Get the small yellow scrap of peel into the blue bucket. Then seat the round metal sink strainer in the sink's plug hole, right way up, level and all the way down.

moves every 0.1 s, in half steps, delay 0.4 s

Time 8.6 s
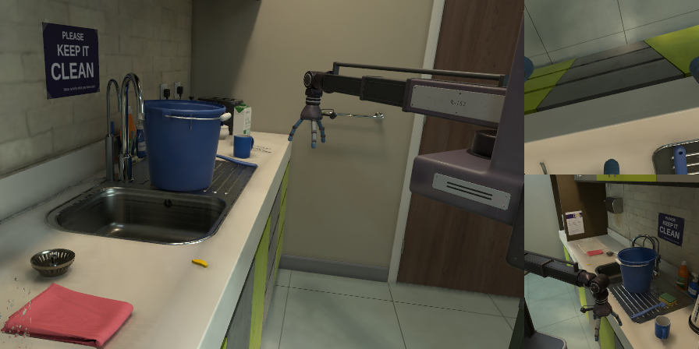C516 R554578683500600500420500439142t500418647i571541647m429541647e566516661

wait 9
R500500497502500501500
R495500481509496504500t500506500i495497500m505497500
R489498462520492510500t500512500i490494500m510494500
R483494439529488515500t500511500i490494500m510494500
R480488424535488517500t500509499i491495499m509495499
R474482412538484519500t500506500i491495500m509495500
R470478401537482518500t500505500i490495500m510495500
R467478389531478516500t500506500i490494500m510494500
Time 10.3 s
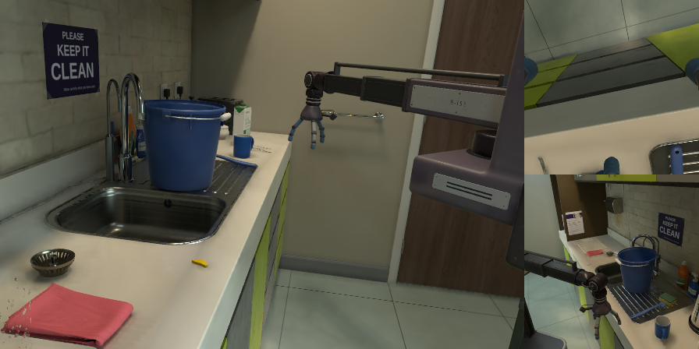C516 R554578681498600503421501438141t500422647i568539647m432539647e567516655

R462484378523478510500t500507500i490494500m510494500
R460490374512476504500t500508500i490494500m510494500
R459496373504476501500t500508500i490494499m510494499
R459500373501474498500t500508500i490494496m510494496
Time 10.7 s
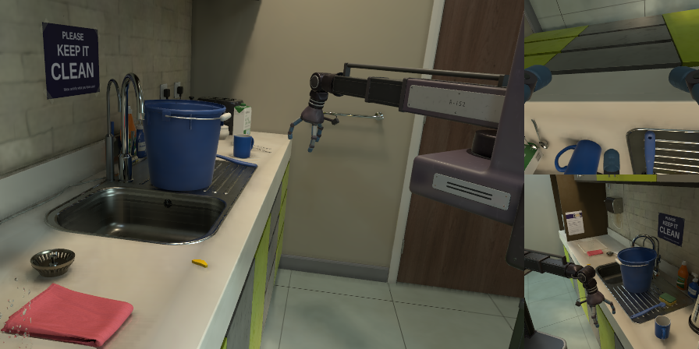C516 R549575666485595526427507432111t500434647i554531647m446531647e571516629

R457502372500474497500t500508500i490494491m510494491
R458502370500476497500t500509500i489494487m511494487
R457502372500476497500t500510497i496498494m504498494
R459502373500476497500t500512492i496498494m504498494
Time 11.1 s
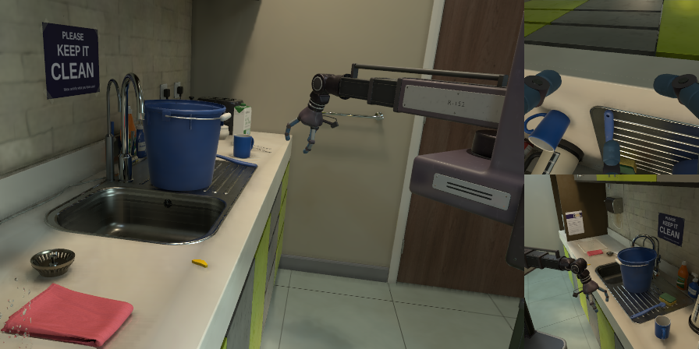C516 R543573647477592533436512424090t500442647i543525647m456525647e571516604

R459502373498474499500t500512488
R457500372498474499500t500510491i499499499m501499499
R457500372498474499500t500510498i491495496m509495496
R457500372498474499500t500497503i500500499m500500499
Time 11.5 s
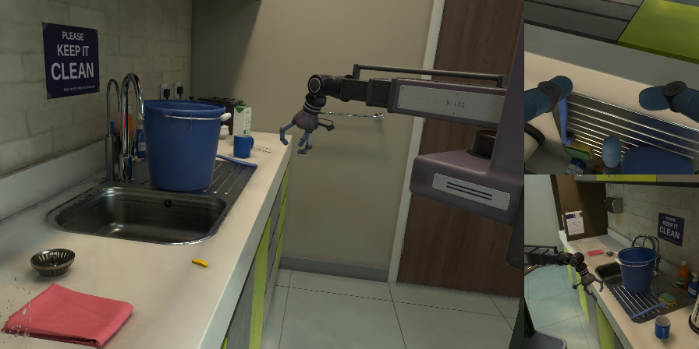C516 R535573621474592529450513414060t500454646i529517635m471517635e568516584

R459502373498474499500t500498500
R460502371498474499500t500499495i504502501m496502501
R460502371498474499500
R459500373498474499500
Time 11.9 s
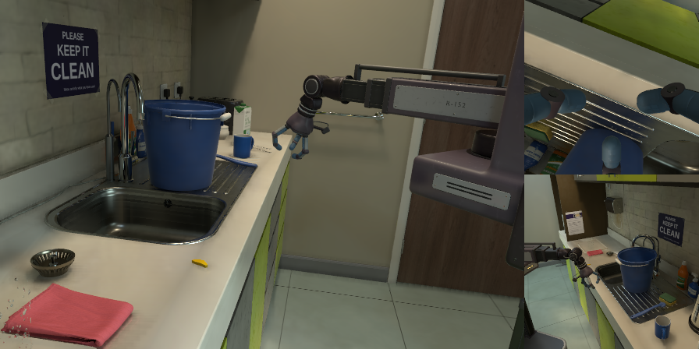C516 R528573601471592525463514408049t500467635i528516633m472516633e564516566

R459500373499474502500
R457500372499474502500
R457500372497474500500
R457500372497474500500
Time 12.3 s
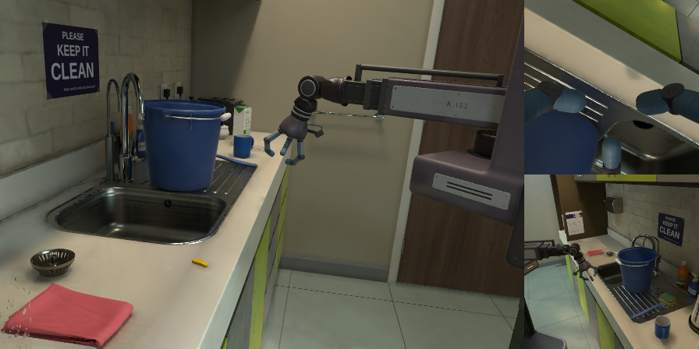C516 R521573577469593520478514403048t500467634i527516632m473516632e561516549

R459500373497476500500
R459500373499476502500
R459500373499474502500
R456500373499474502500
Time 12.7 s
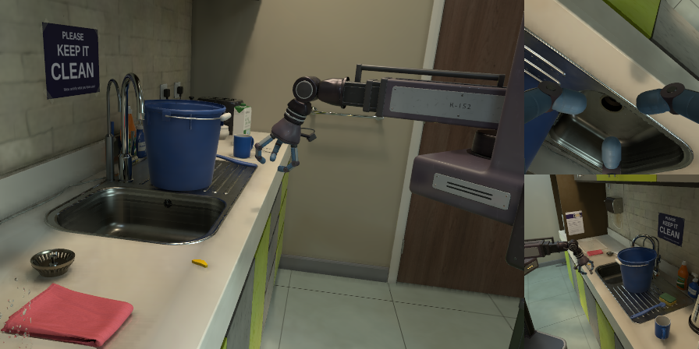C516 R513573554466593515494514401048t500468632i527516632m473516632e557516533

R457500374499474502500
R457500372499474502500
R459500373499474502500
R457500372499474502500
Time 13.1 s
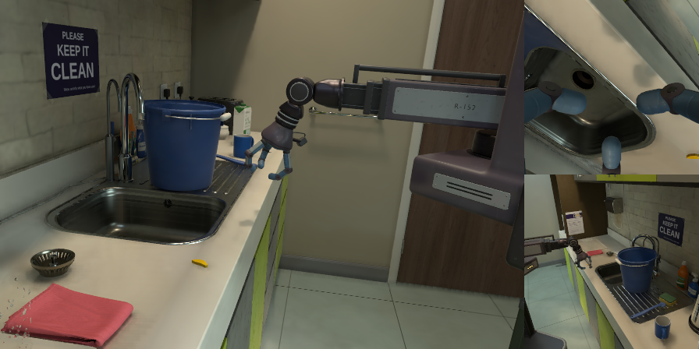C516 R505573528464593508511513401048t500468632i527516632m473516632e552516517

R459500373500474500500
R457500372500474500500
R459498373499474502500
R459498373499474502500
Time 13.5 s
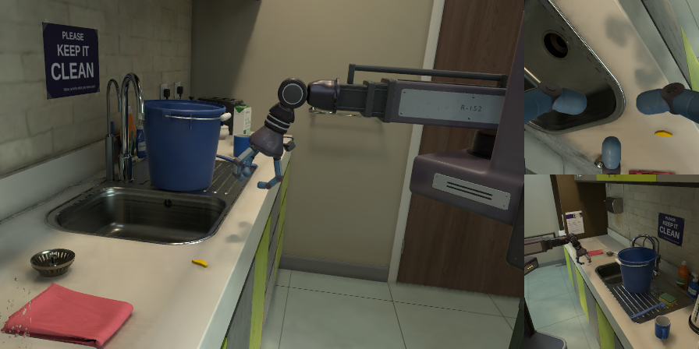C516 R497573505462593503526513404048t500468632i527516632m473516632e546516502

R459496376500476503500
R466498396500480503500
R474498422499484502500
R486498459
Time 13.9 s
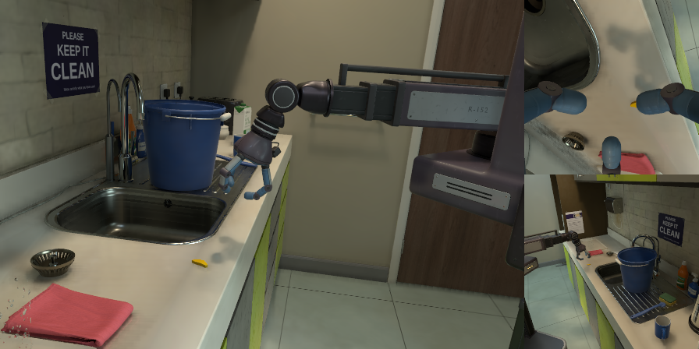C516 R490573481462592497541514410048t500468632i527516632m473516632e538516486

R493498482
hold
hold
hold
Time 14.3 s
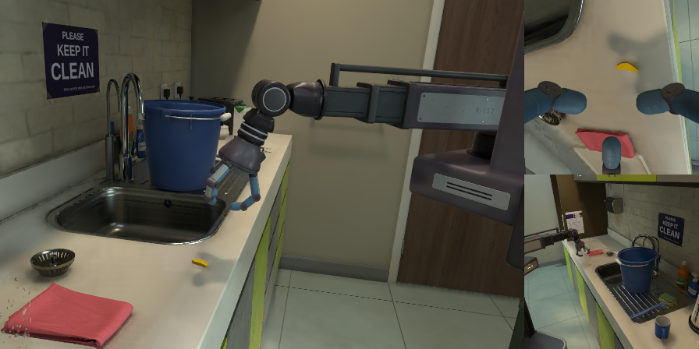C516 R484573462462592492552515416048t500468632i527516632m473516632e532516472

R500504500
R500516500e501516498
R500532500e501532498
R500548500e498544499
R500562500e494552498
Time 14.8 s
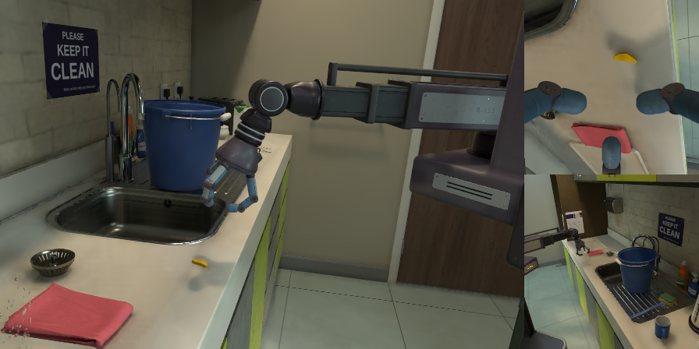C516 R483573459462592491554514417048t500468632i527516632m473516632e531516470

R502566501e494554498
R502566501e496554499
R502566501500500503500e498554499
R500564500e498554499
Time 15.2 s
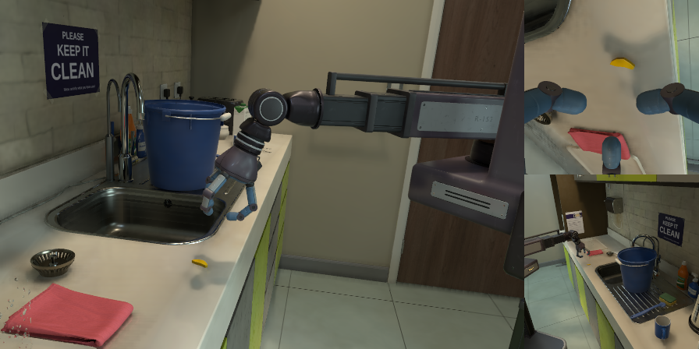C516 R483577459462592491554514417048t500468632i527516632m473516632e531521470

R500564500e498554499
R500556500e502554501
R500544500e506548502
hold
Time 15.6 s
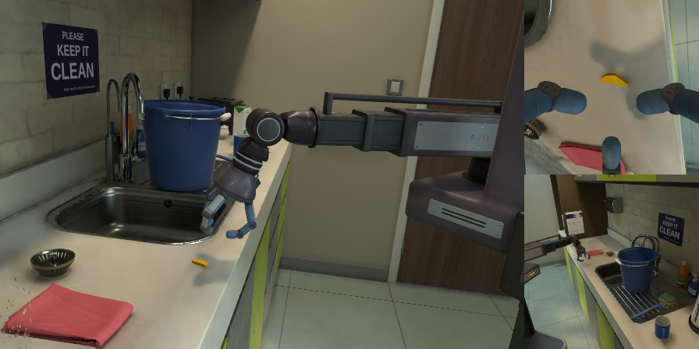C516 R483588459463593491554514417048t500468632i527516632m473516632e530531470

hold
hold
R499500502
R493508500500502490500t500504500i496498500m504498500
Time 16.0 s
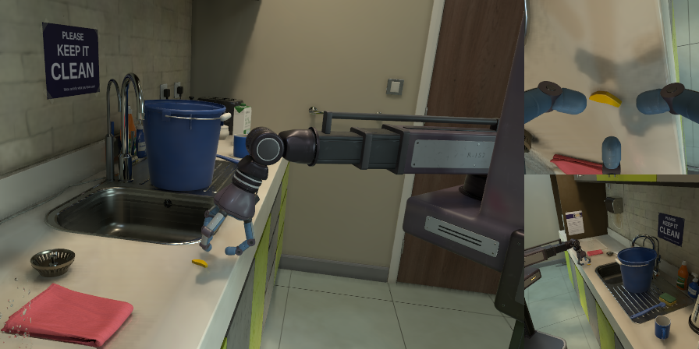C516 R483597459462592491554514417048t500468632i527516632m473516632e531541470

R487514497503504480500
R481520495504508468500i496498500m504498500
R478520493506510462500i499500500m501500500
R475518493506510459500t500504499i497498498m503498498
R475512493508510460500t500501500i500499500m500499500
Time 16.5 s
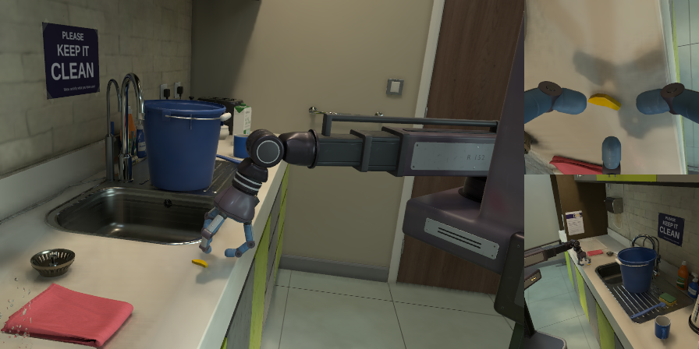C516 R483599459463592492553514417046t500469632i527515632m473515632e530542470

R481508495505508466500t500502499i497498499m503498499
R485502496505506476500t500504499i494497498m506497498
R494500498503504487500t500500501i500501501m500501501
hold
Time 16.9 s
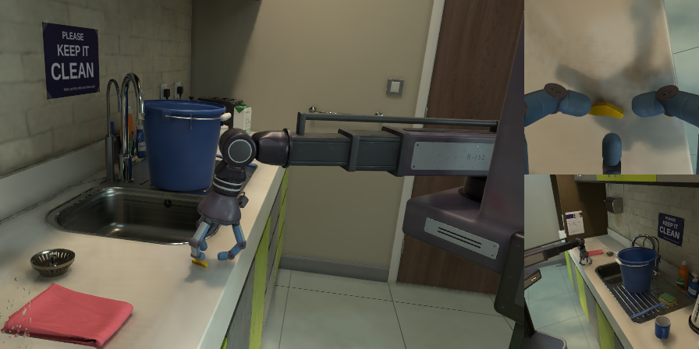C516 R480602459483598496551506414038t500473632i523514632m477514632e515542466

R500500500
hold
Ri501500500m499500500
hold
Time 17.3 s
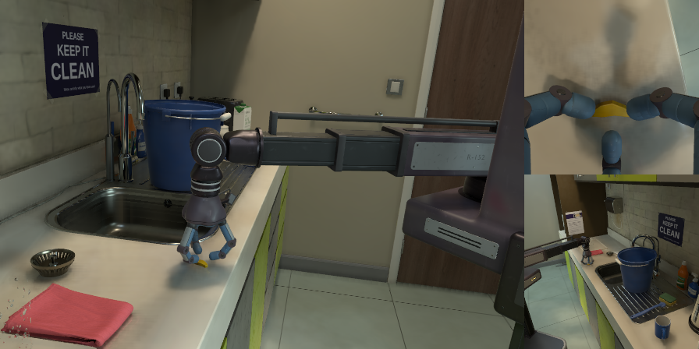C516 R477603458499600500548500412030t500476632i519511631m481511631e502542464

R500502500
hold
R500504500
R500506500
R500508500
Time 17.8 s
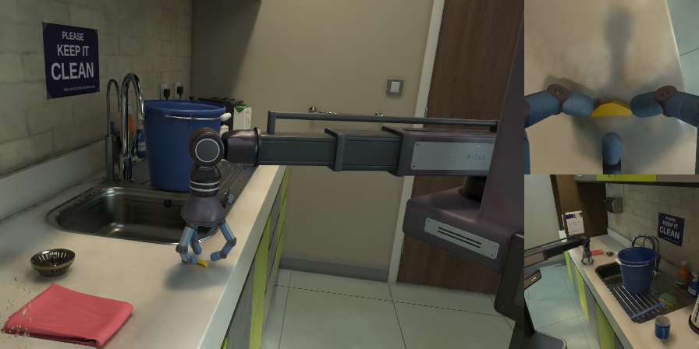C516 R477603458500600500548500412037t500474633i523513633m477513633e502542463

R500510500
R500510500
R502510501
R502510501
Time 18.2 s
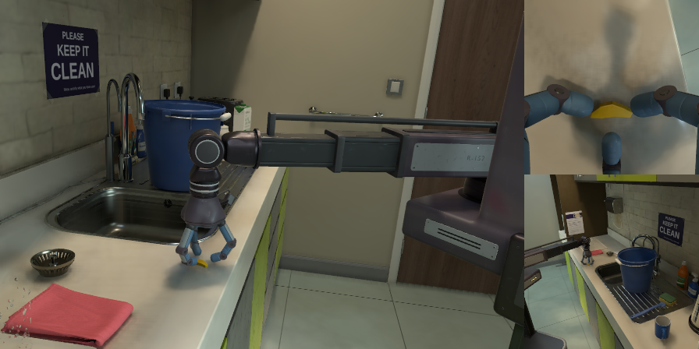C516 R477604458500600500548500412037t500474633i523513633m477513633e502542463

R500510500
R500512500
R500500500e500500500
hold
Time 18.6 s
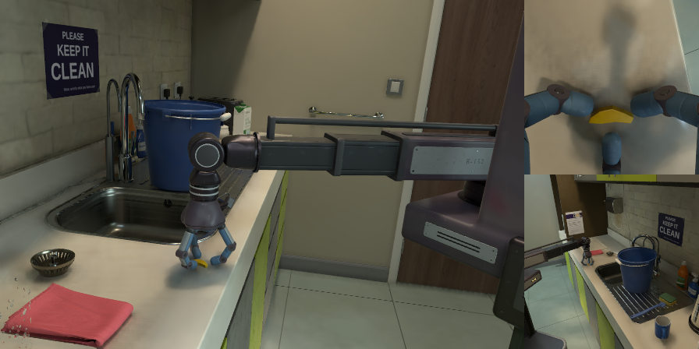C516 R477606458500600500548500412037t500474633i523513633m477513633e502544463

Rt500499501
Rt500499501i500500502
Ri500500501m500500501
Rt500501500
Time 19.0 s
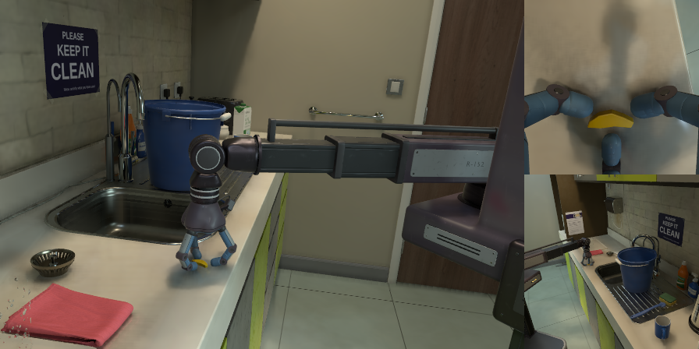C516 R477607458499600500548500412037t500474632i523513631m477513632e502546463

Rt500505500i496498500m504498500
hold
Rt500504500i496498500m504498500
Rt500503500i496498500m504497500
Rt500503500i496498500m504497500
Rt500503500i496498500m504497500
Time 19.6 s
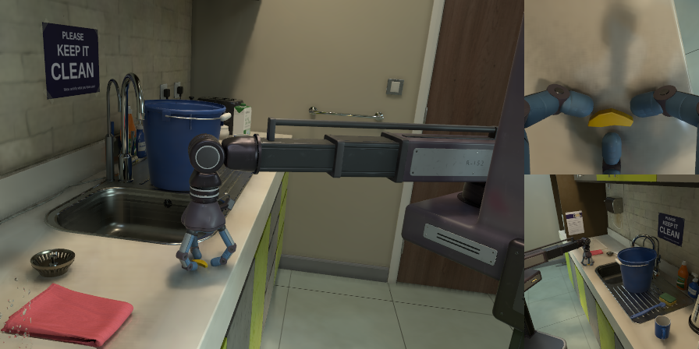C516 R478607458500600500548500412035t500475633i522513632m478513633e502545463

Rt500503500i496497500m504498500
Rt500504500i496497500m504498500
Rt500504500i496497500m504498500
Rt500500499i499500499m501499499
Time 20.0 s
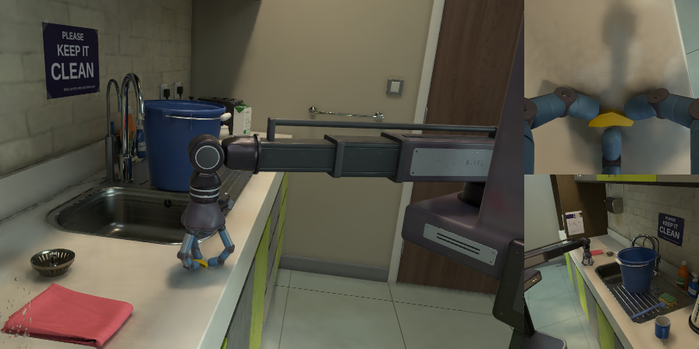C516 R477607458500600500548500412024t500480633i517510632m483510632e502545464

Rt500501498i497498497m504498497
Ri496498497m505498497
Rt500503498i495498497m505497497
Rt500503499i495499498
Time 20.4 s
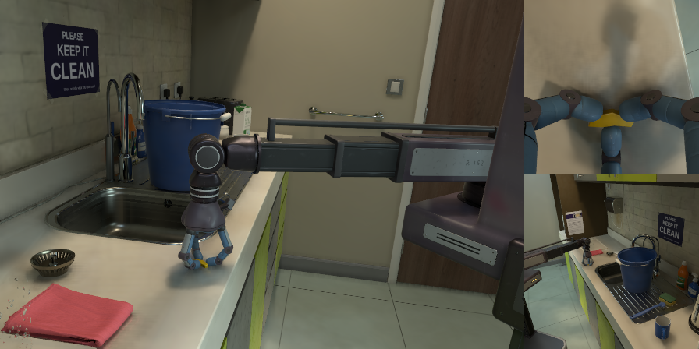C516 R477607458500600500548500412017t500483633i514508633m486508633e502545463

hold
hold
hold
R500494500
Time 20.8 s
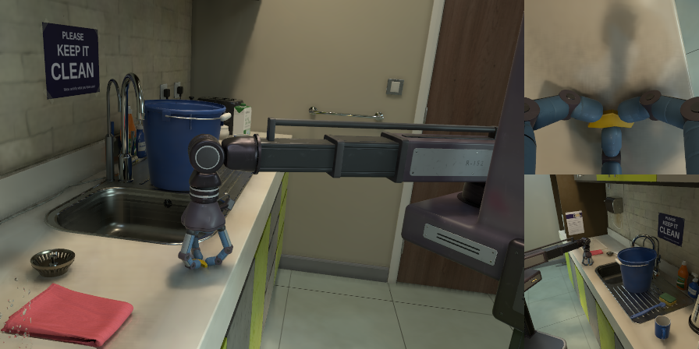C516 R477607458500600500548500412016t500483632i513507632m486508632e502545463

R500486500e500486500
R500476500e500476500
R500464500e500466500
R500454500e500456500
R500444500e500450500
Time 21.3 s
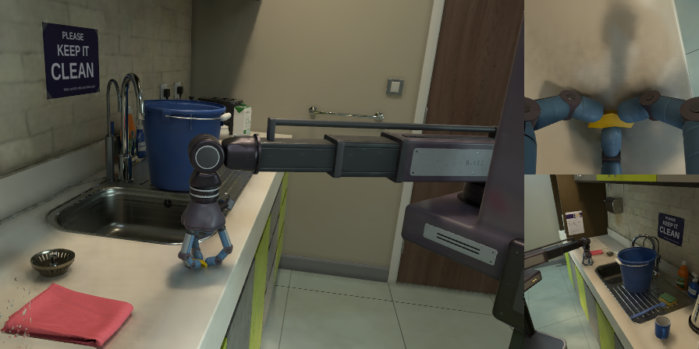C516 R477606458500600500548500412016t500483632i513507632m486508632e502545463

R500438500e500446500
R500432500e500446500
R500432500e500446500
R502434501e500446500
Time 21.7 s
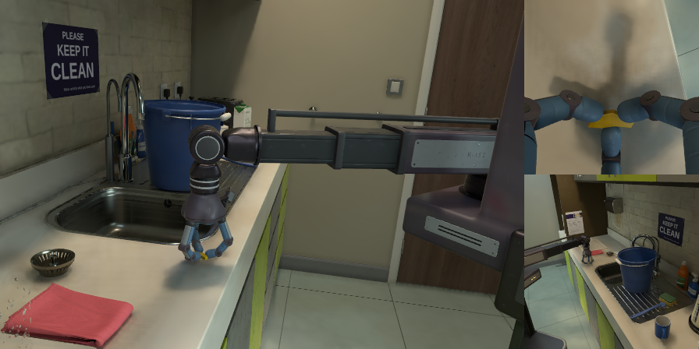C516 R477601458500600500548500412016t500483632i513507632m486508632e502539463

R502432501e500446500
R500432500e500446500
R500432500e500446500
R500432500e500446500
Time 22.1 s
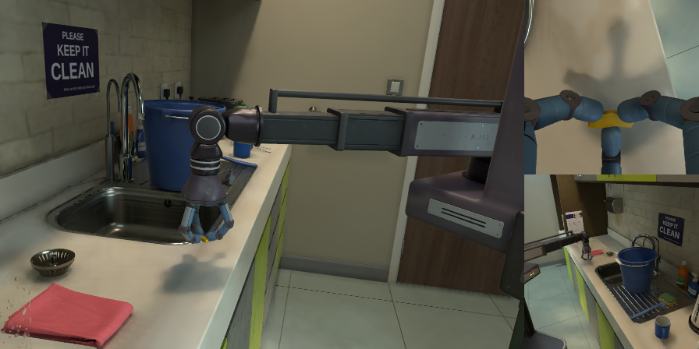C516 R477591458500600500548500412016t500483632i513507632m486508632e502529463

R500432500e500446500
R500432500e500446500
R500434500e500446500
R500434500e500446500
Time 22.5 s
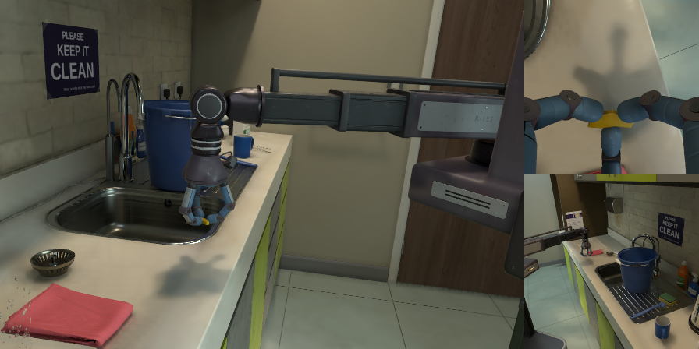C516 R477581458500600500548500412016t500483632i513507632m486508632e502519463

R500434500e500446500
R500432500e500446500
R500434500e500446500
R502432501e500446500
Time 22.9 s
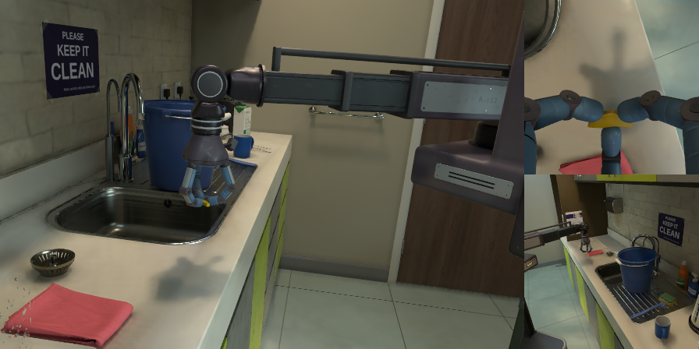C516 R477571458500600500548500412016t500483632i513507632m486508632e502509463

R502432501e500446500
R500434500e500446500
R499434502e500446500
R499434502e500446500
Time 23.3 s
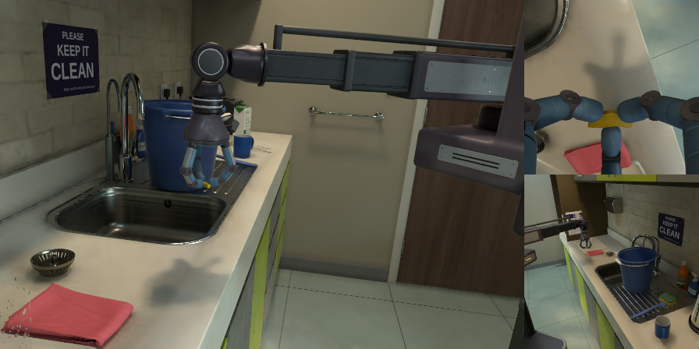C516 R477561458500600500548500412016t500483632i513507632m486508632e502499463

R500434500e500446500
R500438500e500446500
R500446500e500446500
R500456500i495500498m504497498e500456500
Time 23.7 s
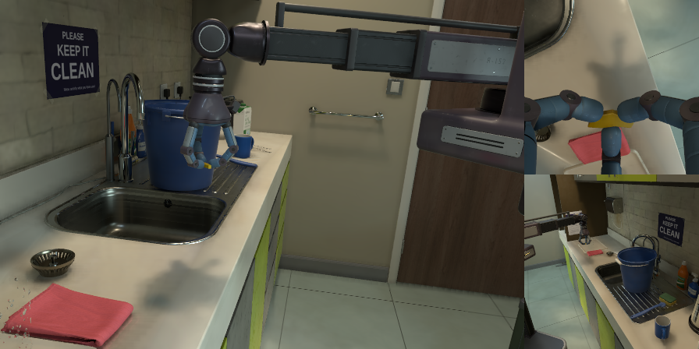C516 R477551458500600500548500412016t500483632i513507632m486508632e502489463

R500472500e500472500
R500486500e500486500
hold
hold
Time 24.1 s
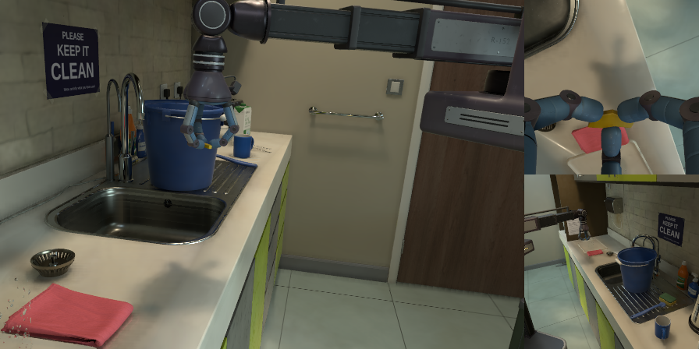C516 R477541458500600500548500412016t500483632i513507632m486508632e502479463

hold
R497500520497502510500
R492498540496506522500
R487494563495510534500
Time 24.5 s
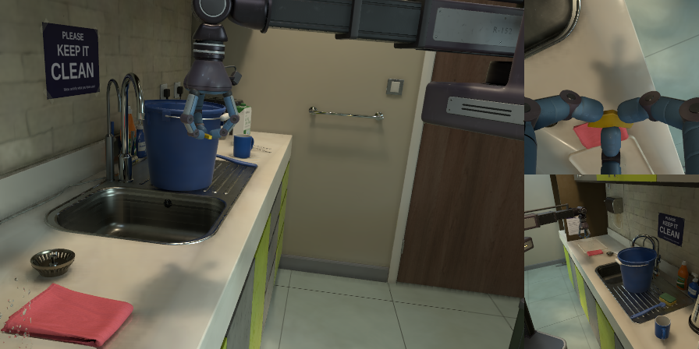C516 R477537458500600500548500412016t500483632i513507632m486507632e502476463

R483488575492512540500
R479482590494514541500
R475478602494516541500
R471480614497518533500
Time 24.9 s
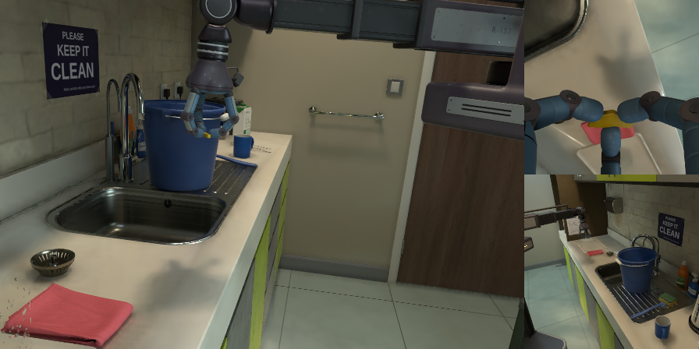C516 R476537462492600498546502411016t500483632i513507632m486507632e505476467

R467484623500520523500
R464490626500520513500
R463496628501522506500
R463498628500522503500
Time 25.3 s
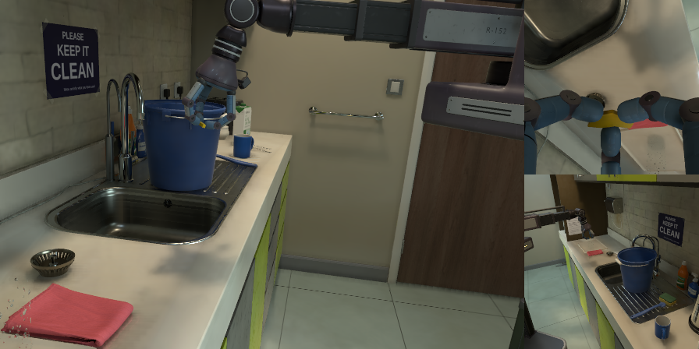C516 R472534476470595496538508408016t500483632i513507632m486507632e515476481

R462498629502522501500
R462498629502520501500
R463500628500520503500
R463498628500520503500
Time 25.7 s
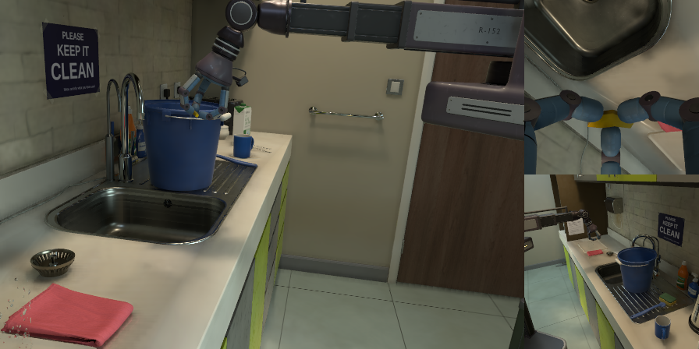C516 R464532501460592500523510403016t500483632i513507632m486507632e515476498

R464498629499520502500
R463498628499520502500
R463498628499520502500
R463498628500520503500
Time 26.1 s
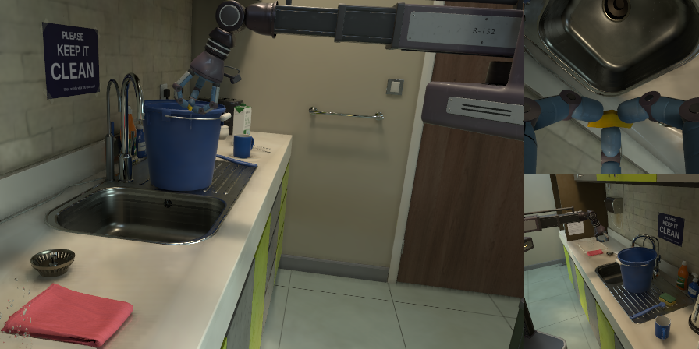C516 R457532524459591505511511401016t500483632i513507632m486507632e508476515

R463498628500520503500
R463498628499520502500
R463502628498520499500
R461508626494520491500
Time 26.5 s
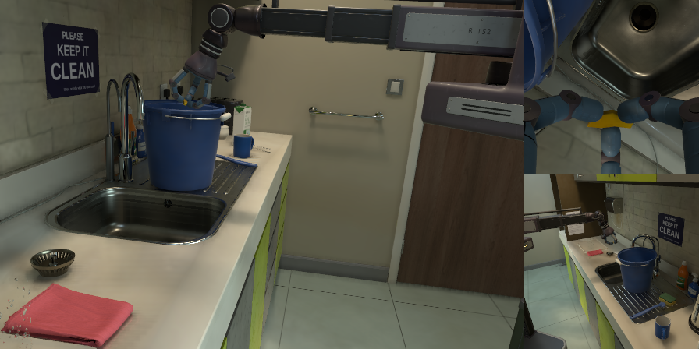C516 R450532547459591509499510400016t500483632i513507632m486507632e501476533

R462516622490520480500
R465522612487518470500
R468524599485516463500
R472520587482514461500
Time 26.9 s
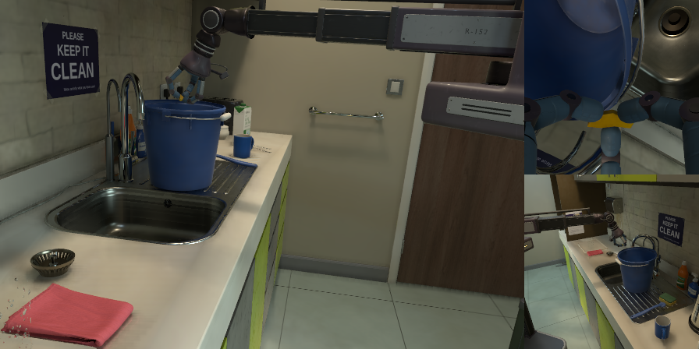C516 R444532567460591513488509401016t500483632i513507632m486507632e492476551

R475514576482512461500
R481508561484510468500
R486504542488506476500
R493500522494504485500
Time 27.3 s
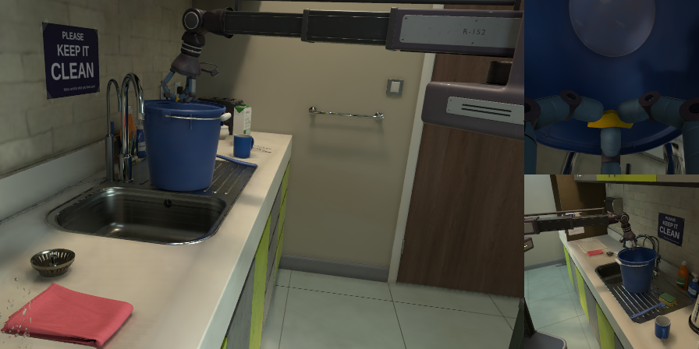C516 R438535587476597510478505403016t500483632i513507632m486507632e476476571

hold
R500500503
hold
hold
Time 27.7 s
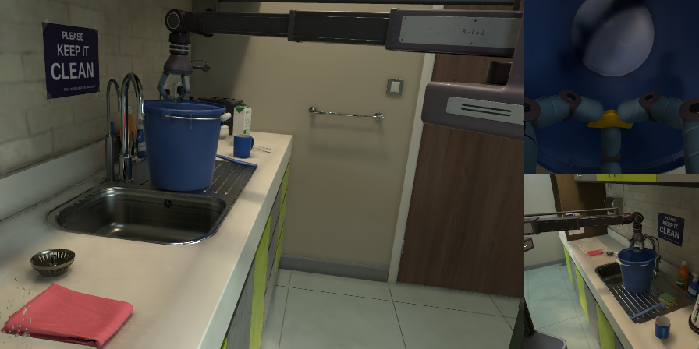C516 R435537599498600501472500404016t500483632i513507632m486507632e459476587

R500502500
R500510500e500510500
R500522500e500522500
R500534500e500534500
R500546500e500544500
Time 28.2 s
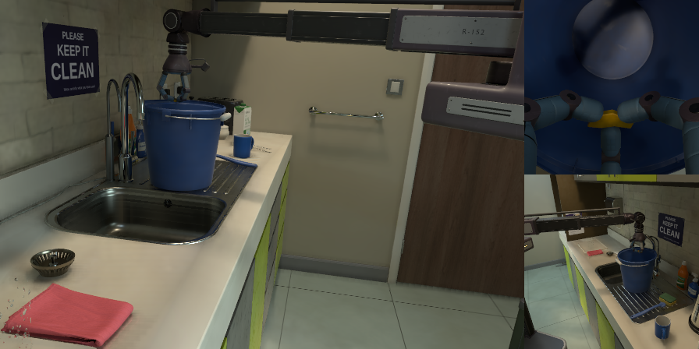C516 R435537600500600500471500404016t500483632i513507632m486507632e457476589

R500558500e500550500
R500568500e500554500
R500568500e500554500
R500566500e500554500
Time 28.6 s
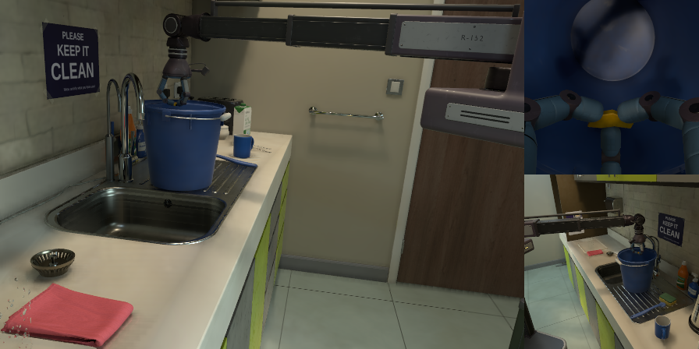C516 R435541600500600500471500404016t500483632i513507632m486507632e457479589

R500568500e500554500
R500568500e500554500
R500566500e500554500
R500566500e500554500
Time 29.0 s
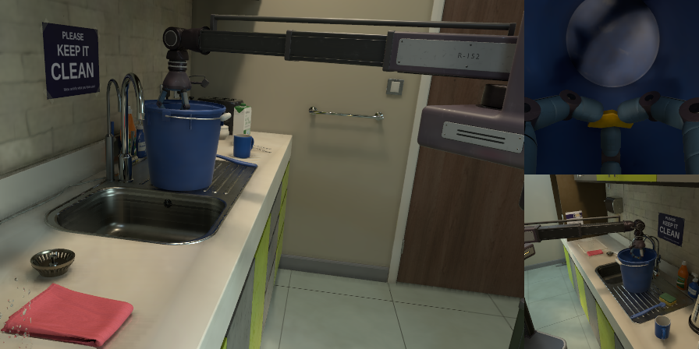C516 R435550600500600500471500404016t500483632i513507632m486507632e457489589

R500568500e500554500
R500568500e500554500
R500568500e500554500
R500566500e500554500
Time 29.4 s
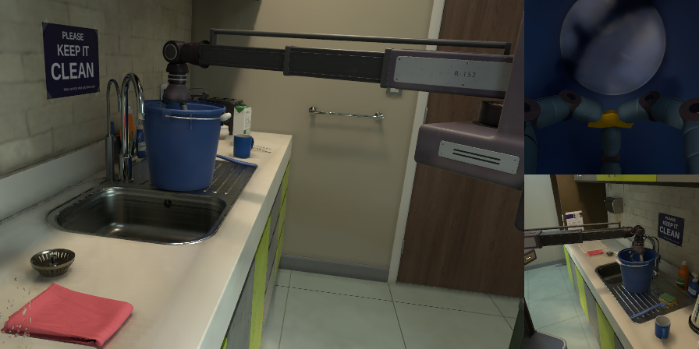C516 R435560600500600500471500404016t500483632i513507632m486507632e457499589

R500568500e500554500
R500568500e502554501
R500566500e502554501
R500566500e502554501
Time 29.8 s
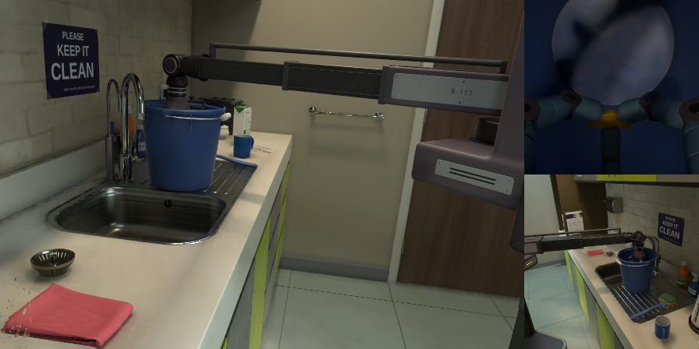C516 R435570600500600500471500404016t500483632i513507632m486507632e457509589

R500558500e502554501
R500548500e502548501
R500532500e502534501
hold
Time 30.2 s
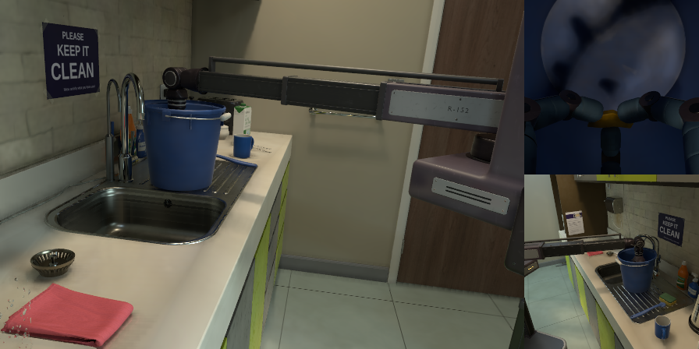C516 R434581600500600500471500404016t500483632i513507632m486507632e457519589

hold
R500500500
hold
hold
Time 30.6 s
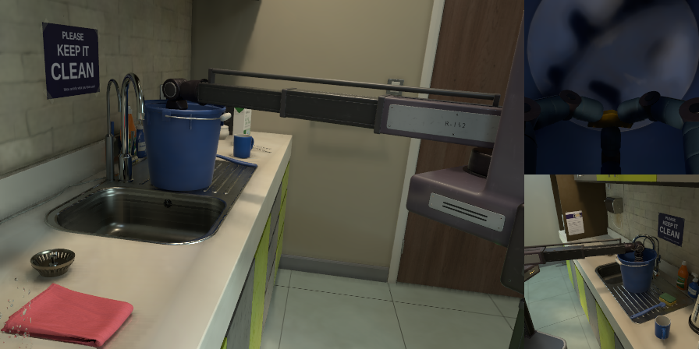C516 R434589600500600500471500404016t500483632i513507632m486507632e457527589

hold
Rt500501499i497500499m504498498
Rt500501500i499500500m501499500
Rt500499500i501500500m499500500
Rt500498500i501501500m499501500
Rt500498500i502501500m498501500
Rt500497500i503502500m498501500
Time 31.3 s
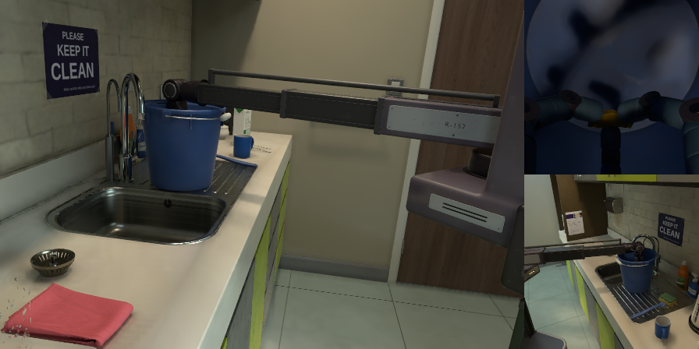C516 R434589600500600500471500404016t500483632i513507632m486507632e457528589

Rt500495500i506503500m495503500
Rt500496500i505503500m496503500
Rt500498500
hold
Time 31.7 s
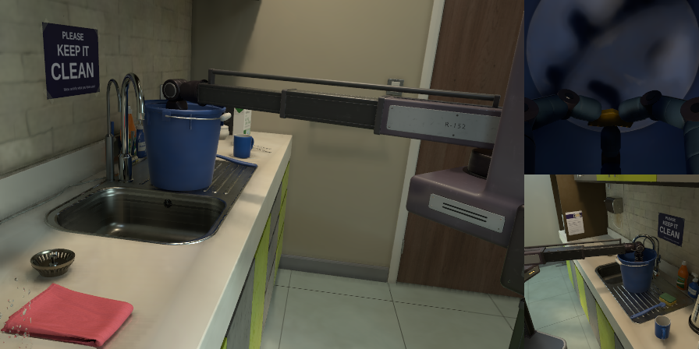C516 R434589600500600500471500404019t500481632i514508633m484508633e457528589

hold
hold
hold
R500494500
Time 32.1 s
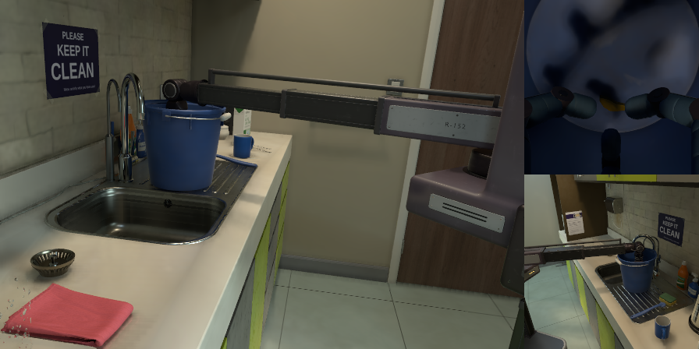C516 R434589600500600500471500404029t500477632i519511633m480511633e457528589

R500484500e502484501
R500472500e502472501
R502460501e502462501
R502450501e502454501
R500440500e502448501
R500432500e500446500
R500432500e500446500
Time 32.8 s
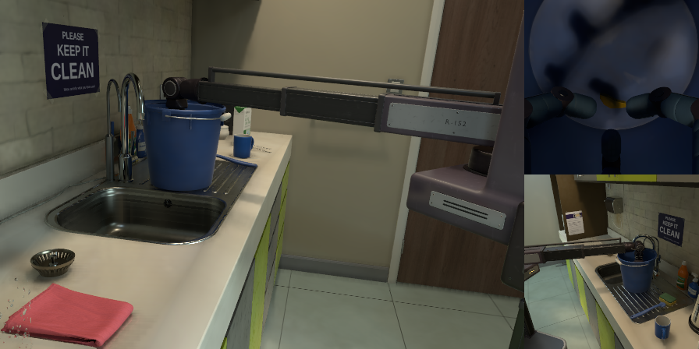C516 R434587600500600500471500404030t500477633i520511633m480511633e457526589

R500434500e500446500
R500432500e500446500
R500432500e500446500
R500432500e502446501
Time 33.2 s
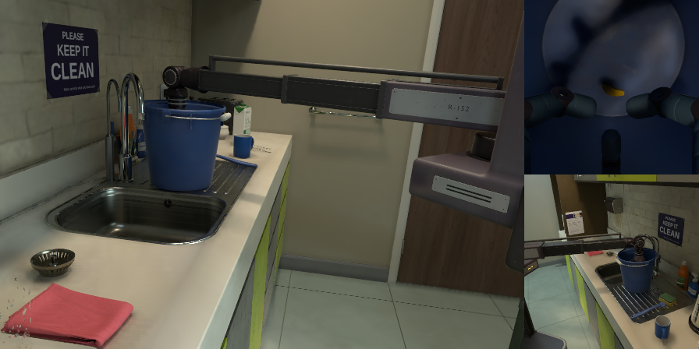C516 R435579600500600500471500404030t500477633i520511633m480511633e457516589

R500432500e502446501
R500434500e502446501
R500434500e502446501
R500432500e502446501
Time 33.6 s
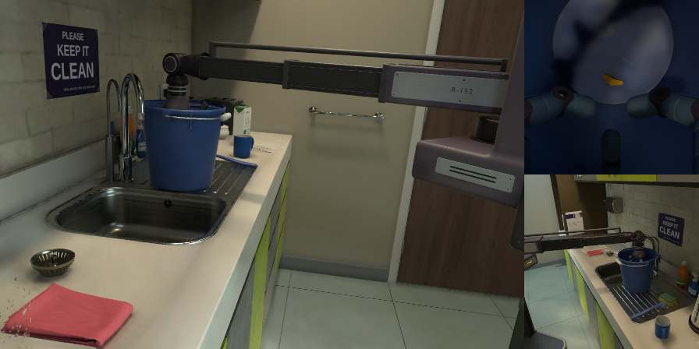C516 R434568600500600500471500404030t500477633i520511633m480511633e457506589

R500432500e502446501
R500432500e502446501
R500432500e502446501
R500432500e502446501
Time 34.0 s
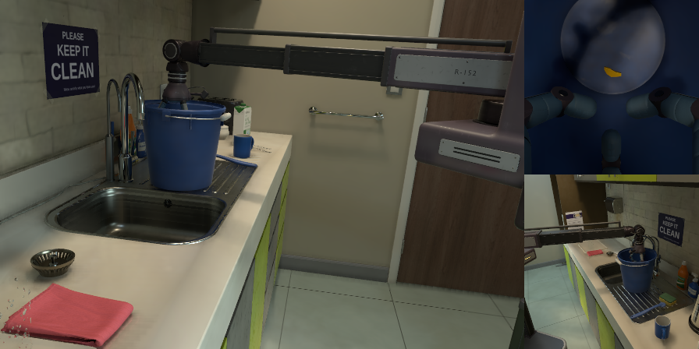C516 R434558600500600500471500404030t500477633i520511633m480511633e457496589

R500432500e502446501
R500434500e502446501
R500434500e502446501
R500438500e502446501
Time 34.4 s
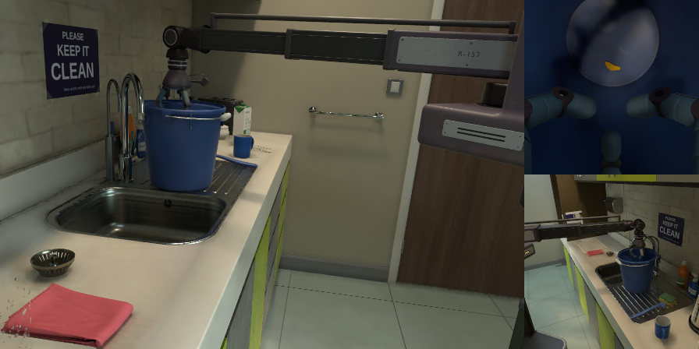C516 R434548600500600500471500404030t500477633i520511633m480511633e457486589

R500446500e502446501
R500458500e502458501
R500474500e502476501
hold
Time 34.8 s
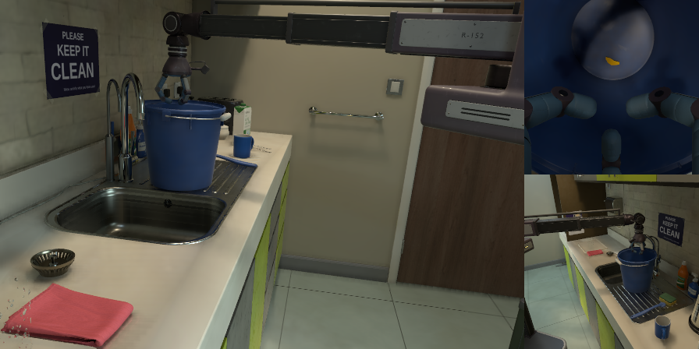C516 R434538600500600500471500404030t500477633i520511633m480511633e457476589

hold
hold
Rt500499501i501501501m499501501
Rt500489509i510506509m491506509
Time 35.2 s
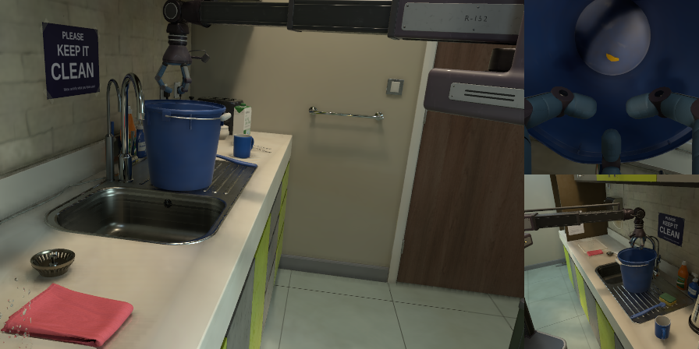C516 R434530600500600500471500404030t500477633i520511633m480511633e457468589

Rt500470516i528516516m473516516
Rt500456514i539522514m462522514
Rt500455505i541524505m459524505
Rt500469498m472516498
Rt500484497
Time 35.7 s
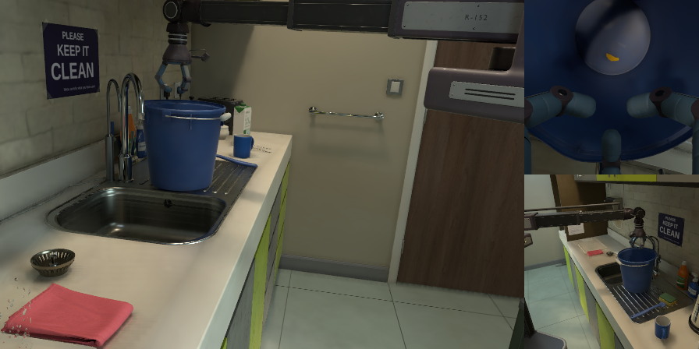C516 R434530600500600500471500404035t500474635i522513635m478513635e457468589

Ri505503498
hold
hold
R512500484504500511500t500510500i496498500m504498500
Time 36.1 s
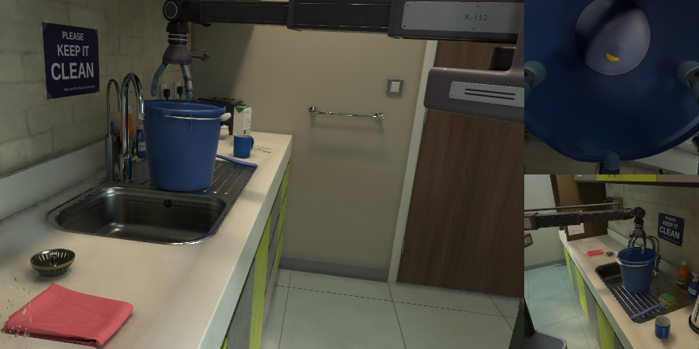C516 R434530600500600500471500404137t500424648i566538648m434538648e457468589

R523498467510500520500t500513500i491495500m509495500
R534494445514500531500t500512500i490494500m510494500
R539486432516500538500t500508500i490494500m509494500
R542482419517500541500t500506500i490494500m509494500
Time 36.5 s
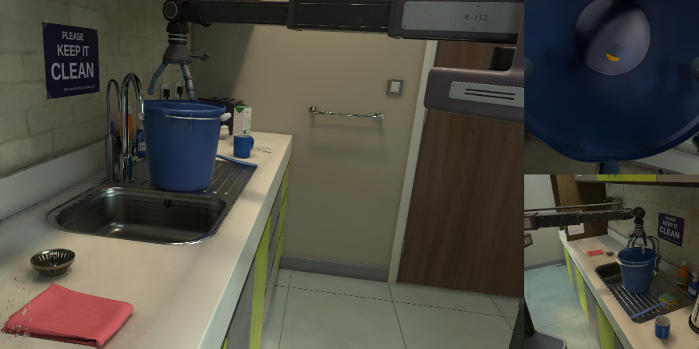C516 R434530600500600500471500404142t500418646i571541646m429541647e457468589

R543476407514500541500t500505500i490494500m510495500
R540476392510500536500t500505500i490494500m510495500
R535480381505500526500t500506500i490494500m510495500
R526488374501498516500t500507500i490494500m510494500
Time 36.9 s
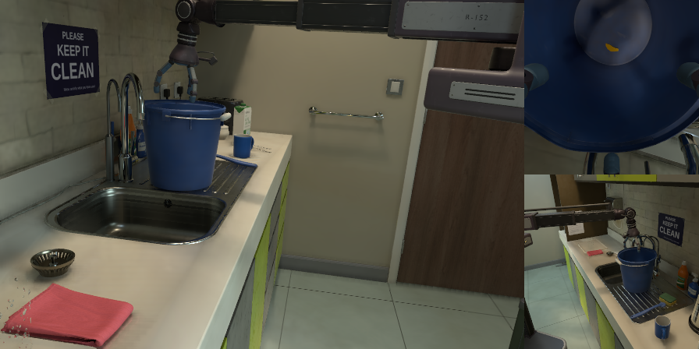C516 R439529592484598507471502404122t500432647i560535647m440535647e471468577

R517496372497498508500t500507500i490494500m510494500
R508500370493498502500t500508500i490494500m510494500
R502502368492498501500t500508500i490494500m510494500
R495502368492498501500t500508500i489494500m510494500
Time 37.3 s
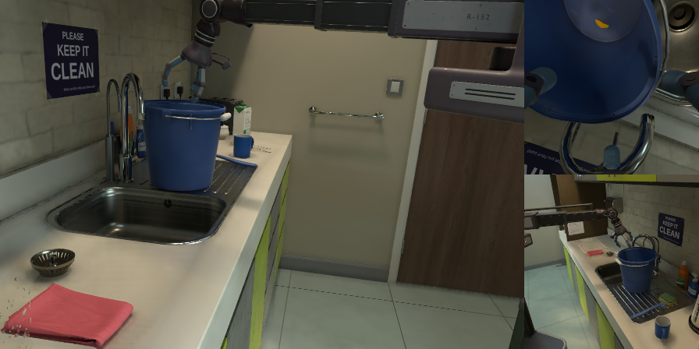C516 R446525574463592514470503404100t500439647i548528647m451528647e492468556

R488500370492498501500t500509500i489494500m511494500
R481500370492498501500t500512500i489494500m511494500
R476500371492498501500t500512500i489494500m511493500
R471500373492498501500t500512500i489494500m511493500
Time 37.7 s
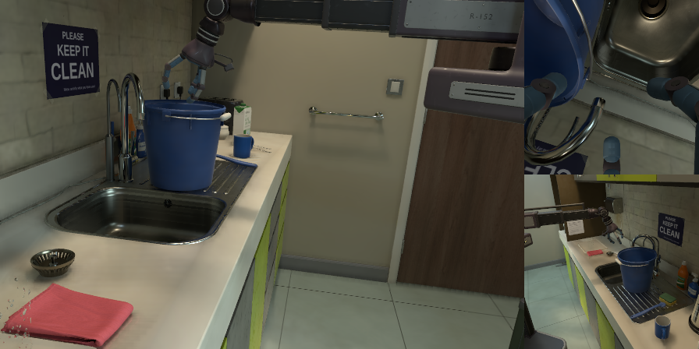C516 R448524550460591511471499404075t500449647i536521647m463522647e497468537

R467500375492498501500t500513500i495497500m505497500
R462500375492498501500t500513500i495497500m506497500
R459500376492498501500t500513500
R456500376492498501500t500502499i494496498m507496498
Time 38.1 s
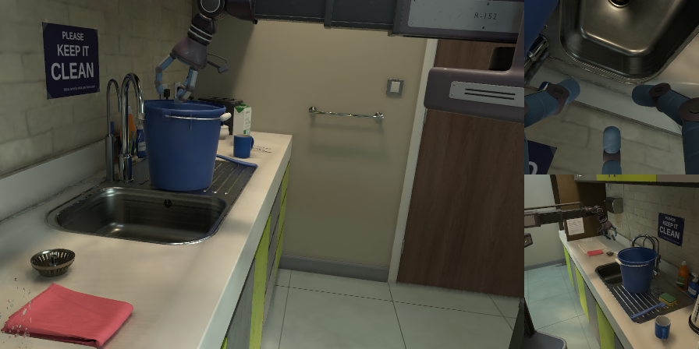C516 R445524527459591506472494404048t500461647i524514647m475515647e495468519

R453498376493498502500t500502499i499499499m501499499
R449498378493498502500t500502500
R447498379493498502500
R444498382492498501500
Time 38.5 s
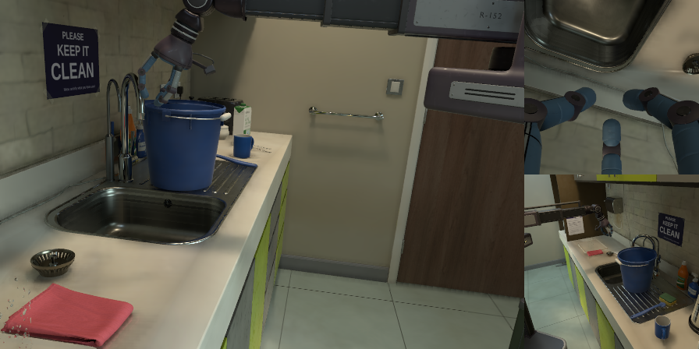C516 R439524504458591502473490404026t500477647i517510647m483510647e490468502

R441498382492498501500
R440498384493498502500t500501500
R437498384493498502500
R436498386493498502500
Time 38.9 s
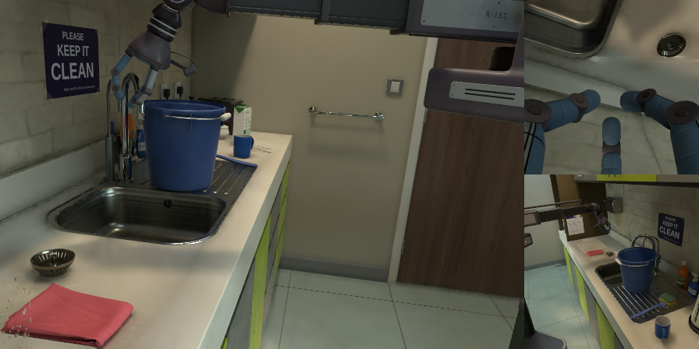C516 R430524482458591498474486404021t500480647i516509646m484509646e481468485

R437498389
R448498407494500501500
R461498432
R478498463
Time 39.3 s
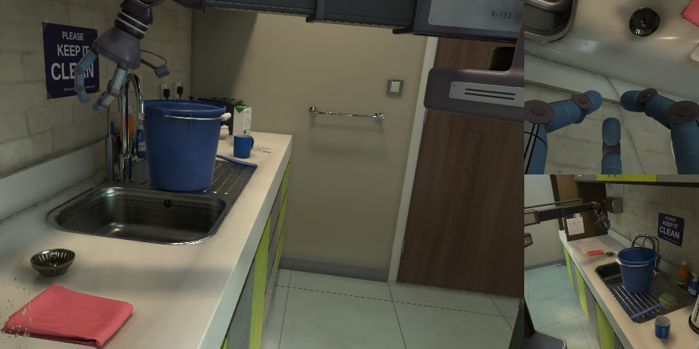C516 R420524460457590493475481405021t500481647i516509646m484509646e471468468

R491498486
hold
hold
R500500500
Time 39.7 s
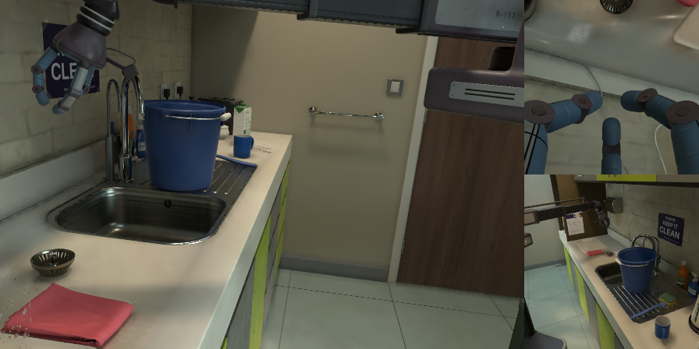C516 R411523444457590491476479405021t500482647i516509646m484509646e461468454

R500504500
R500512500e500514503
R500524500e502526501
R500536500e502538501
R500546500e500546503
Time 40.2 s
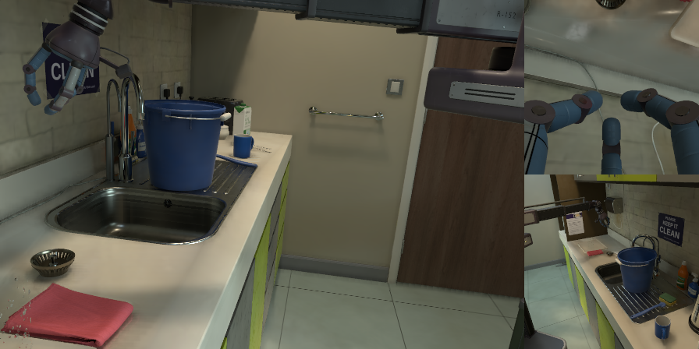C516 R409523441457590490476478405021t500482647i516509646m484509646e460468453

R500556500e497550500
R502564501e494554501
R502566501e494554501
R500564500e496554502
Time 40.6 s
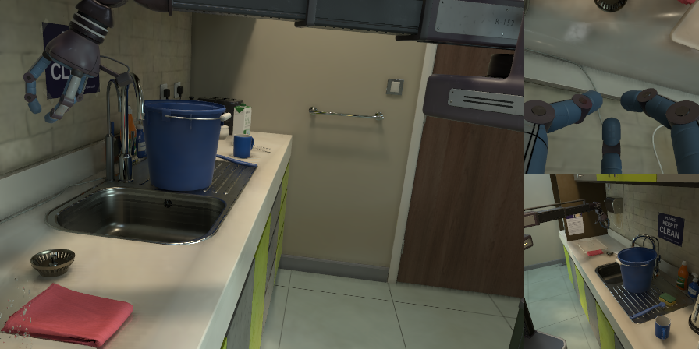C516 R409528441457590490476478405021t500482647i516509646m484509646e460472453

R500564500e497554500
R500564500e499554502
R500562500e499554502
R500562500e500554503
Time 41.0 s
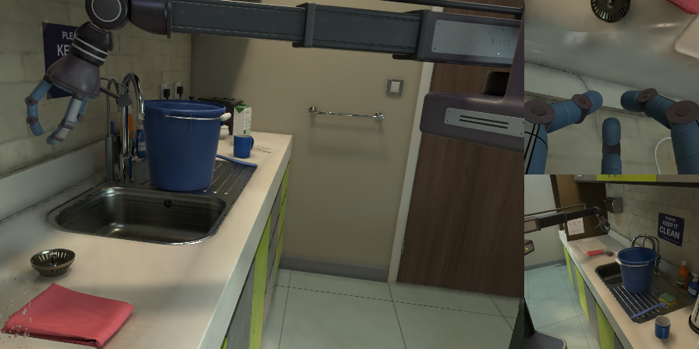C516 R409538441458590490476479405021t500482647i516509646m484509646e460481453

R500562500e500554503
R502562501e500554503
R502562501499500504500e500554503
R500564500e499554502
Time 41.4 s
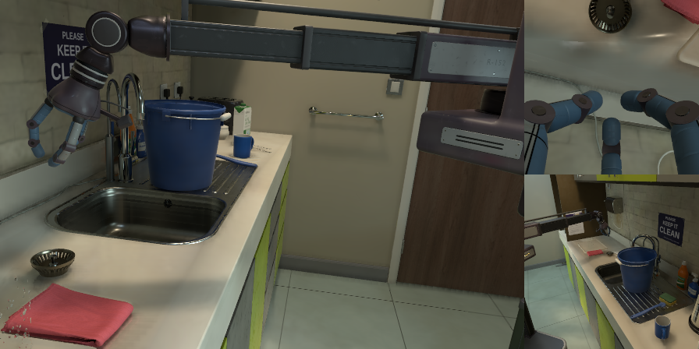C516 R409547441458590490476479405021t500482647i516509646m484509646e459491453

R500564500e497554500
R500562500e499554502
R500562500e499554502
R500562500e499554502
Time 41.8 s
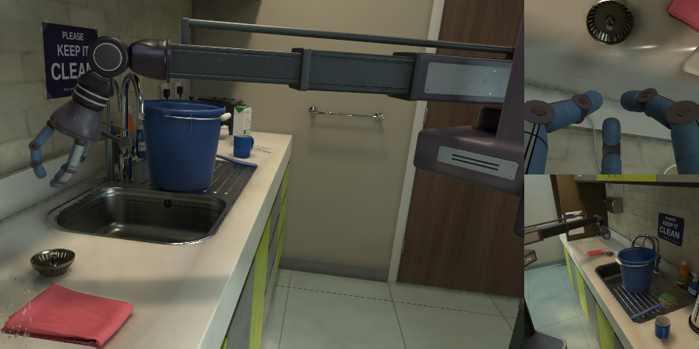C516 R409558441458590490476478405021t500482647i516509646m484509646e459501453

R500564500e497554500
R500564500e497554500
R500564500e499554502
R500562500e499554502
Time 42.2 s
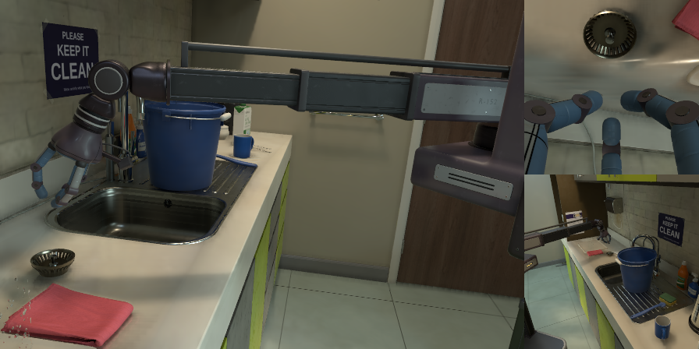C516 R409568441458590490476478405021t500482647i516509646m484509646e459511453

R500556500e503554502
R502548501e508552503
R502534501e506538502
R500520500e503522502
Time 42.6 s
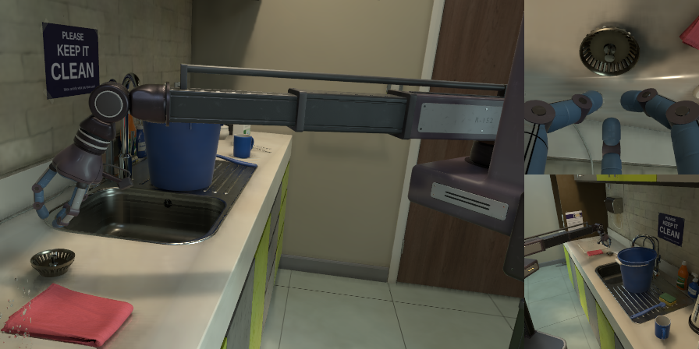C516 R409578441458590490476478405021t500482647i516509646m484509646e459521453

hold
hold
hold
R499506502502500491500
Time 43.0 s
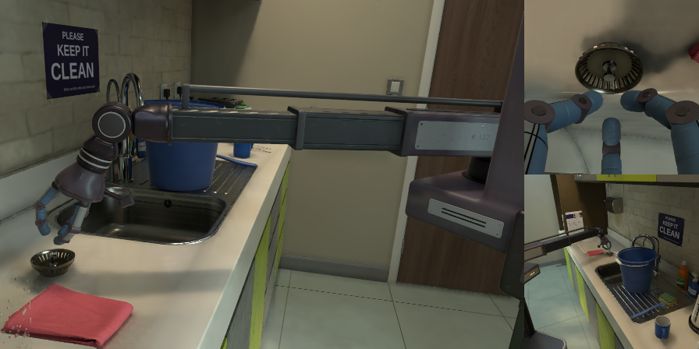C516 R409586441456589490476478406021t500482647i516509646m484509646e460531453

R496514499503500482500
R493522500505500474500
R490522500507500468500
R490522500508500466500
R490518500508500463500
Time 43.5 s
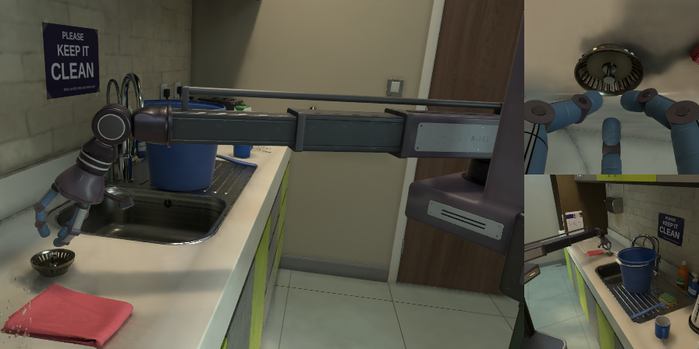C516 R409587441457590490476478405021t500482647i516509646m484509646e460532453

R490514500508500463500
R490508500507500465500
R493504500506500472500
R496502499506500479500
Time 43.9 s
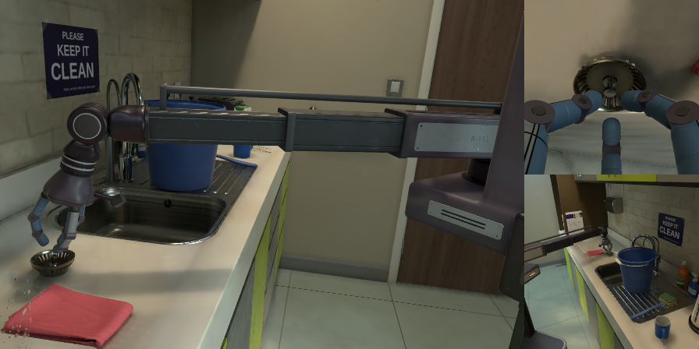C516 R408591441474596494473487405021t500482647i516509646m484509646e448532450

R497500500503500487500
hold
hold
hold
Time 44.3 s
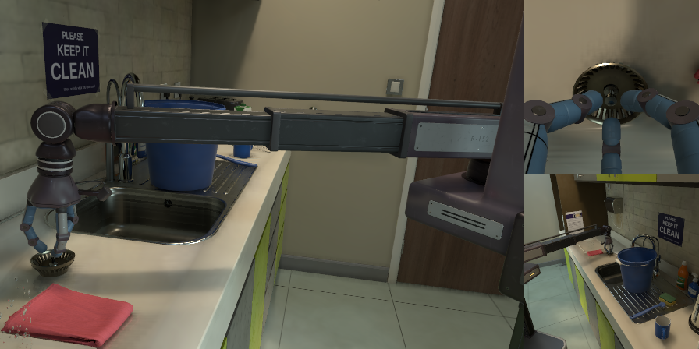C516 R407593441494600499471497404021t500482647i516509646m484509646e435532448

R500500500
R500510500e501510498
R500524500e501524498
R500534500e501534498
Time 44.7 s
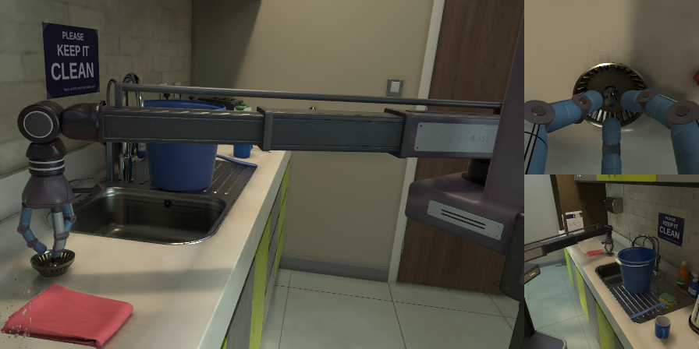C516 R407593441500600500471500404021t500482647i516509646m484509646e431532447

R500532500e501532498
hold
hold
hold
hold
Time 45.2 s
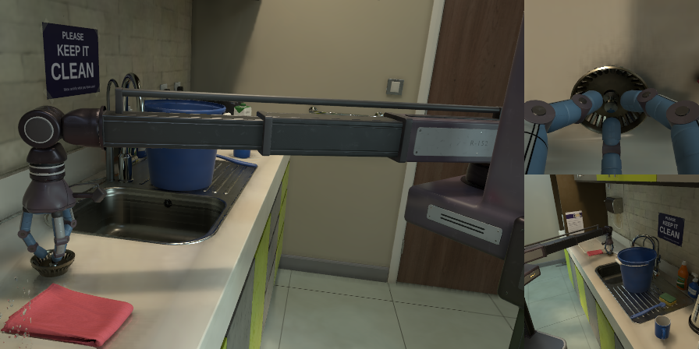C516 R407596441500600500471500404021t500482647i516509646m484509646e431535447

R500500500t500501500
Rt500505500i497498500m504498500
Rt500505500
Rt500505500i496498500
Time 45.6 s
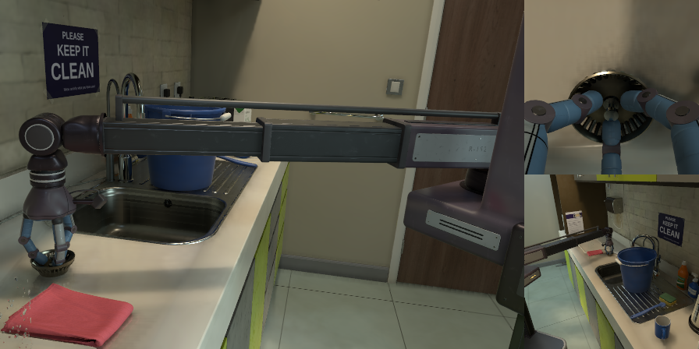C516 R407599441500600500471500404021t500482647i516509646m484509646e431537447

Rt500505500i496498500m504498500
Rt500505500i496498500m504498500
Rt500506500i496498500m504498500
Rt500503498i497498498m504498498
Rt500507495i491494494m510494494
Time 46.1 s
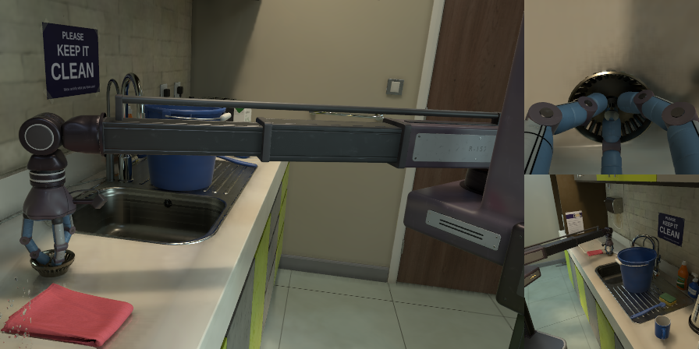C516 R407599441500600500471500404012t500487647i513507646m487507646e431537447

Rt500511492i485491489m516490489
Rt500512493i484491490
Rt500510495i486493492
hold
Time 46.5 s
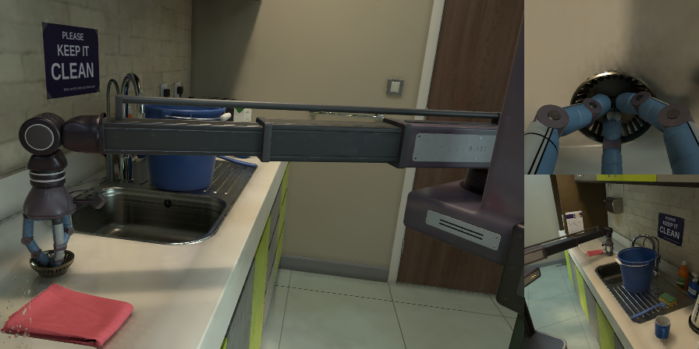C516 R407599441500600500471500404008t500490647i511507647m489507647e431537447

hold
hold
R500494500
R500482500e501482498
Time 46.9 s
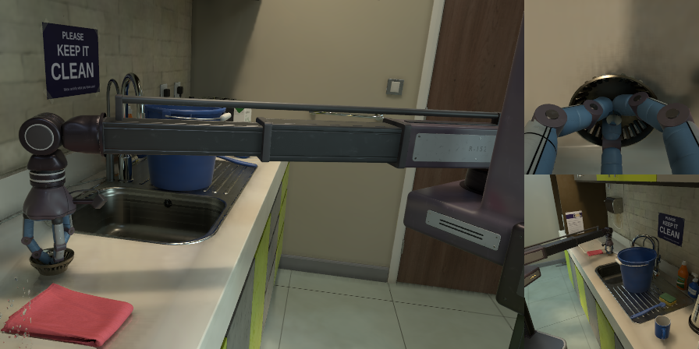C516 R407599441500600500471500404003t500493645i509505645m491505645e431537447

R500466500e501466498
R502456501e501458498
R502460501e501462498
Rt500508495i486494491m514493491
hold
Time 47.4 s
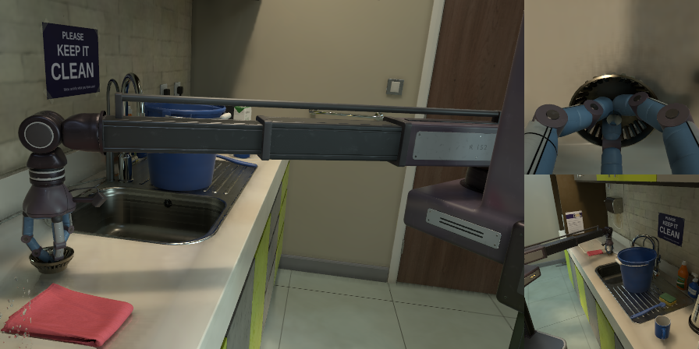C516 R407597441500600500471500404003t500493645i509505645m491505645e431536447

hold
hold
hold
R505498516499502512500
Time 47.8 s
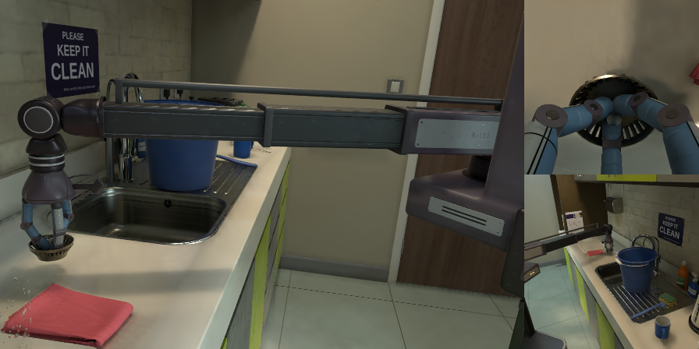C516 R407591441500600500471500404003t500493645i509505645m491505645e431530447

R512498534496504522500
R520494553494506531500
R523488563492508537500t500508496i485495492
R525484572491508541500
R527478581493510542500
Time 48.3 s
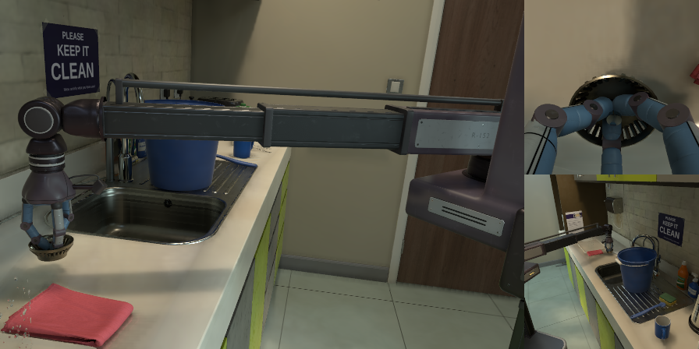C516 R407591441499600500471499404003t500493645i509505645m491505645e432530447

R530474596494512538500
R531476607496514532500
R534482617499514522500
R536490621499514512500
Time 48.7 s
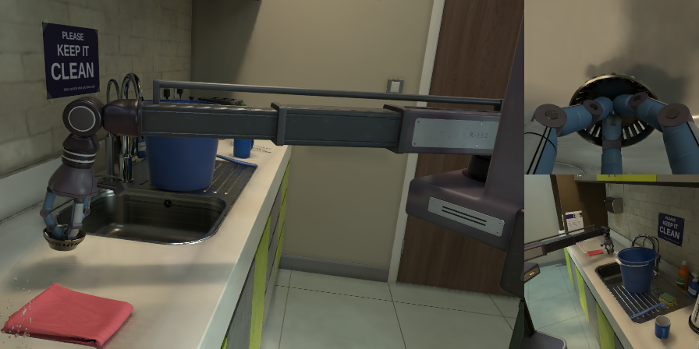C516 R410590452478597496468488406003t500493645i509505645m491505645e448530459

R535496622500516503500
R535500622500516500500
R533502621501516498500
R533502621501514498500
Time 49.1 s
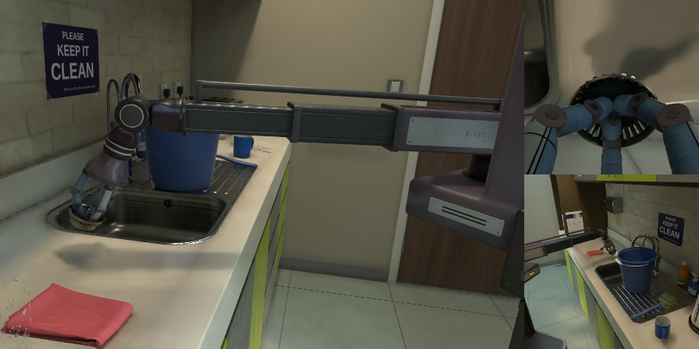C516 R414585470458591495464478409003t500493645i509505645m491505645e465530476

R533502621501516498500
R533504621501516496500
R533512618499516484500
R531520614498514473500
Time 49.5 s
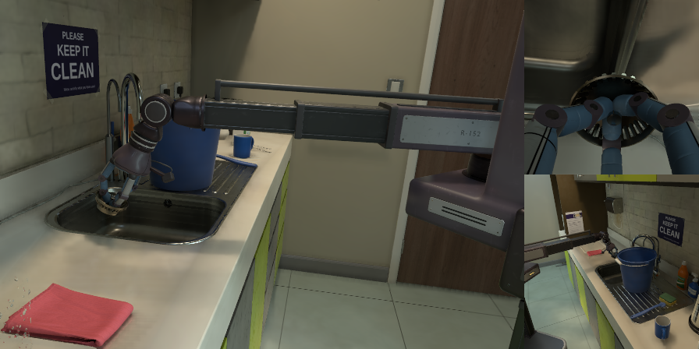C516 R420585492456590499456478413003t500493645i509505645m491505645e472530493

R524524604497512465500i484496491
R521522591495512461500
R517518581494510458500
R515514572493510460500
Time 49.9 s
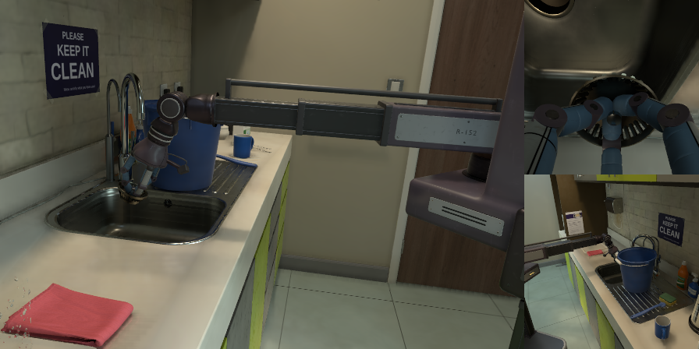C516 R426586514460591503447479418003t500493645i509505645m491505645e476530510

R512508557494506465500
R510504540497506475500
R506500522498502486500
hold
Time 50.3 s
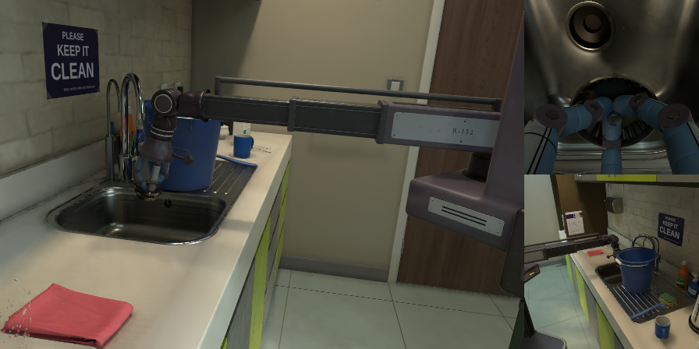C516 R431590531482598503438490422003t500493645i509505645m491505645e467530526

R500498503500500497500
R500500500
R500500500
hold
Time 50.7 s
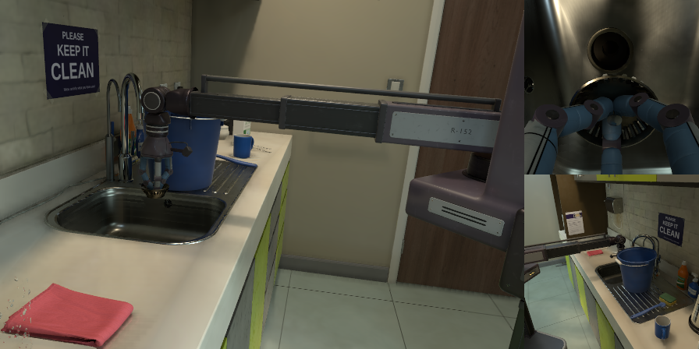C516 R433591539499600500434500425003t500493645i509505645m491505645e458530535

R500506500t500507497i484495491m515494491e502506501
R500516500e502516501
R500530500e502530501
R500542500e502542501
R500554500e502550501
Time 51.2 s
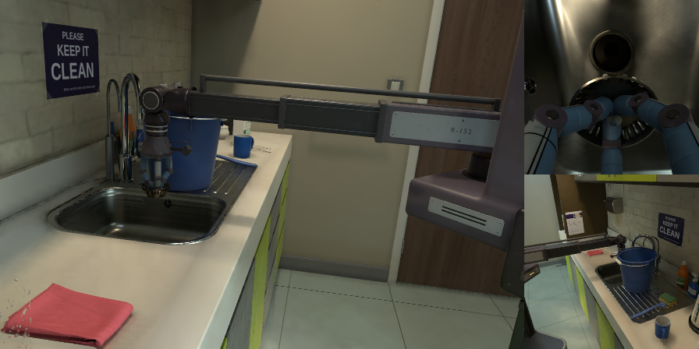C516 R433591540500600500434500425003t500493645i509505645m491505645e457530535

R500566500e500554500
R500566500e500554500
R500568500e500554500
R500566500e502554501
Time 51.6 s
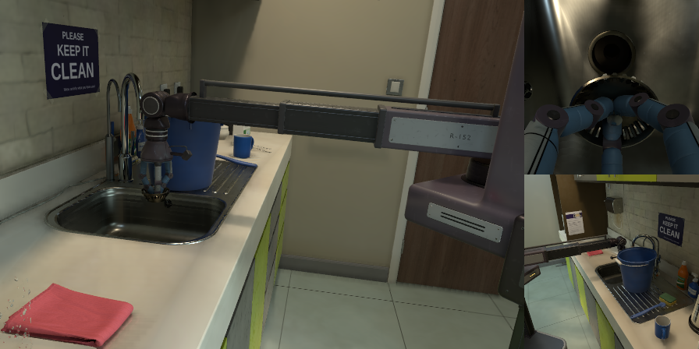C516 R433596540500600500434500425003t500493645i509506645m491506645e457534535

R500568500e502554501
R500566500e502554501
R500566500e502554501
R500568500e502554501
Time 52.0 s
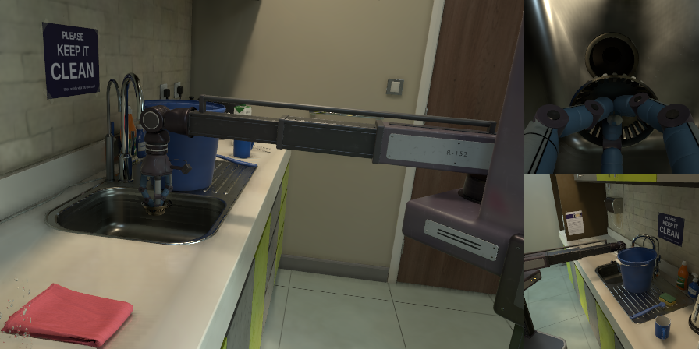C516 R433605540500600500434500425003t500493645i509506645m491506645e457544535

R500566500e502554501
R500566500e502554501
R500568500e502554501
R500566500e502554501
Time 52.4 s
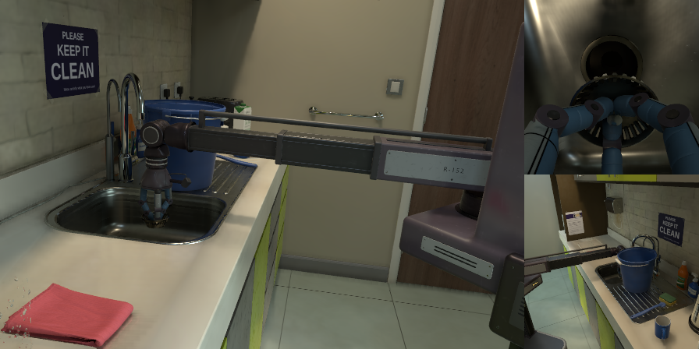C516 R433615540500600500434500425003t500493645i509506645m491506645e457554535

R500566500e502554501
R500564500e502554501
R500558500e502554501
R500546500e502546501
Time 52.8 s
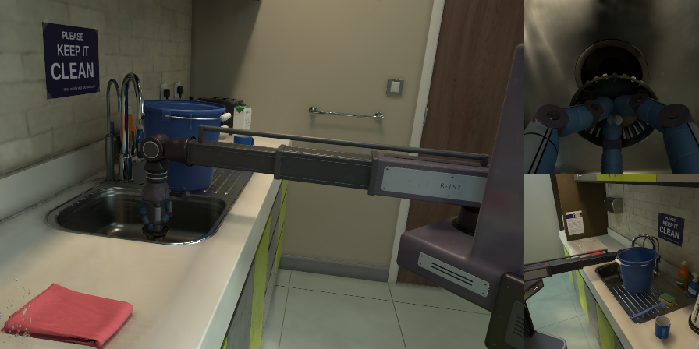C516 R433625540500600500434500425003t500493645i509506645m491506645e457564535

R502528501e502530501
hold
Rt500505497i483495490m516494490
R500500500
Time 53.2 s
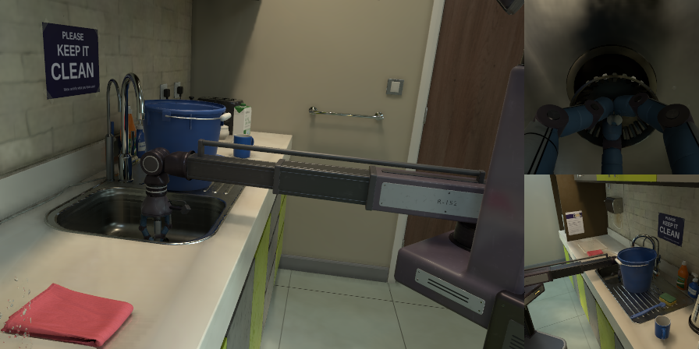C516 R433635540500600500434500425003t500493645i509506645m491506645e457574535

hold
hold
hold
hold
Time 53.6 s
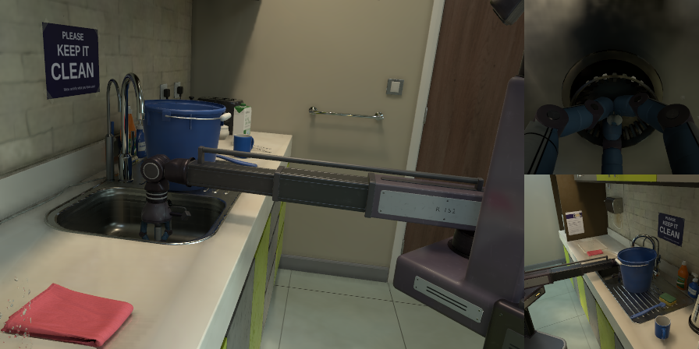C516 R433639540500600500434500425003t500493645i509505645m491506645e457578535

hold
R500502500
R500504500
R500508500
R500508500
R500510500
R500510500
R500510500
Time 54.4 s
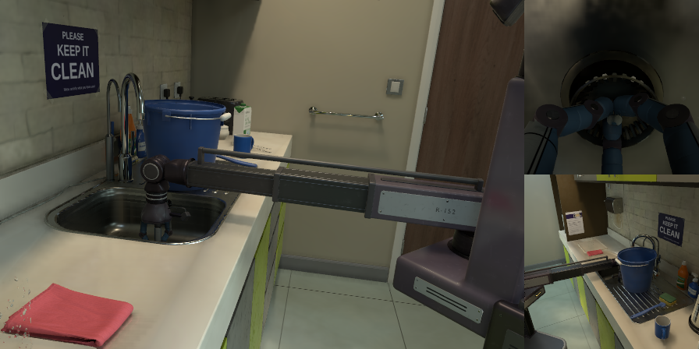C516 R433640540500600500434500425003t500493645i509505645m491506645e457578535

R500510500
R500510500
R500510500
R500510500
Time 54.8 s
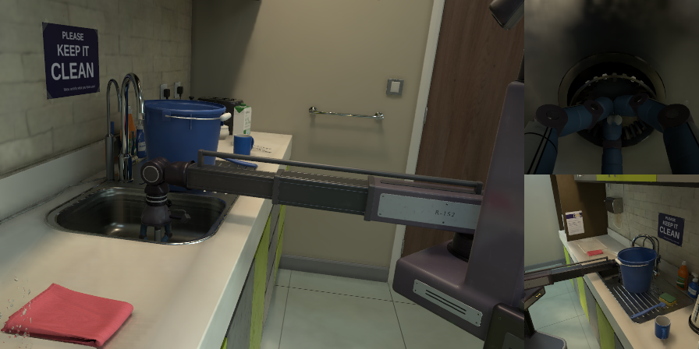C516 R433642540500600500434500425003t500493645i509505645m491506645e457580535

R500508500
R500506500
R500504500
hold
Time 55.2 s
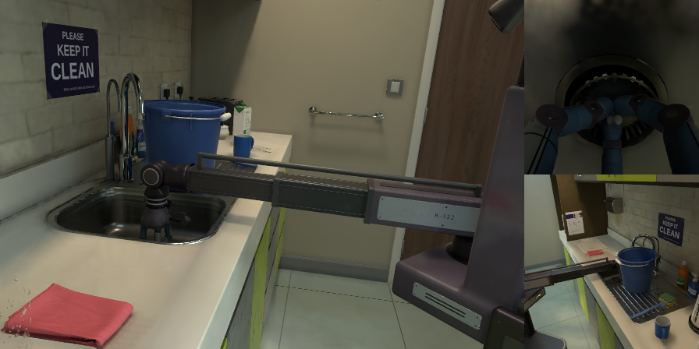C516 R433643540500600500434500425003t500493645i509505645m491506645e457582535

hold
hold
Rt500503499i489497494m511496494
Rt500501500i497499499m503499499
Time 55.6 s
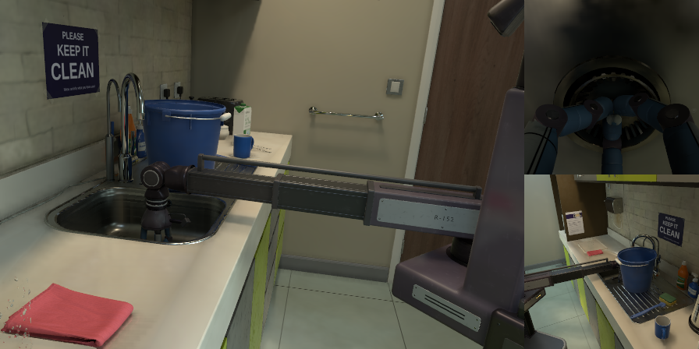C516 R433644540500600500434500425003t500493645i509505645m491506645e457583535

Rt500499500i501500500m499500500
Rt500499500i501501500m499501500
Rt500498500i501501500m498501500
Rt500498500i502502500m498502500
Rt500493499i505504500m495503500
Rt500493500i507505501m493504501
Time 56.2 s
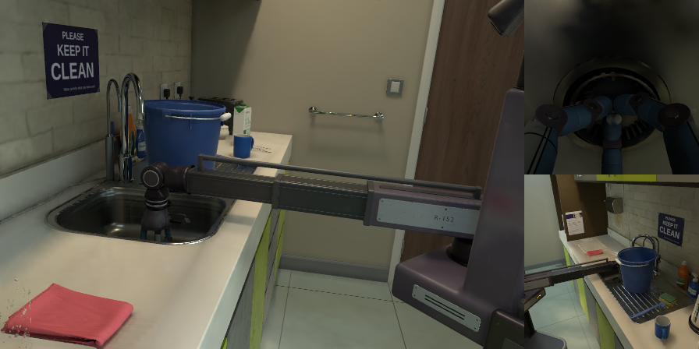C516 R433644540500600500434500425005t500491646i510505645m490506645e457583535

Rt500494501m492504501
Ri502501501m497501501
Rt500498501
hold
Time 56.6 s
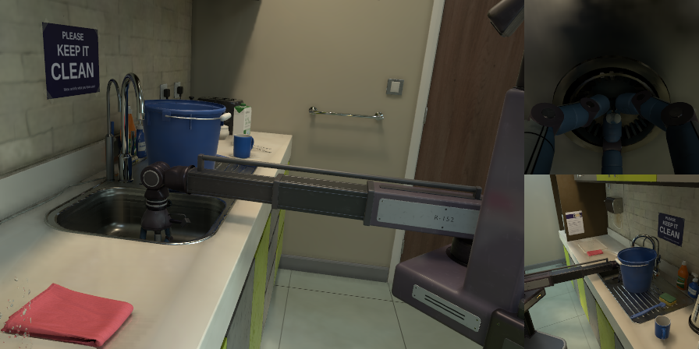C516 R433644540500600500434500425011t500488646i512507645m488507645e457583535

hold
Ri500500501m499500502
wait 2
R500492500m498500501e500492500
R500480500e500480500
R500464500m499500500e500464500
R500448500m500500499e500454500
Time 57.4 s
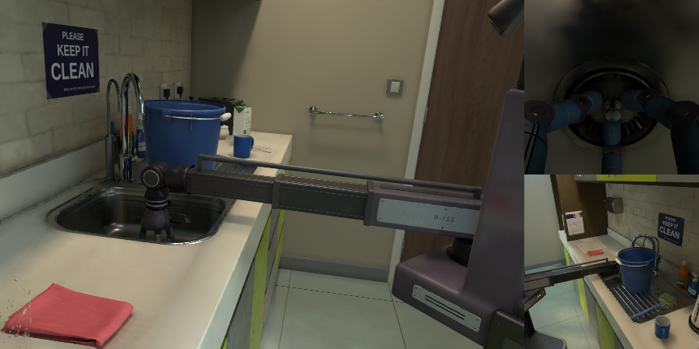C516 R433644540500600500434500425021t500481647i516509647m484509647e458583535

R500436500m501500499e500448500
R500432500i500500499e502446501
R500434500e502446501
R500432500e502446501
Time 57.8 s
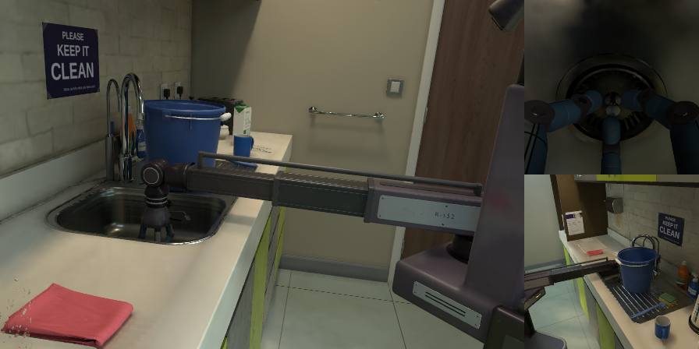C516 R433643540500600500434500425022t500481647i516509647m483509648e457580535

R500432500e502446501
R500432500e502446501
R500432500e502446501
R500432500e502446501
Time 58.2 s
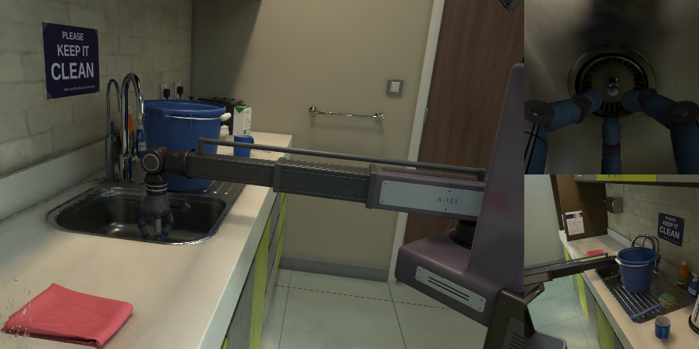C516 R433632540500600500434500425022t500481647i516509646m484509647e457570535

R500432500e502446501
R500434500e502446501
R500434500e502446501
R502440501e502446501
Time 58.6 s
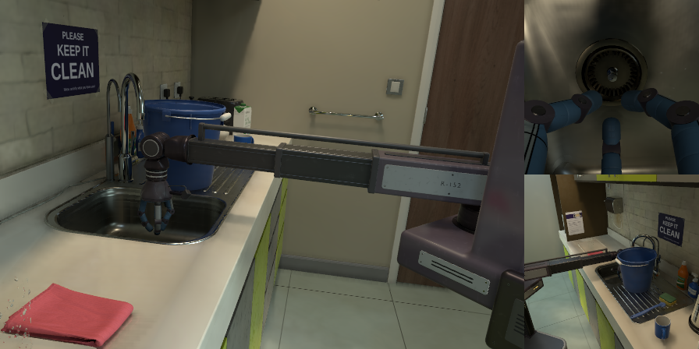C516 R433622540500600500434500425022t500481647i516509646m484509647e457560535

R502452501e502452501
R500470500e502470501
hold
hold
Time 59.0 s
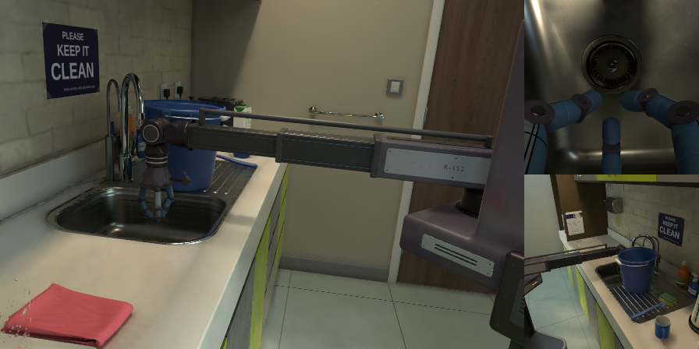C516 R433612540500600500434500425022t500481647i516509646m484509647e457550535

hold
hold
R514500498502500511500t500497500i503502501m498502500
R529498495504500521500t500491500i508504501m493505500
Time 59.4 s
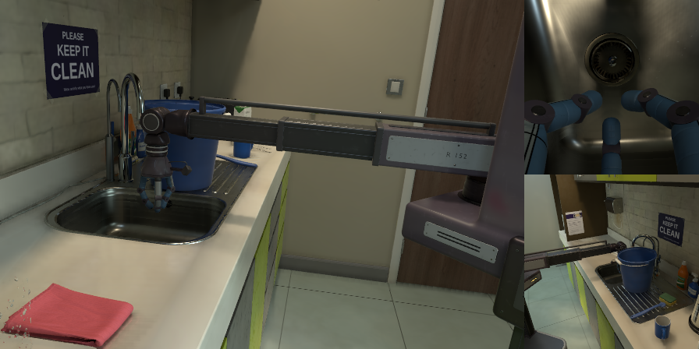C516 R433605540500600500434500425022t500481647i516509646m484509647e457544535

R547494491507500533500t500486500i512507500m488507500
R554488488508500539500t500484500i514508500m485508500
R555482487508500542500
R554476488508500542500
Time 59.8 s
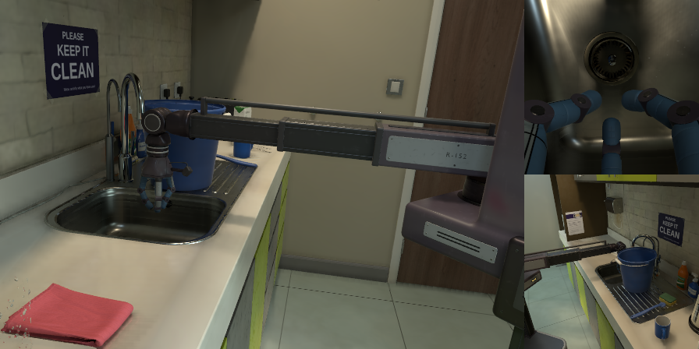C516 R433606540499600500434499425023t500481647i517510646m483509647e459544535

R544476491508500536500
R535480494505500526500
R518488496503500515500
hold
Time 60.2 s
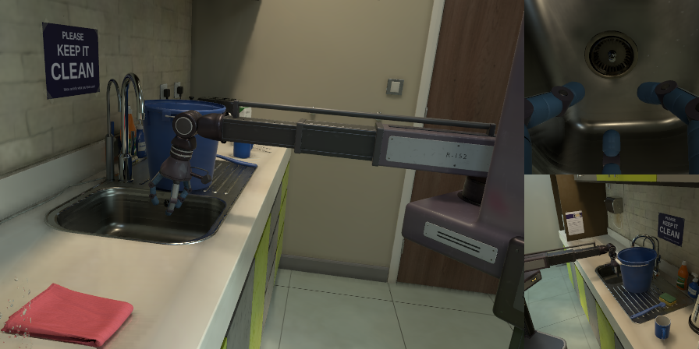C516 R442603538474596505436487425057t500463647i531518647m468518647e480544530

hold
R500500500
hold
hold
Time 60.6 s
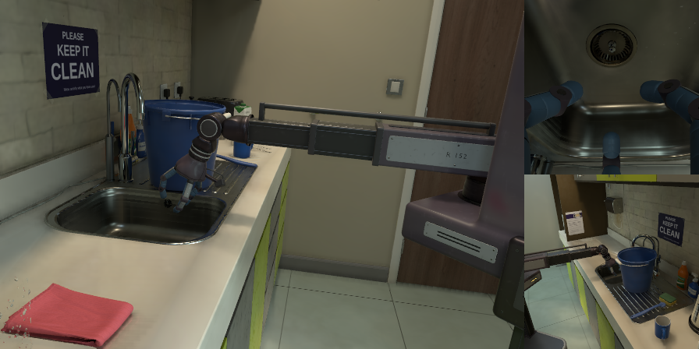C516 R448600537459591508438479424060t500462647i533519647m467519647e497544527

hold
hold
hold
hold
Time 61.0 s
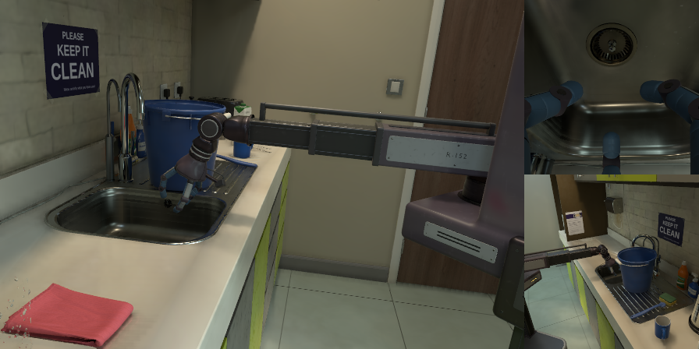C516 R448600537459591508438479424060t500462647i533519647m467519647e497544527

hold
hold
hold
hold
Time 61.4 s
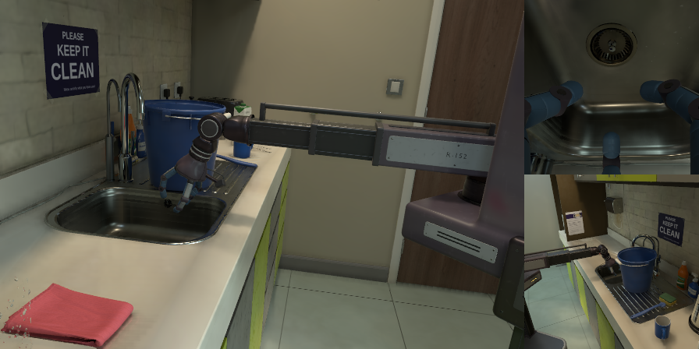C516 R448600537459591508438479424060t500462647i533519647m467519647e497544527

done
